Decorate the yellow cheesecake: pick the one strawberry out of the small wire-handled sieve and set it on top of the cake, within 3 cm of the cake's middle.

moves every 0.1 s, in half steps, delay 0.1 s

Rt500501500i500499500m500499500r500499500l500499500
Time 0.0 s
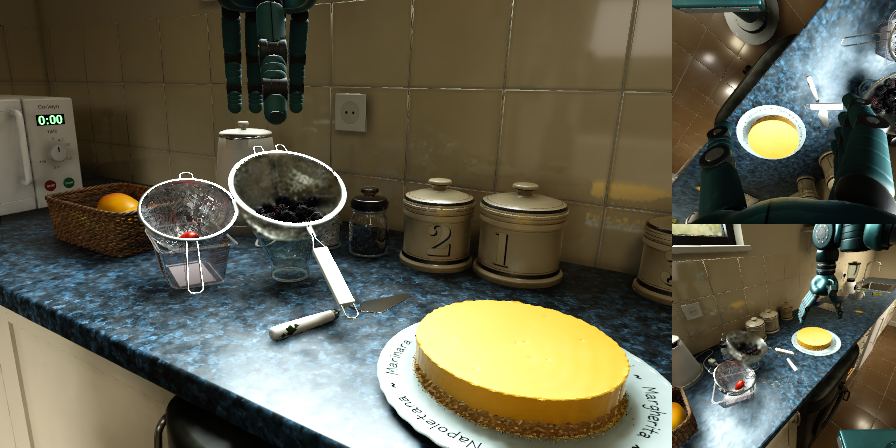C516 R483505383500600500481500598126t500424645i535574647m512574647r488574647l465574647

Rt500496497i500497500m500497500r500497500l500497500
Rt500508503i500482505m500482505r500482505l500482505
Rt500520507i500481505m500481505r500481505l500481505
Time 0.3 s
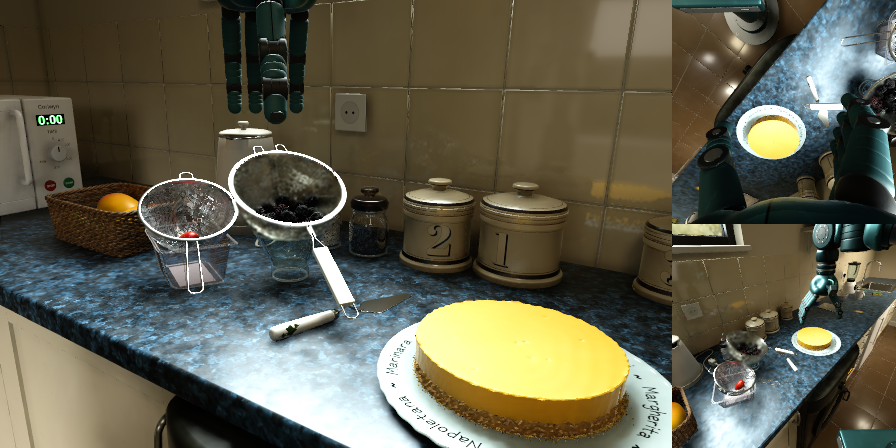C516 R483505383500600500481500598126t500424644i535571647m512571647r488571647l465571647

Rt500522507i500481504m500481504r500481504l500481504
Rt500518505i500481502m500481502r500481502l500481502
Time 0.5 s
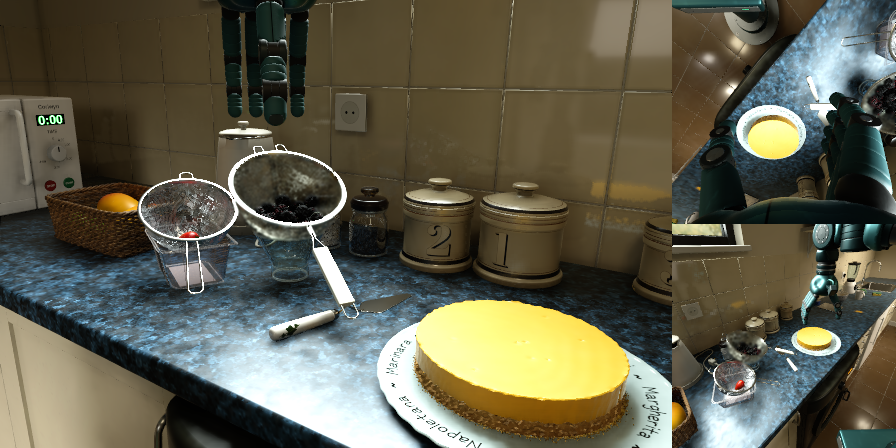C516 R483505383500600500481500598107t500432648i535558651m512558651r488558651l465558651

Rt500512502i500481501m500484501r500484501l500481501
Rt500510501i500481500m500487500r500487500l500481500
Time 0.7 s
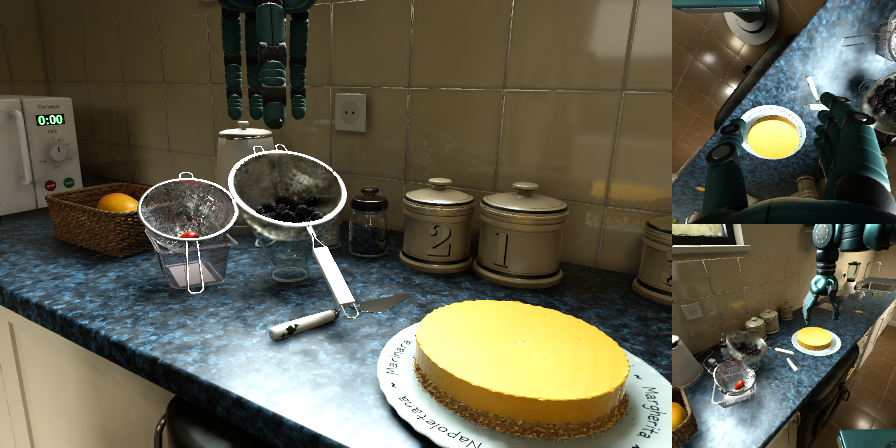C516 R483505383500600500481500598086t500442650i535547652m512547652r488547652l465547652

Rt500509500i500481499m500490499r500490499l500481499
Rt500510500i500481498m500493499r500493499l500481498
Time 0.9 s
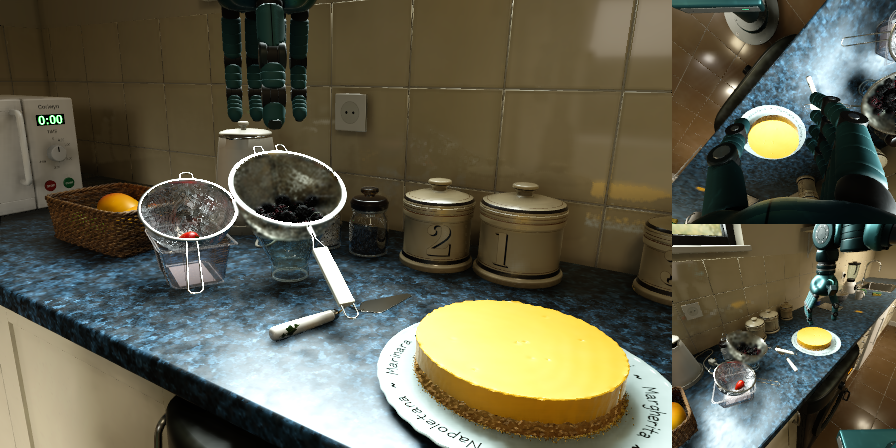C516 R483505383500600500481500598074t500446651i535535652m512539652r488539652l465535652

Rt500512499i500482496m500494498r500494498l500482496
Rt500513499i500482496m500494498r500494498l500482496
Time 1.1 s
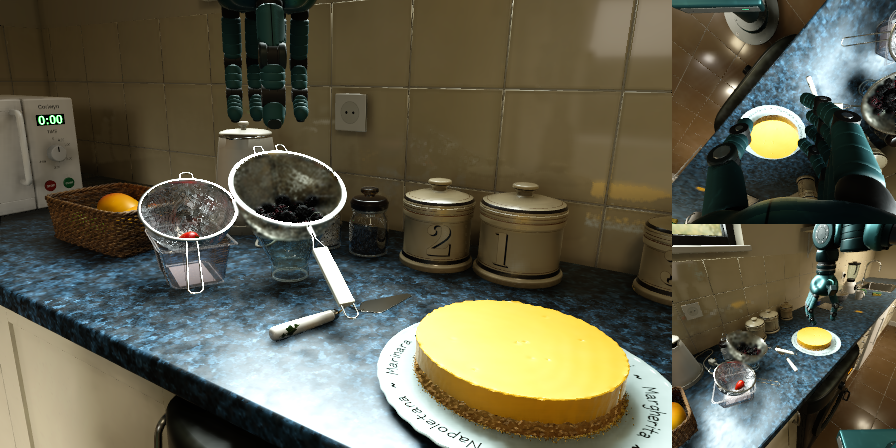C516 R483505383500600500481500598067t500450651i535527651m512536651r488536651l465527651

Rt500513498i500482495m500495498r500495498l500482495
Rt500512497i500483493m500495497r500495497l500483493
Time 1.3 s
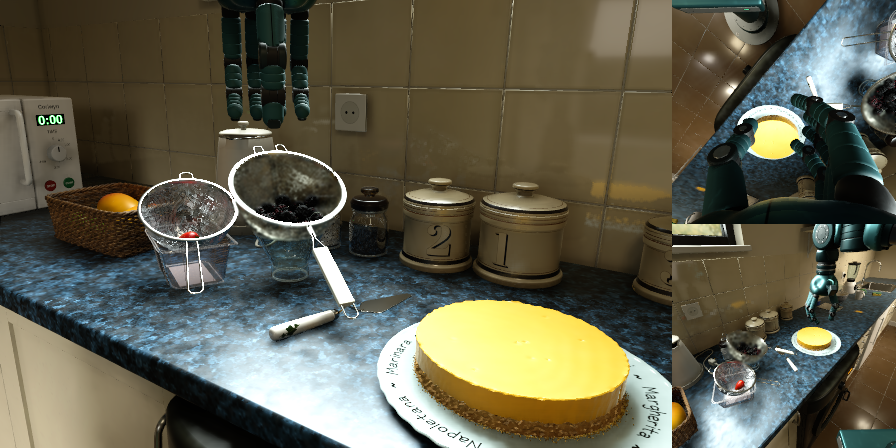C516 R483505383500600500481500598055t500458650i535513648m512531650r488531650l465513648

R499500504t500511496i500485493m500495497r500495497l500485493
R492504514500502500500t500511496i500489494m500496498r500496498l500489494
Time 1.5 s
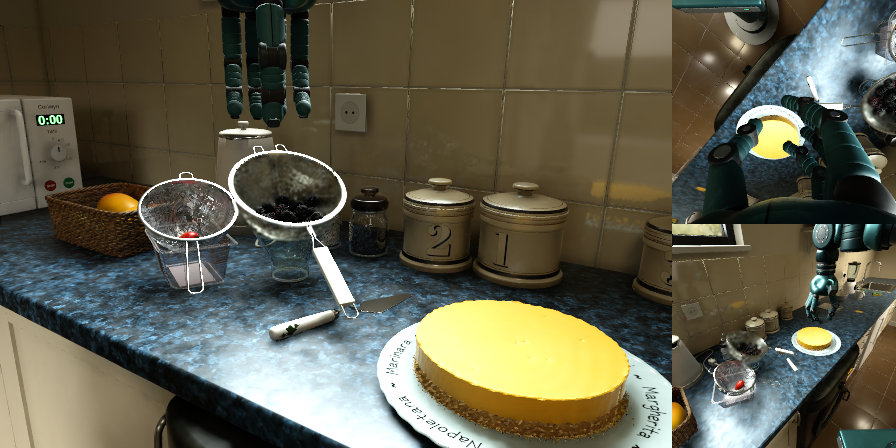C516 R483505383500600500481500598045t500465649i535503644m512528648r488528648l465503644

R483508528500504500500t500509496i500492494l500492494
R473514550500510500500i500495495l500495495
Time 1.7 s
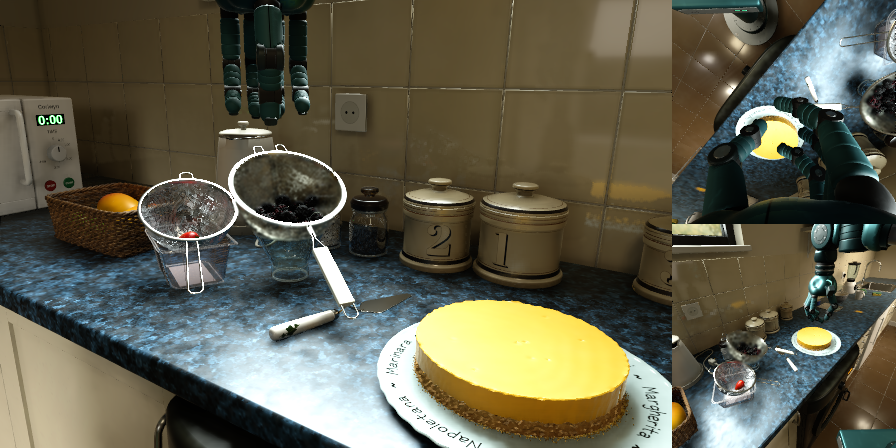C516 R482505384500600500482500598037t500470647i535496641m512525647r488525647l465496641

R461518569500514500500i500496495l500496495
R454522583500518500500i500496495l500496495
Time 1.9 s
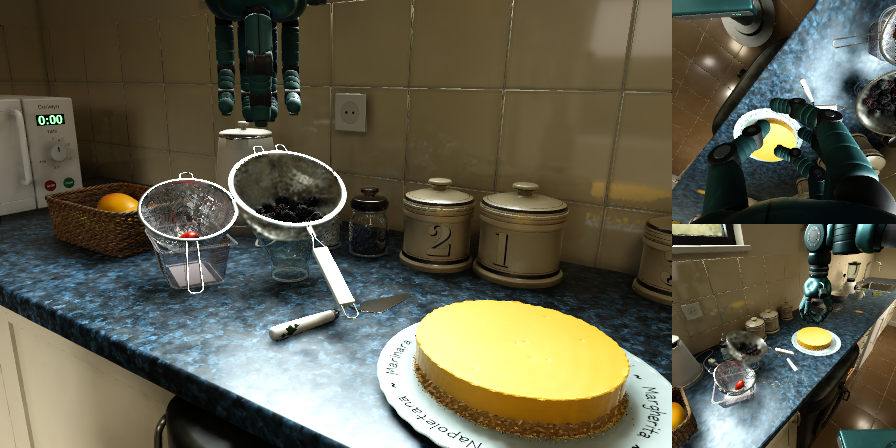C516 R479507390500600500486500599033t500474645i535493637m512525647r488525647l465493637

R449522590500522500500i500497495l500497495
R449524594500526500500i500497495l500497495
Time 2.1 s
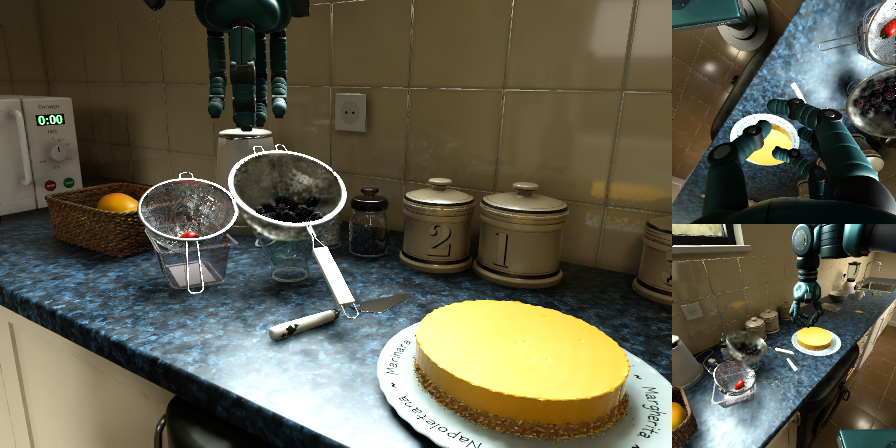C516 R474509399500600500493500600032t500475645i535491634m512525647r488525647l465491634

R449524594502528501500i500497495l500497495
R447526595502530501500i500497495l500497495
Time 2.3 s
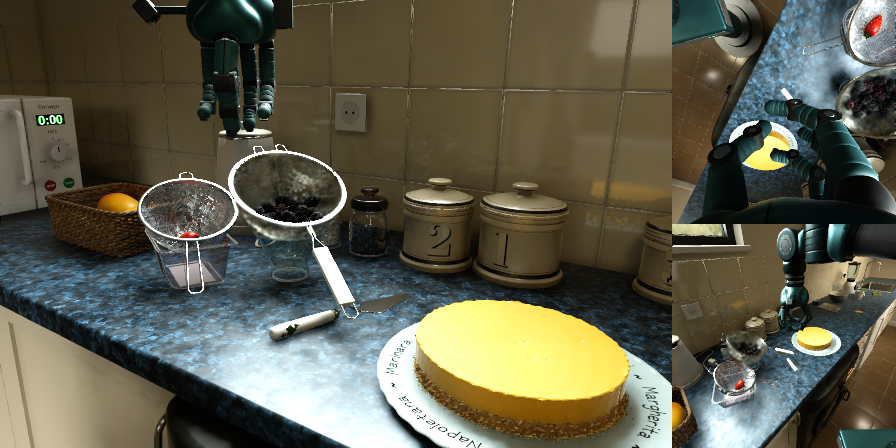C516 R468511408500600499502501600032t500475645i535489631m512525647r488525647l465489631

R448526592502530501500i500498495l500498495
R447528593500530500500i500498496l500498496
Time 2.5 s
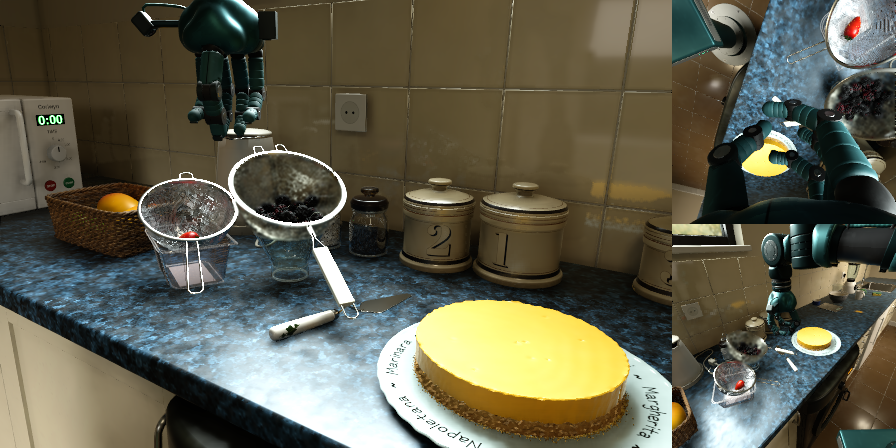C516 R464513415500600500510500599032t500475645i535487629m512525647r488525647l465487629

R448526592500530500500
R447530593502528501500
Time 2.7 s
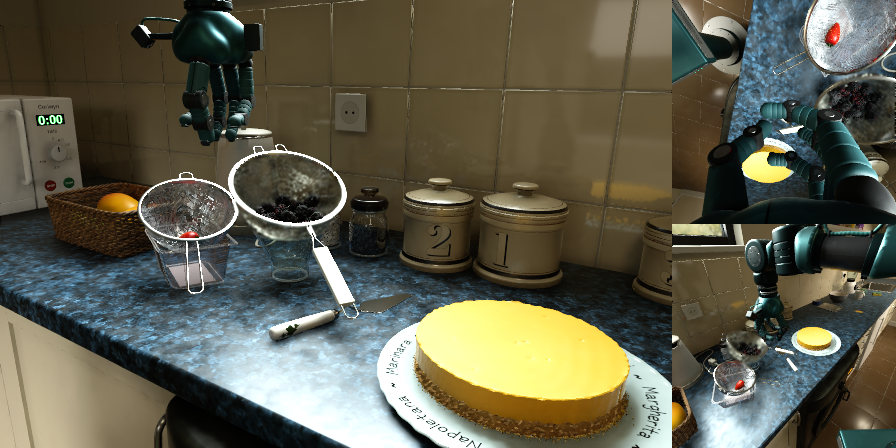C516 R457516427500600499523501597032t500475644i535486625m512525647r488525647l465486625

R450534592502526501500
R451540589502522501500
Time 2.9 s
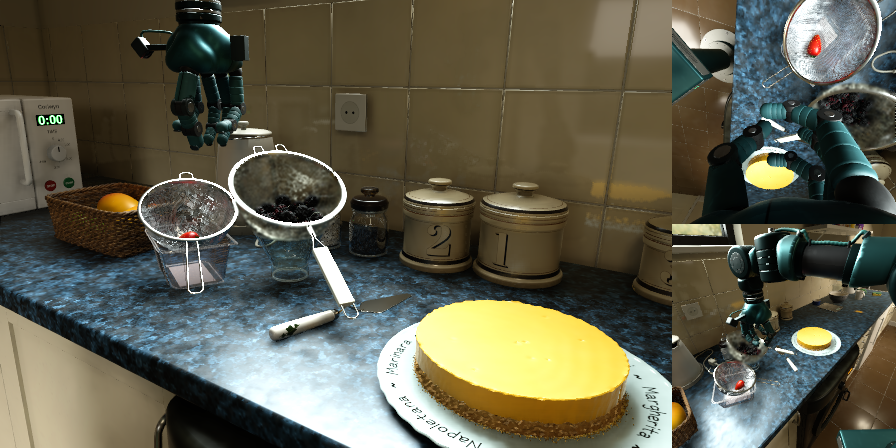C516 R452519437500600500533500594032t500475644i535486625m512525647r488525647l465486625

R454546583500518500500
R460554572501514498500
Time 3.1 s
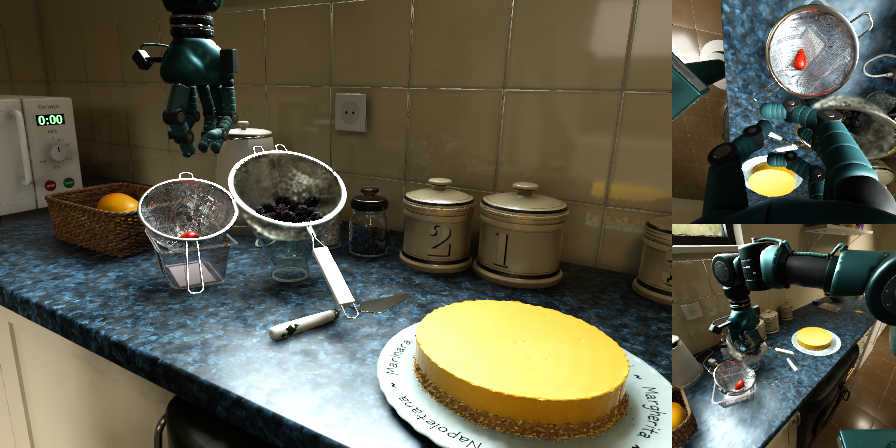C516 R447523445500600500540500592032t500475644i535486625m512525647r488525647l465486625

R468554556503508499500
R482544532502504501500
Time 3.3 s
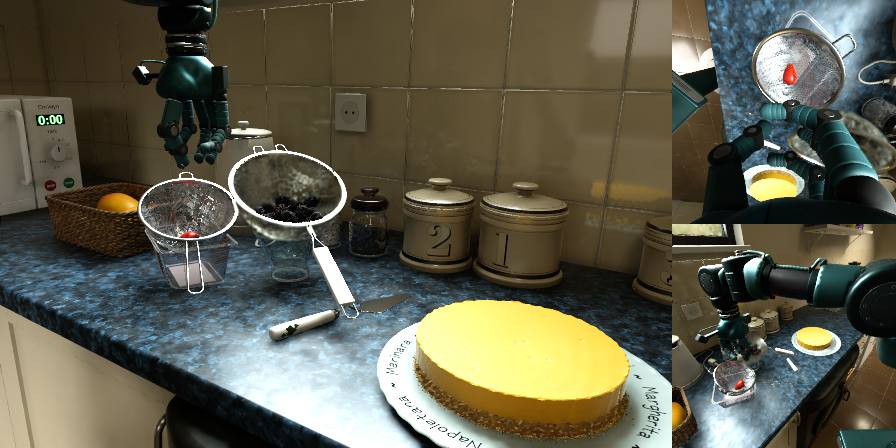C516 R443529452500600499544501590032t500475644i535486625m512525647r488525647l465486625

R492534514
R499518504
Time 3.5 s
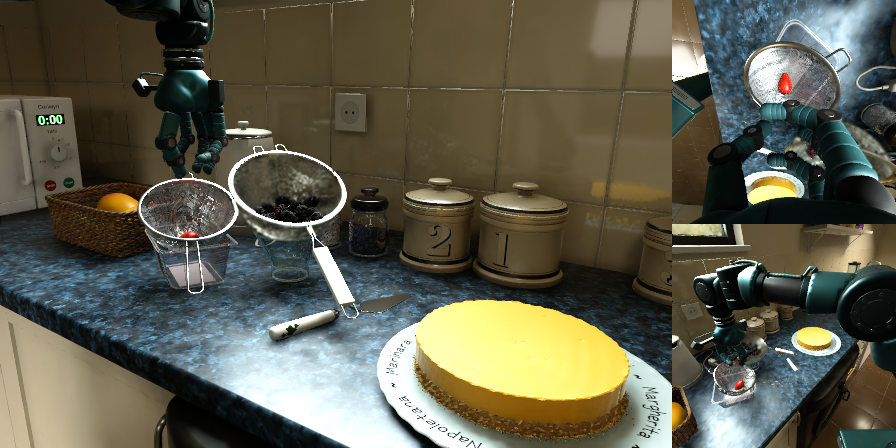C516 R441533455500600500545500589032t500475644i535486625m512525647r488525647l465486625

hold
hold
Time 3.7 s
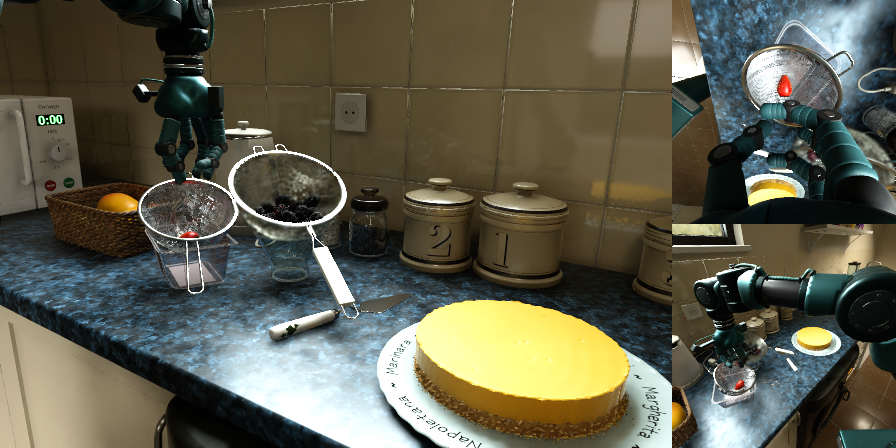C516 R441535455500600500545500589032t500475644i535486625m512525647r488525647l465486625

R500502500
R494516504
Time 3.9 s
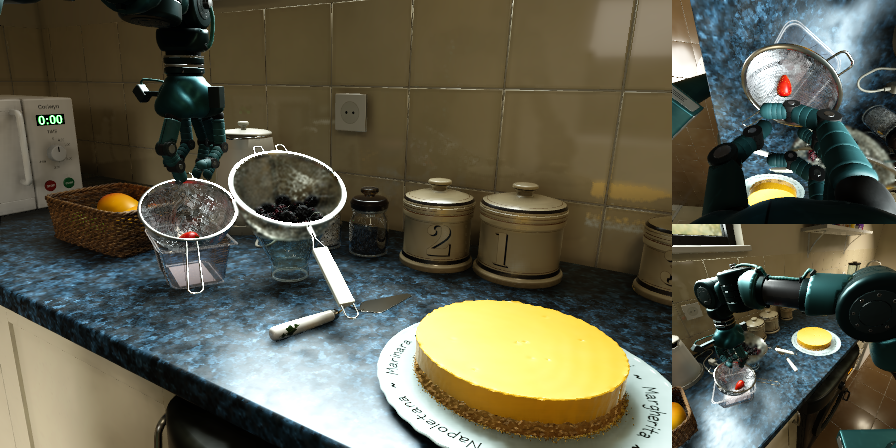C516 R441535455500600500545500589032t500475644i535486625m512525647r488525647l465486625

R489532507
R483556511
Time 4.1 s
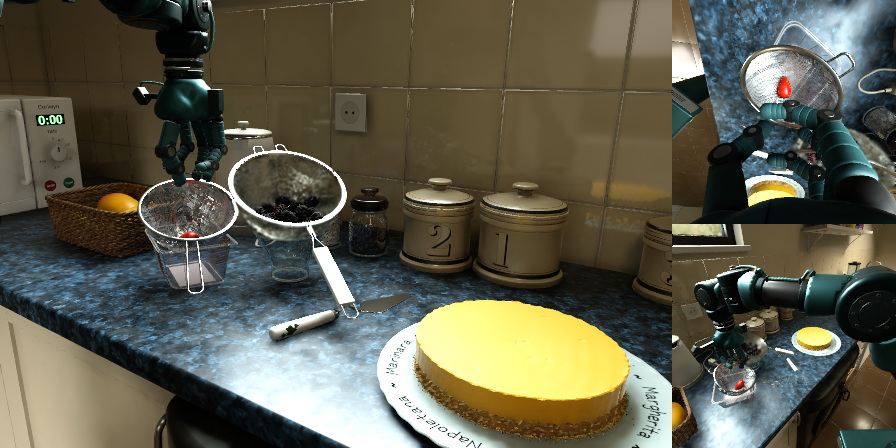C516 R441537456500600500545500589032t500475644i535486625m512525647r488525647l465486625

R481572512
R483582511
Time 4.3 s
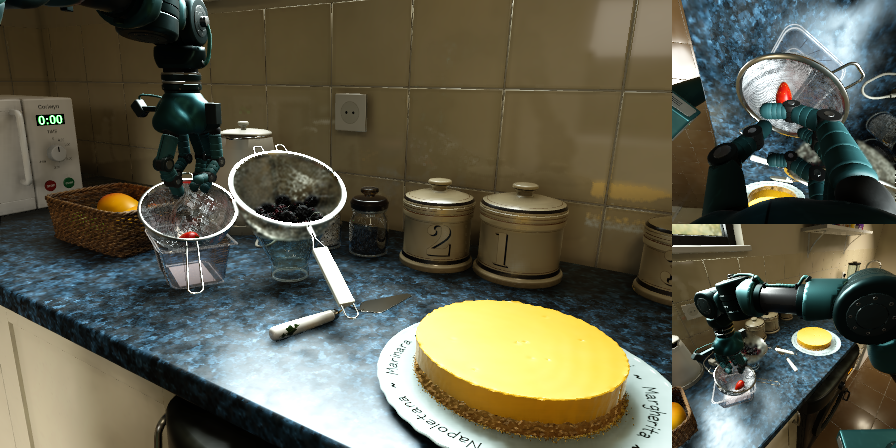C516 R439543457500600500545500589032t500475644i535486625m512525647r488525647l465486625

R489578507
R495564502
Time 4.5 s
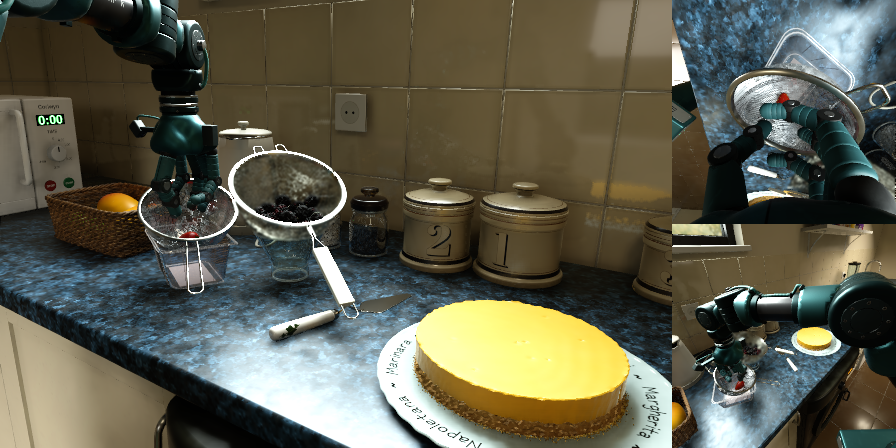C516 R437551458500600500545500589032t500475644i535486625m512525647r488525647l465486625

R497548501
R500536500
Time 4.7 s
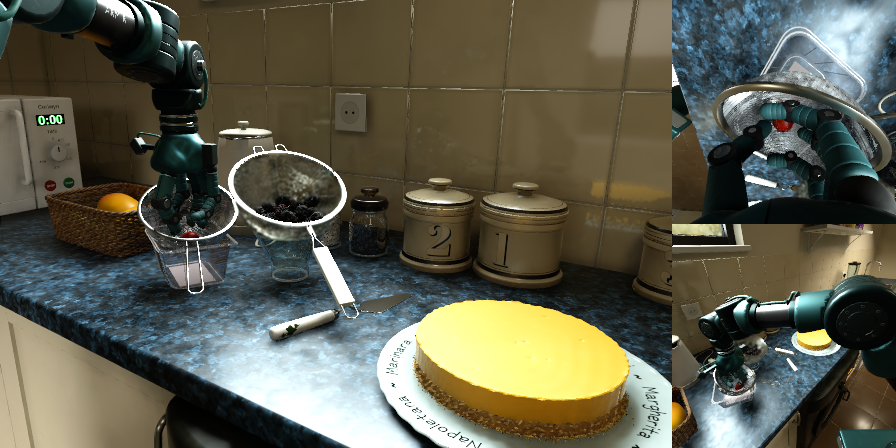C516 R437558458500600500545500589032t500475644i535486625m512525647r488525647l465486625

R500530500
R500516500
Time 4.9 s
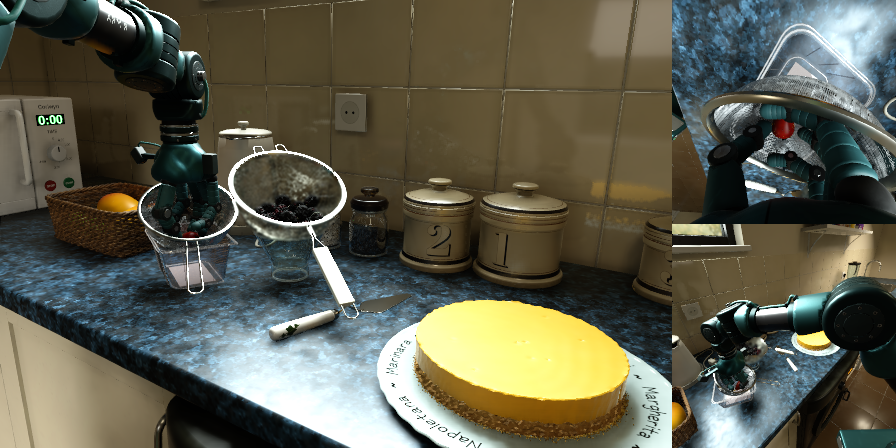C516 R437561458500600500545500589032t500475644i535486625m512525647r488525647l465486625

hold
hold
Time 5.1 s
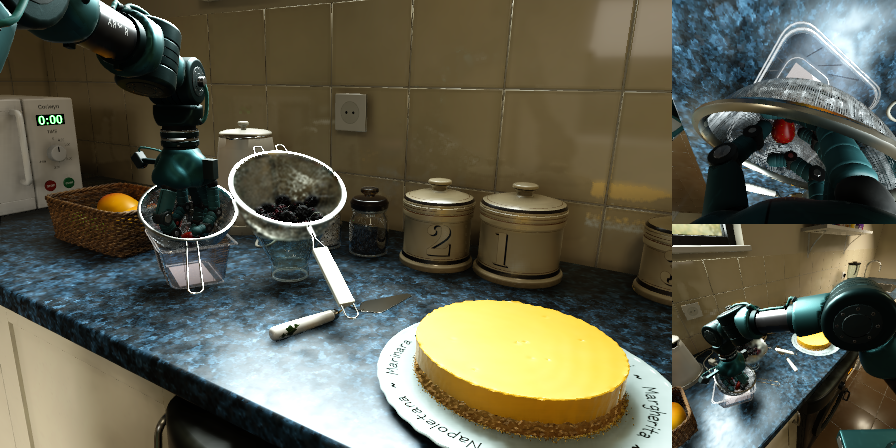C516 R437562458500600500545500589032t500475644i535486625m512525647r488525647l465486625

hold
Rt500504500m500497500r500497500
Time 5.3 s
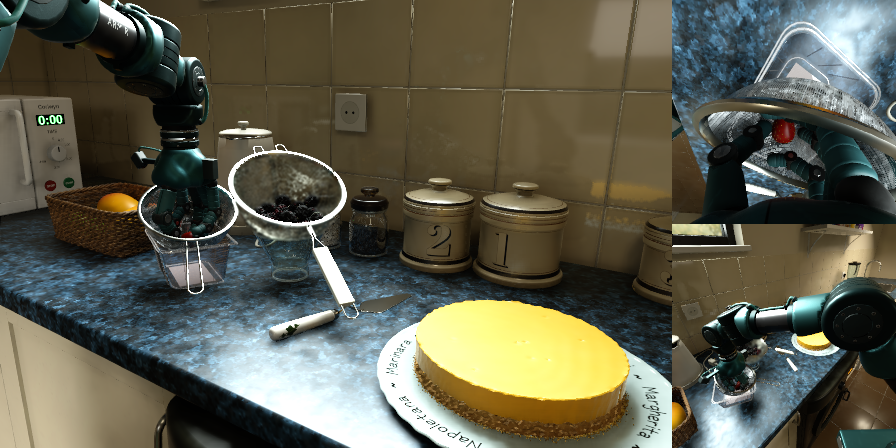C516 R437562458500600500545500589032t500475644i535486625m512525647r488525647l465486625

Rt500509498m500494499r500494499
Rt500510497
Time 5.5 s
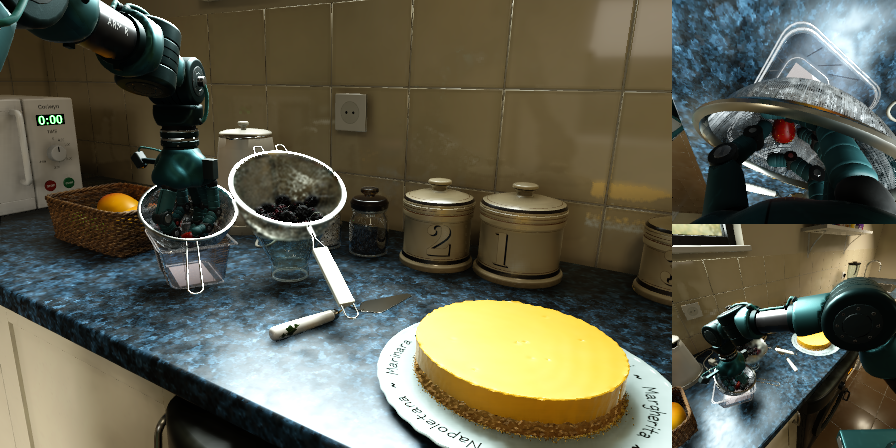C516 R437562458500600500545500589029t500476644i535486625m512524647r488524647l465486625

Rt500510497m500494499r500494499
Rt500510496m500494498
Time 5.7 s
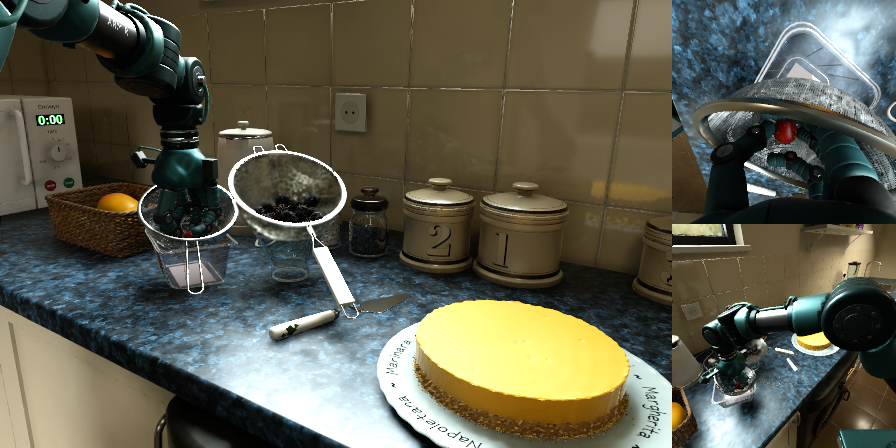C516 R437562458500600500545500589023t500480643i535486625m512520646r488523647l465486625

Rt500510496m500494498r500494498
Rt500510496
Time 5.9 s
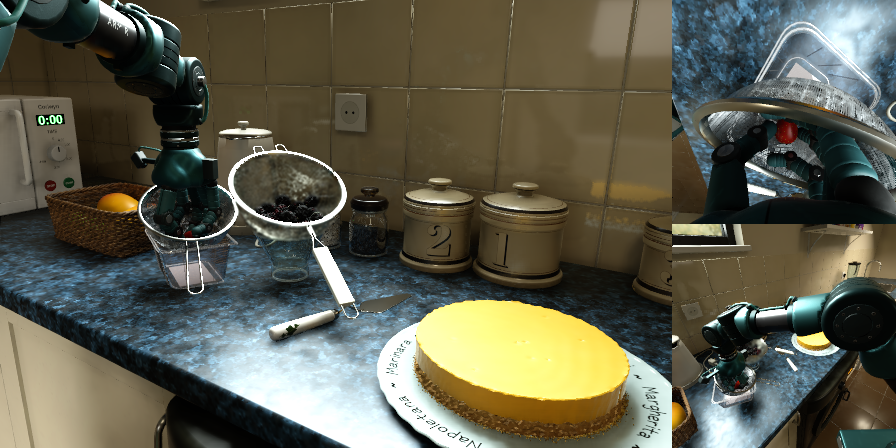C516 R437562458500600500545500589021t500482643i535486625m512519646r488523647l465486625

Rt500510496
hold
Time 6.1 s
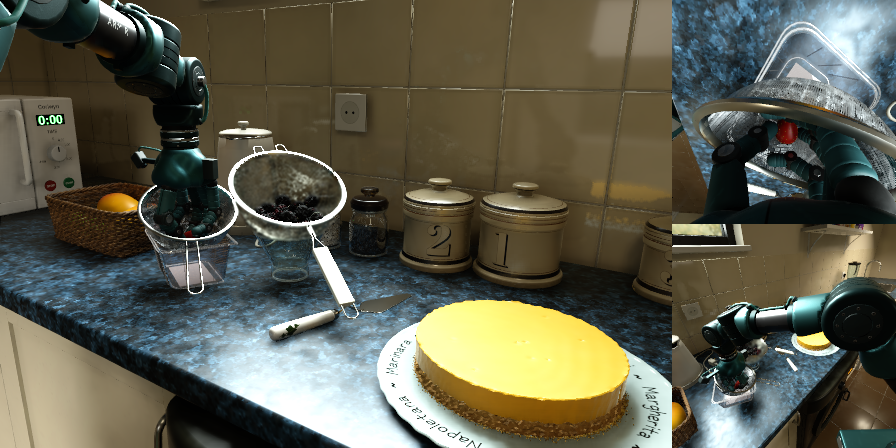C516 R437562458500600500545500589019t500483642i535486625m512519646r488523647l465486625

Rr500493498
hold
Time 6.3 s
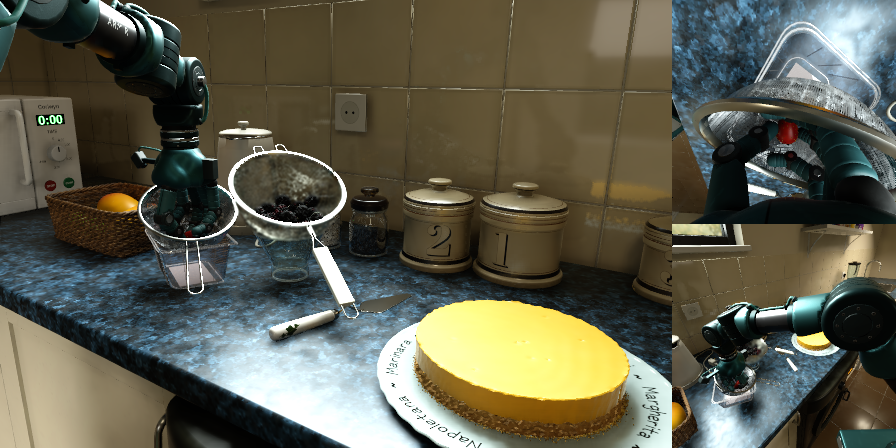C516 R437562458500600500545500589019t500484642i535486625m512519646r488524647l465486625

hold
R500488500
R500472500
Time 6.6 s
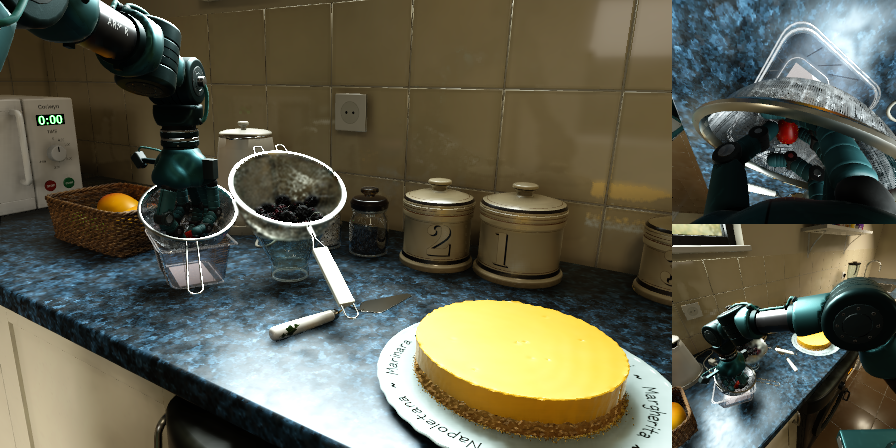C516 R437562458500600500545500589019t500484642i535486625m512519646r488524647l465486625

R500452500
R500436500
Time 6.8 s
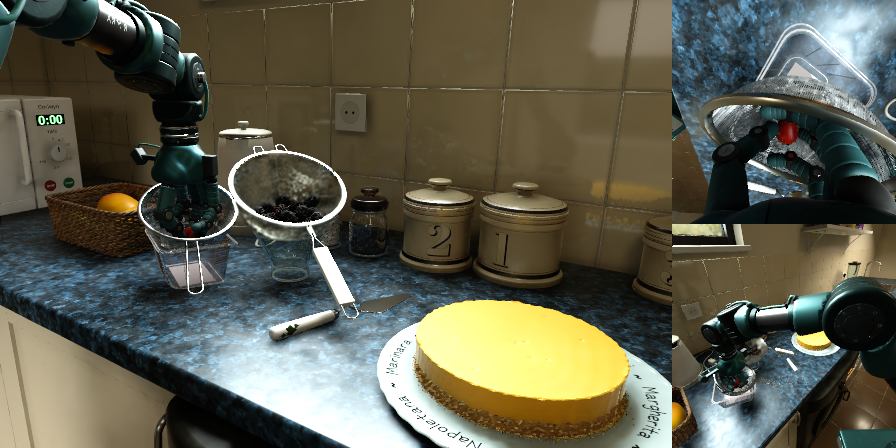C516 R437560458500600500545500589019t500484642i535486625m512519646r488524647l465486625

R505414498
R514400492
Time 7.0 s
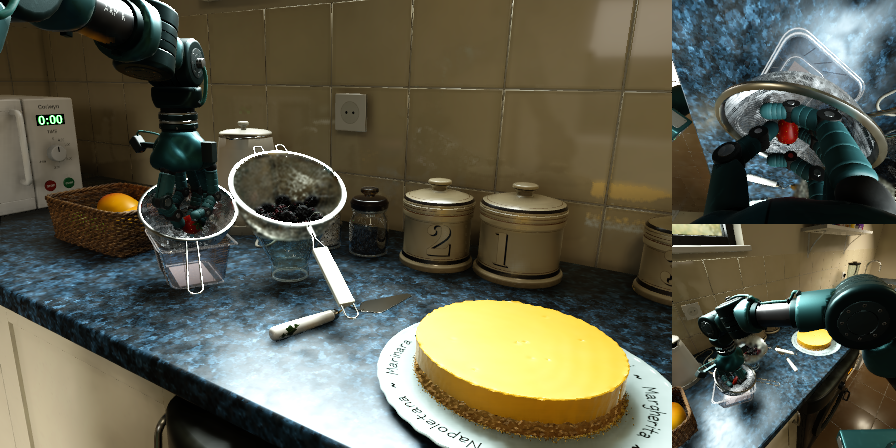C516 R437554458500600500545500589019t500484642i535486625m512519646r488524647l465486625

R537406476
R559426458
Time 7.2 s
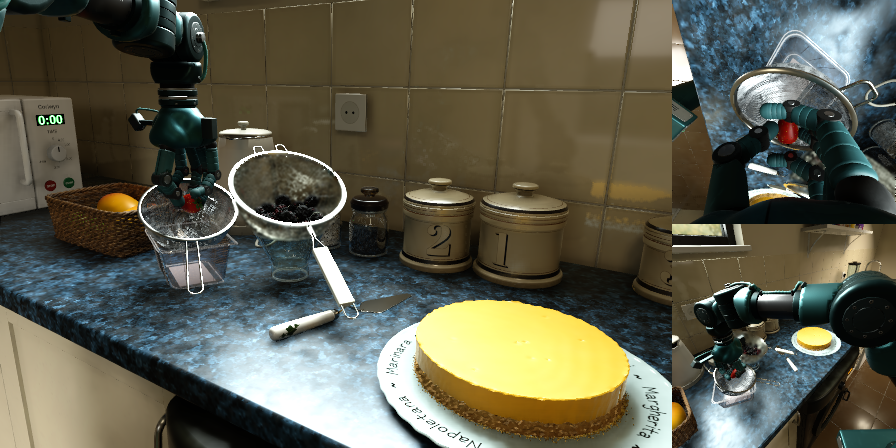C516 R438544458500600500545500589019t500484642i535486625m512519646r488524647l465486625

R581458445
R592484439
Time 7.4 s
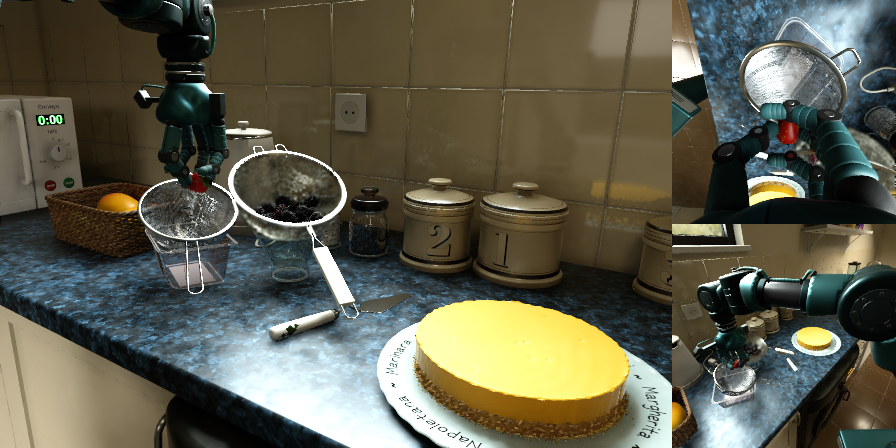C516 R443536454500600500545500589019t500484642i535486625m512519646r488524647l465486625

R598502434
R597506432
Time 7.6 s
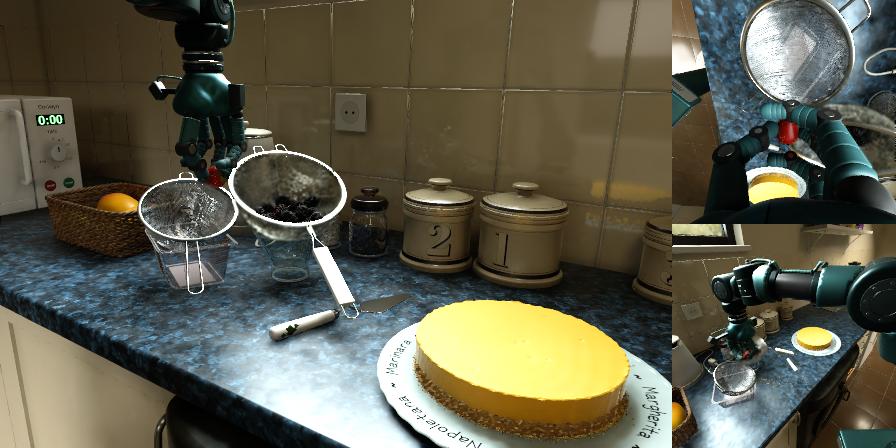C516 R453534448500600500545500589019t500484642i535486625m512519646r488524647l465486625

R595508436
R598506434
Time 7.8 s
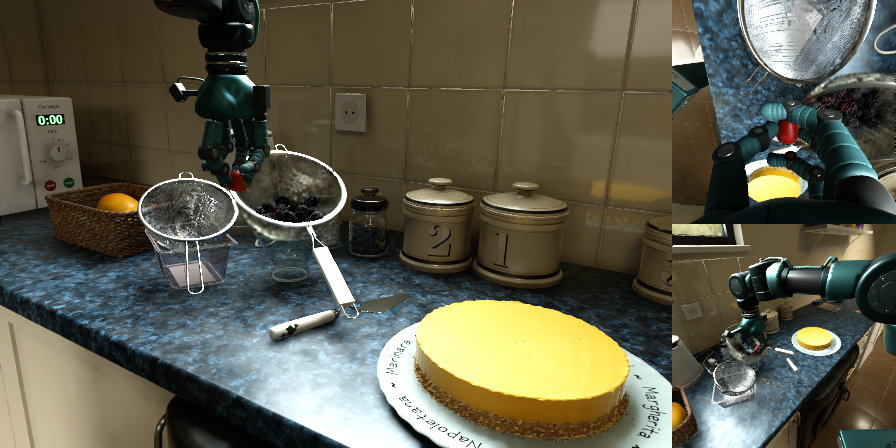C516 R462534441499600500545500589019t500484642i535486625m512519646r488524647l465486625

R595506436
R596506434
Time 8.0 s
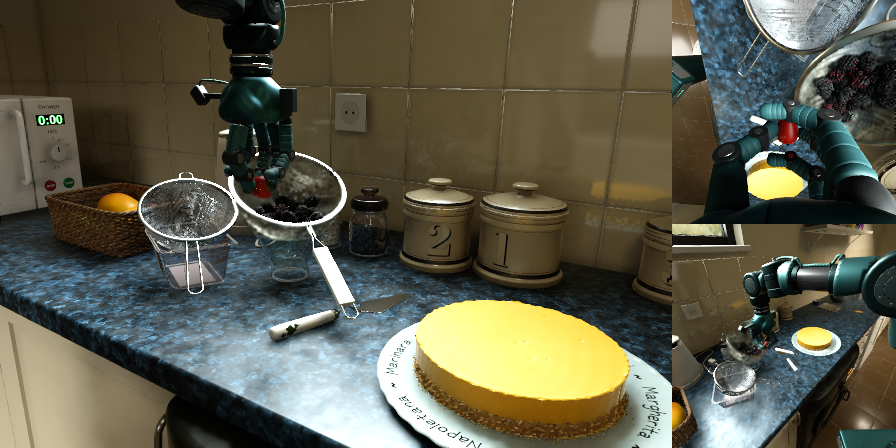C516 R472535434499600500545500589019t500484642i535486625m512519646r488524647l465486625

R595508436
R595506436
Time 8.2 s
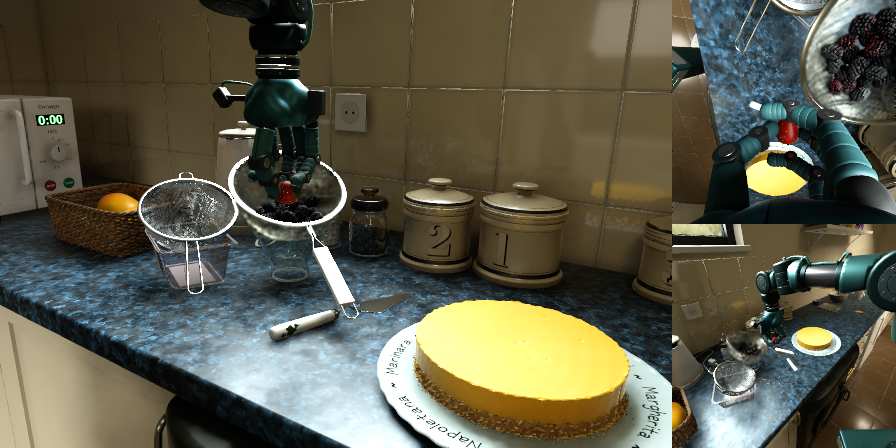C516 R482536428499600500545500589019t500484642i535486625m512519646r488524647l465486625

R596506434
R596506434
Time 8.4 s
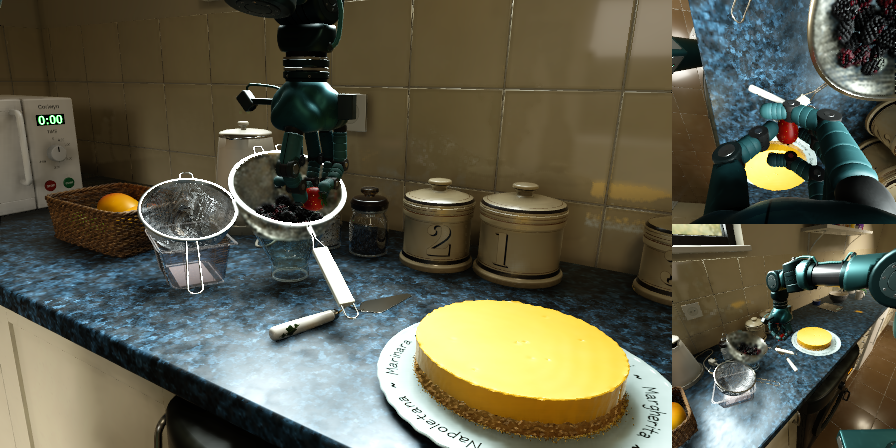C516 R492536421499600500545500589019t500484642i535486625m512519646r488524647l465486625

R598508434
R597508436
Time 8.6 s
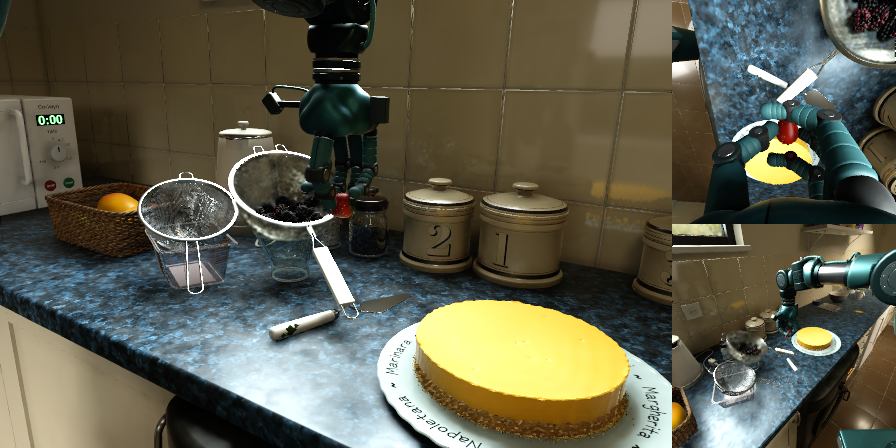C516 R502537414499600500545500589019t500484642i535486625m512519646r488524647l465486625

R598508434
R596506434
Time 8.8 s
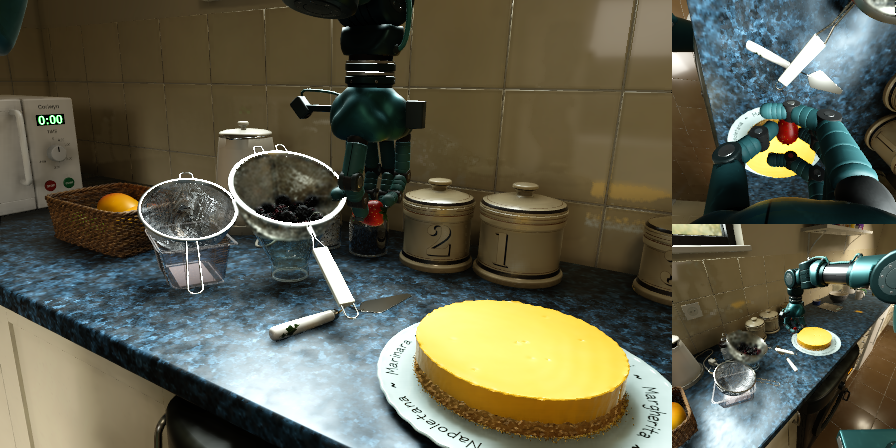C516 R511538408499600500545500589019t500484642i535486625m512519646r488524647l465486625

R596506434
R595508436
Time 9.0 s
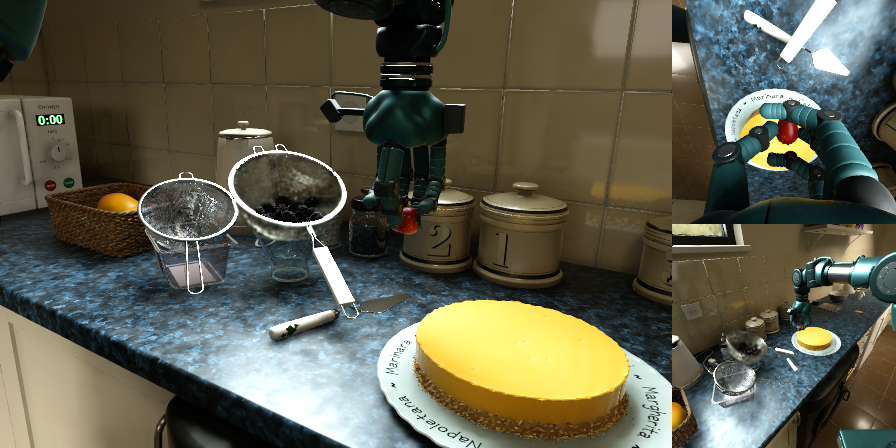C516 R521539401499600500545500589019t500484642i535486625m512519646r488524647l465486625

R595514436
R593526437
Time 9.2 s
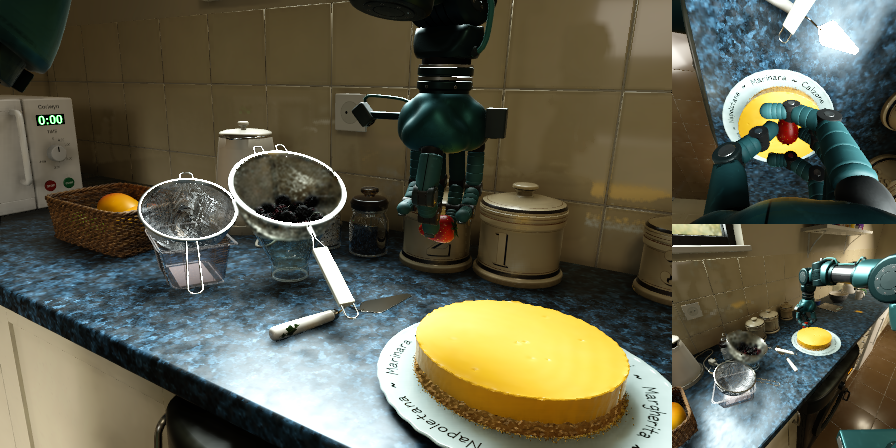C516 R531539395499600500545500589019t500484642i535486625m512519646r488524647l465486625

R580548447
R565572458
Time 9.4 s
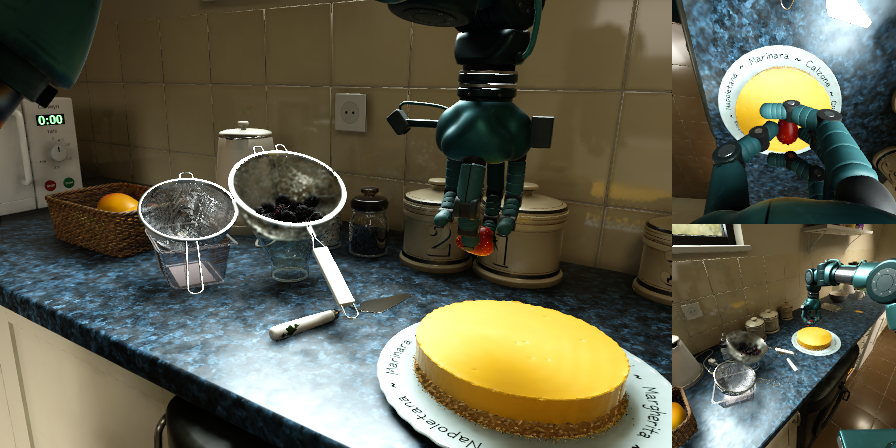C516 R540541388499600500545500589019t500484642i535486625m512519646r488524647l465486625

R540584473
R520578486
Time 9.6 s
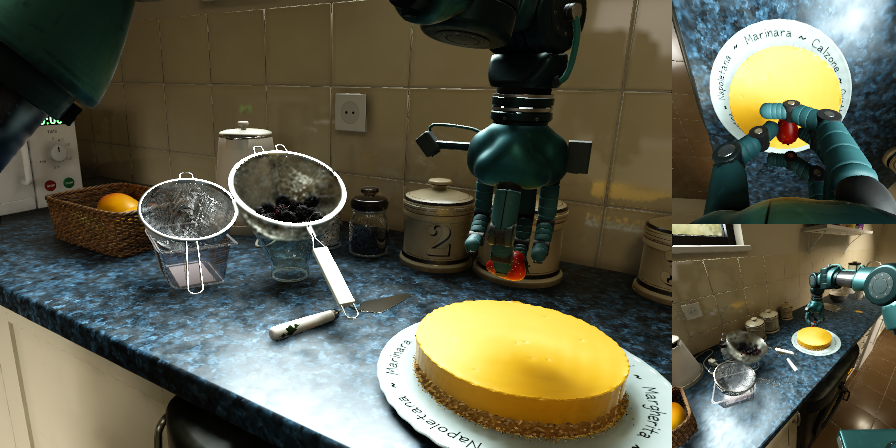C516 R548548384499600500545500589019t500484642i535486625m512519646r488524647l465486625

R506558496
R503542499
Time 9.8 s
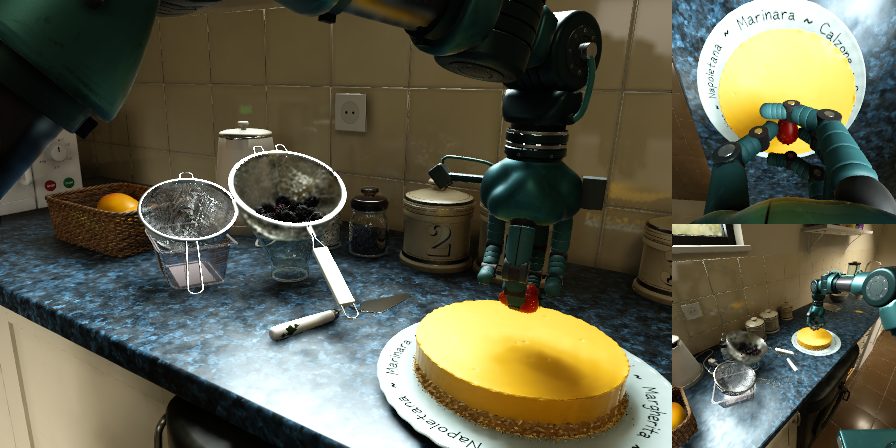C516 R550556382499600500545500589019t500484642i535486625m512519646r488524647l465486625

R500528500
R500524500
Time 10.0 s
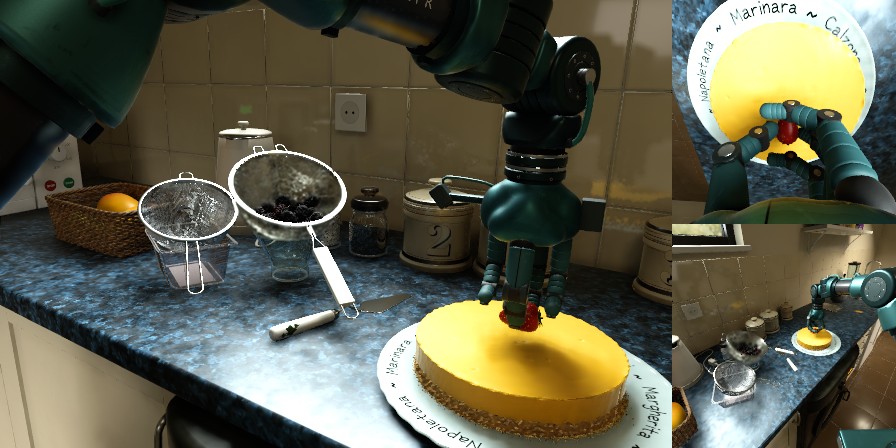C516 R550561382499600500545500589019t500484642i535486625m512519646r488524647l465486625

hold
hold
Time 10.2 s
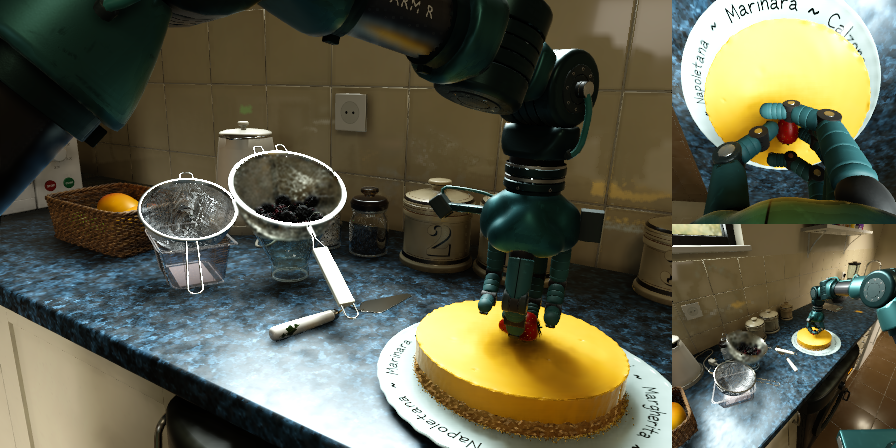C516 R550564382500600500545500589019t500484642i535486625m512519646r488524647l465486625

R500500500
hold
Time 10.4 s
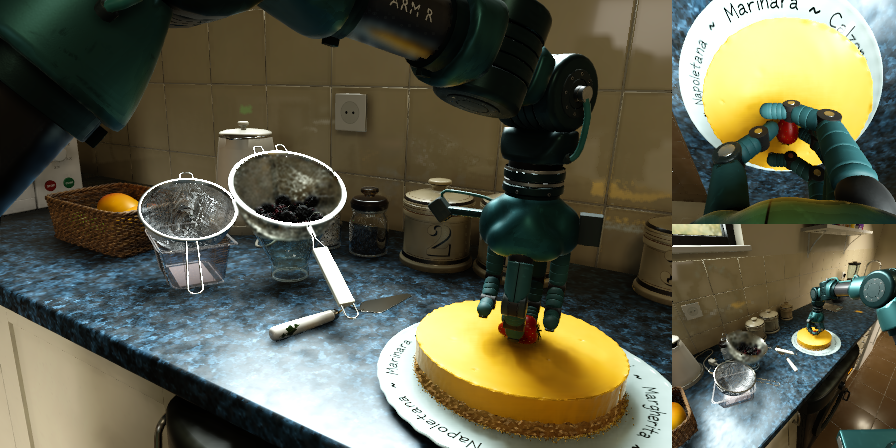C516 R550564382500600500545500589019t500484642i535486625m512519646r488524647l465486625

hold
Rt500495500m500503499r500504500
Rm500502499
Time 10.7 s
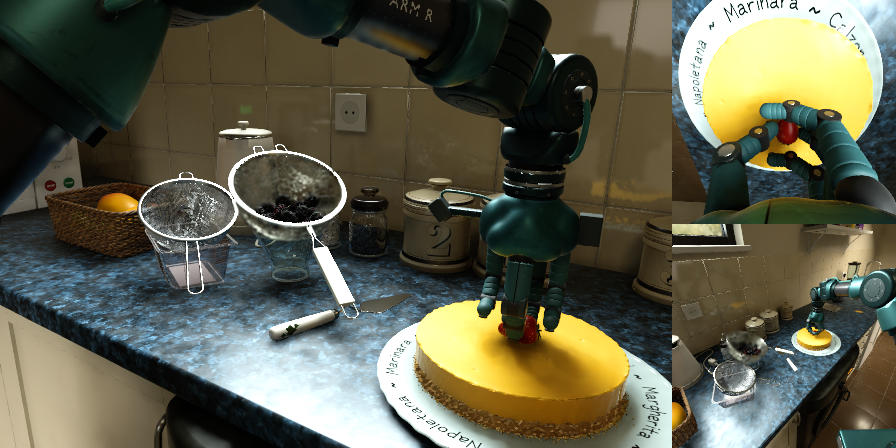C516 R550564382500600500545500589019t500484642i535486625m512519646r488524647l465486625

Rm500502499r500504500
Rt500495500m500504500r500504500
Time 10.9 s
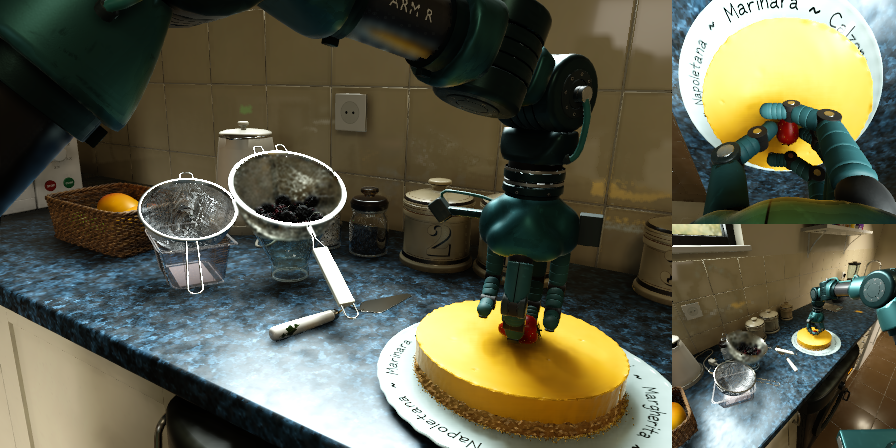C516 R550564382500600500545500589023t500482642i535486625m512521645r488526647l465486625

Rt500493501m500505501r500504500
Rt500491502m500506501r500504500
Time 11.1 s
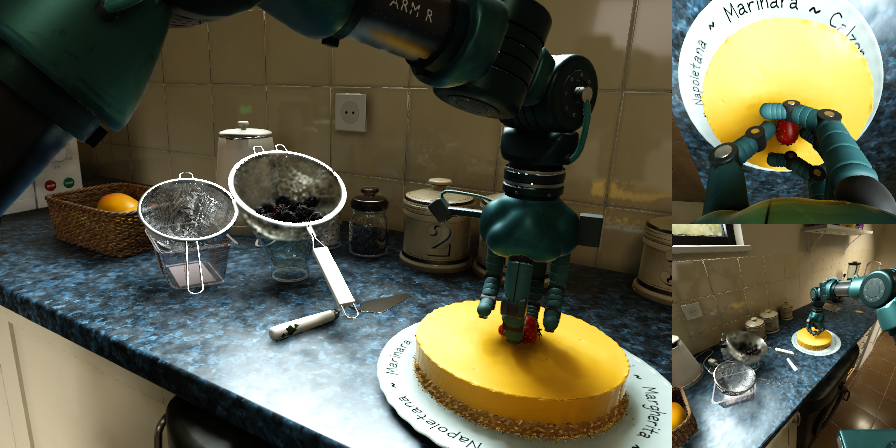C516 R550564382500600500545500589027t500480642i535486625m512522645r488528647l465486625

Rt500490502m500506501r500504500
Rt500491502m500506501r500504500
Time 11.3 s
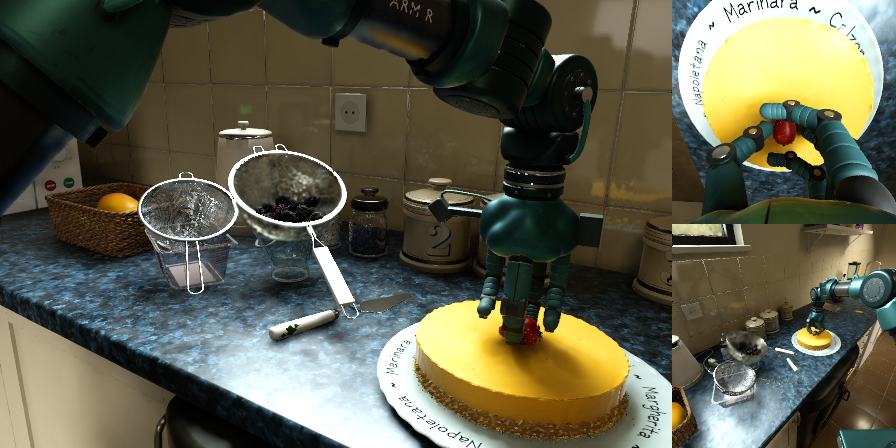C516 R550564382500600500545500589034t500476643i535486625m512525646r488531647l465486625

Rt500491501m500506501
Rt500493501m500505501
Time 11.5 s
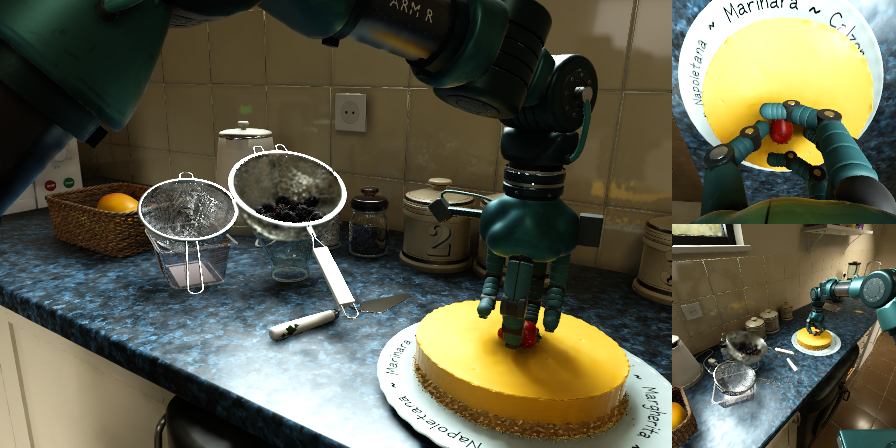C516 R550564382500600500545500589040t500472644i535486625m512528646r488532647l465486625

Rm500504500
hold
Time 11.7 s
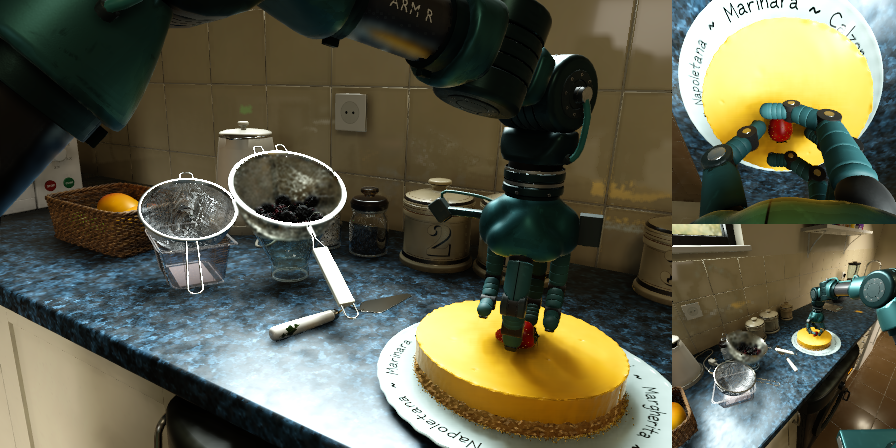C516 R550564382500600500545500589048t500467644i535486625m512532647r488534647l465486625

Rt500498500
R500494500
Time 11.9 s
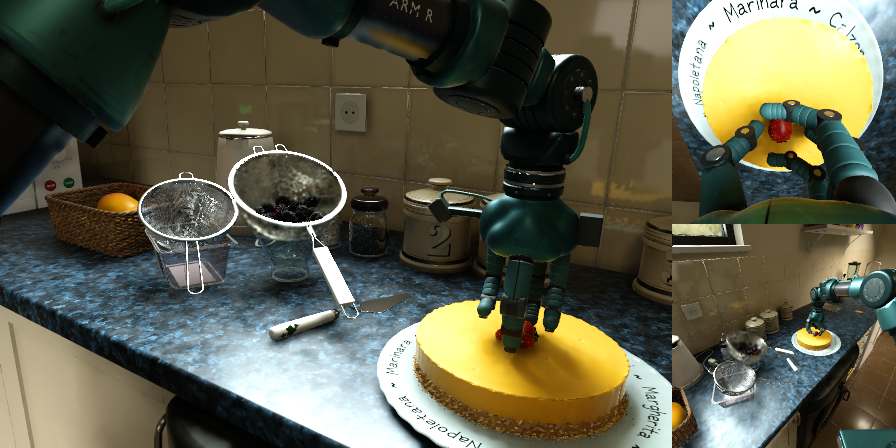C516 R550564382500600500545500589051t500465645i535486625m512534647r488534647l465486625

R500486500
R500474500t500499500
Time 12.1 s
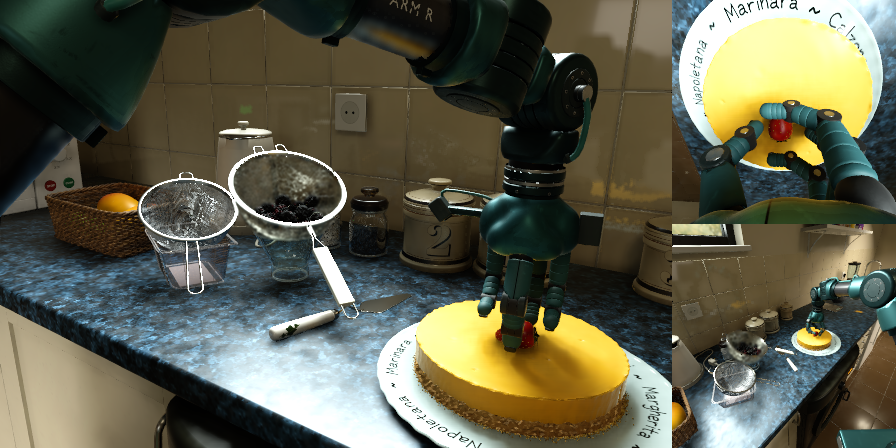C516 R550563382500600500545500589052t500464645i535486625m512534647r488534647l465486625

R502462501
R505448498
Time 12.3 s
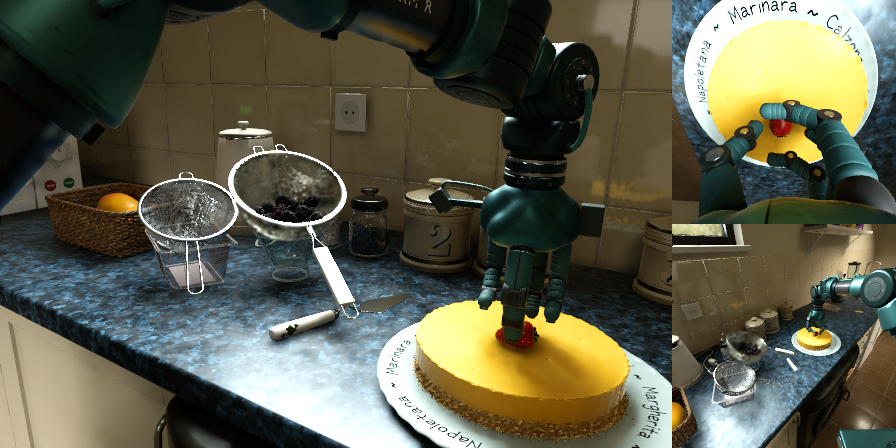C516 R550560382500600500545500589052t500464645i535486625m512534647r488534647l465486625

R508434495
R511426493
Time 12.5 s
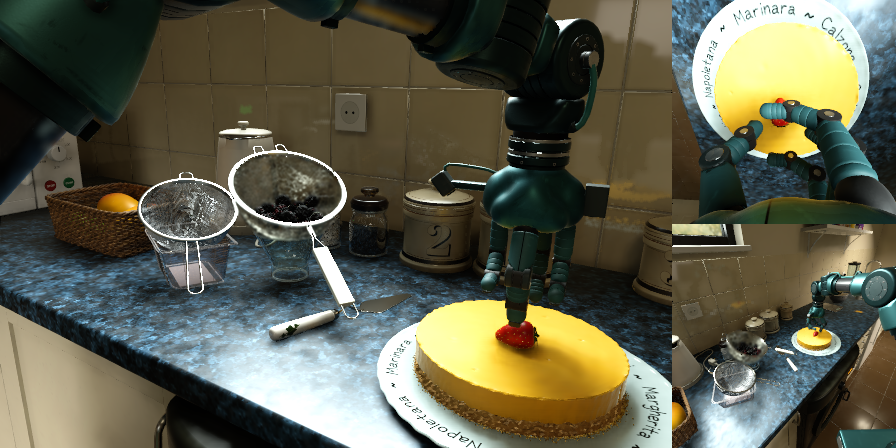C516 R551555381500600500545500589052t500464645i535486625m512534647r488534647l465486625

R514428492
R515442493
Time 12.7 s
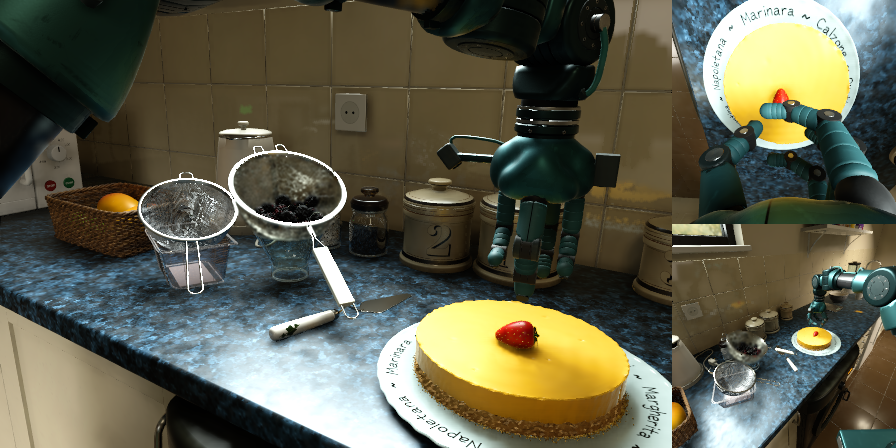C516 R552547381500600500545500589052t500464645i535486625m512534647r488534647l465486625

R513458494
R508476497
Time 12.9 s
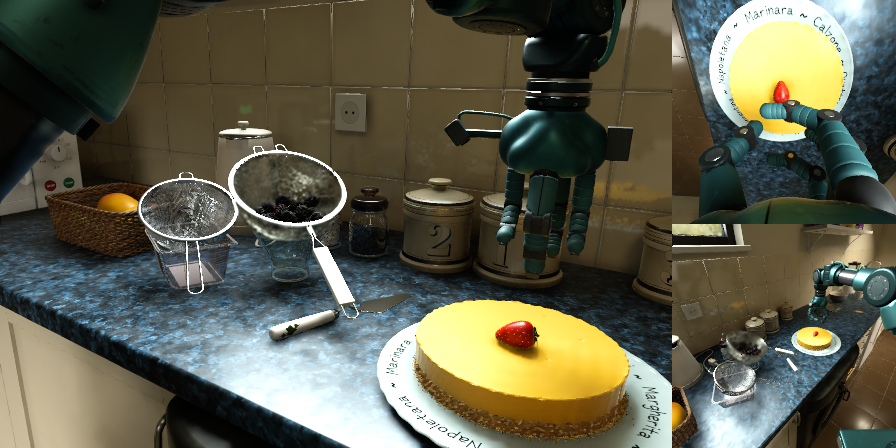C516 R554541380500600500545500589052t500464645i535486625m512534647r488534647l465486625

hold
hold
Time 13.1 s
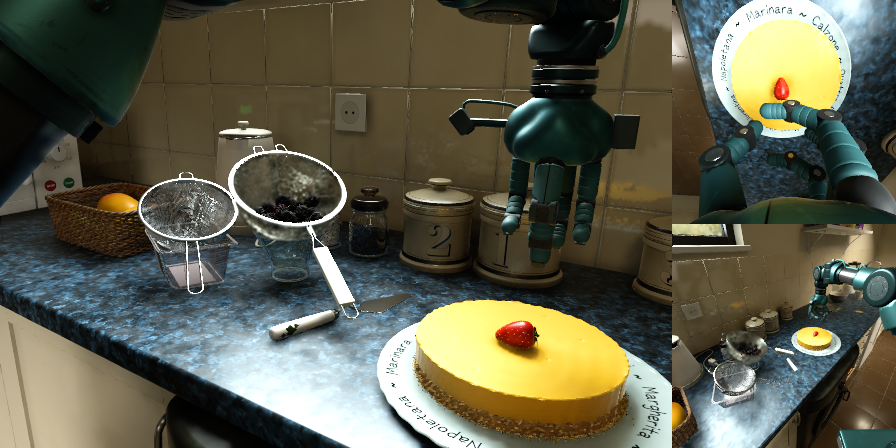C516 R554539380500600500545500589052t500464645i535486625m512534647r488534647l465486625

hold
hold
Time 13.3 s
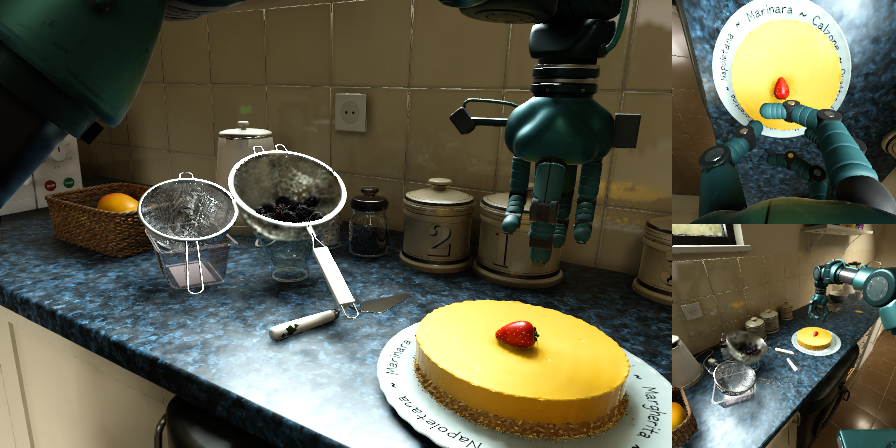C516 R554539380500600500545500589052t500464645i535486625m512534647r488534647l465486625

hold
hold
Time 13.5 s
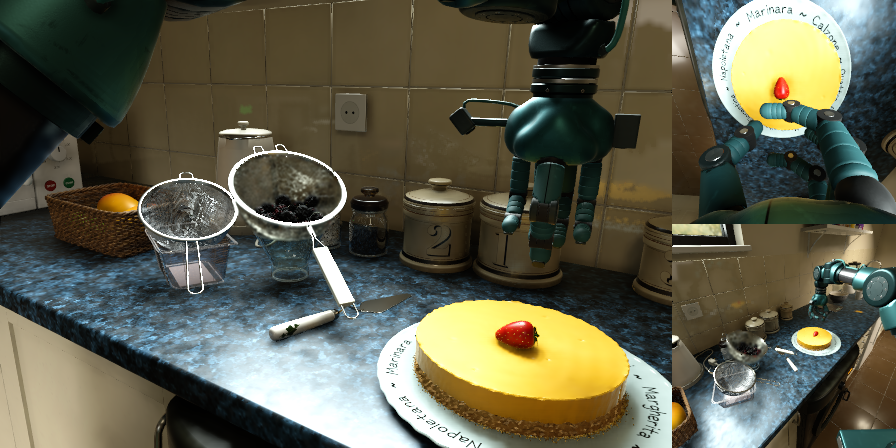C516 R554539380500600500545500589052t500464645i535486625m512534647r488534647l465486625

hold
hold
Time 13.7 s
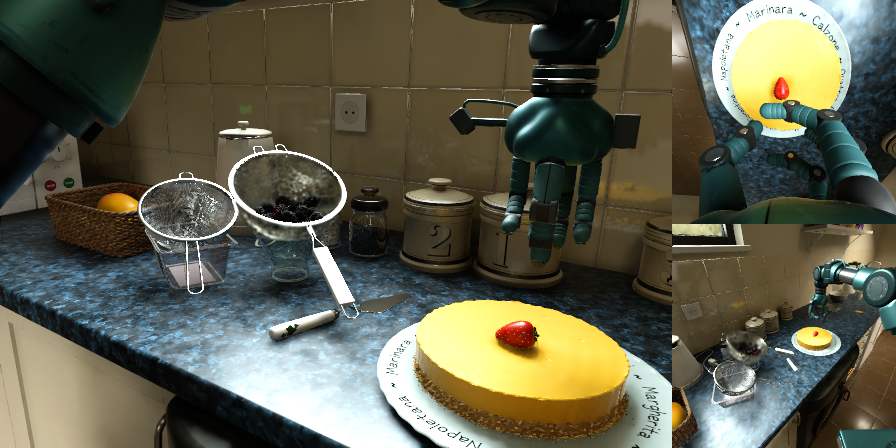C516 R554539380500600500545500589052t500464645i535486625m512534647r488534647l465486625

hold
hold
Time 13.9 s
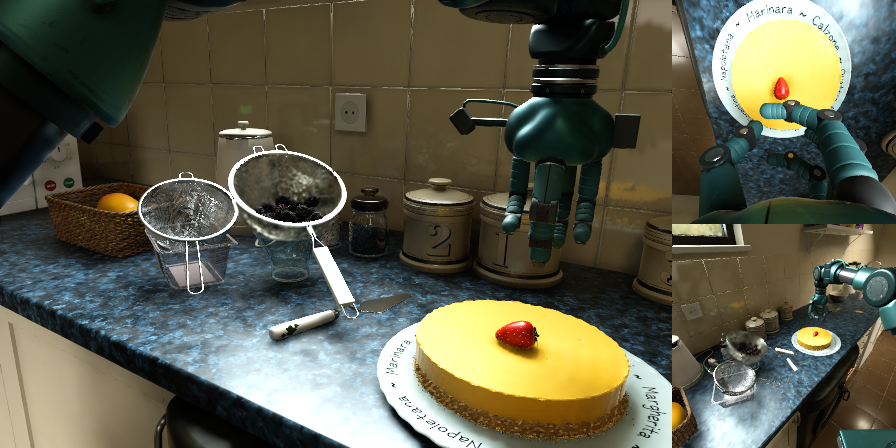C516 R554539380500600500545500589052t500464645i535486625m512534647r488534647l465486625

done
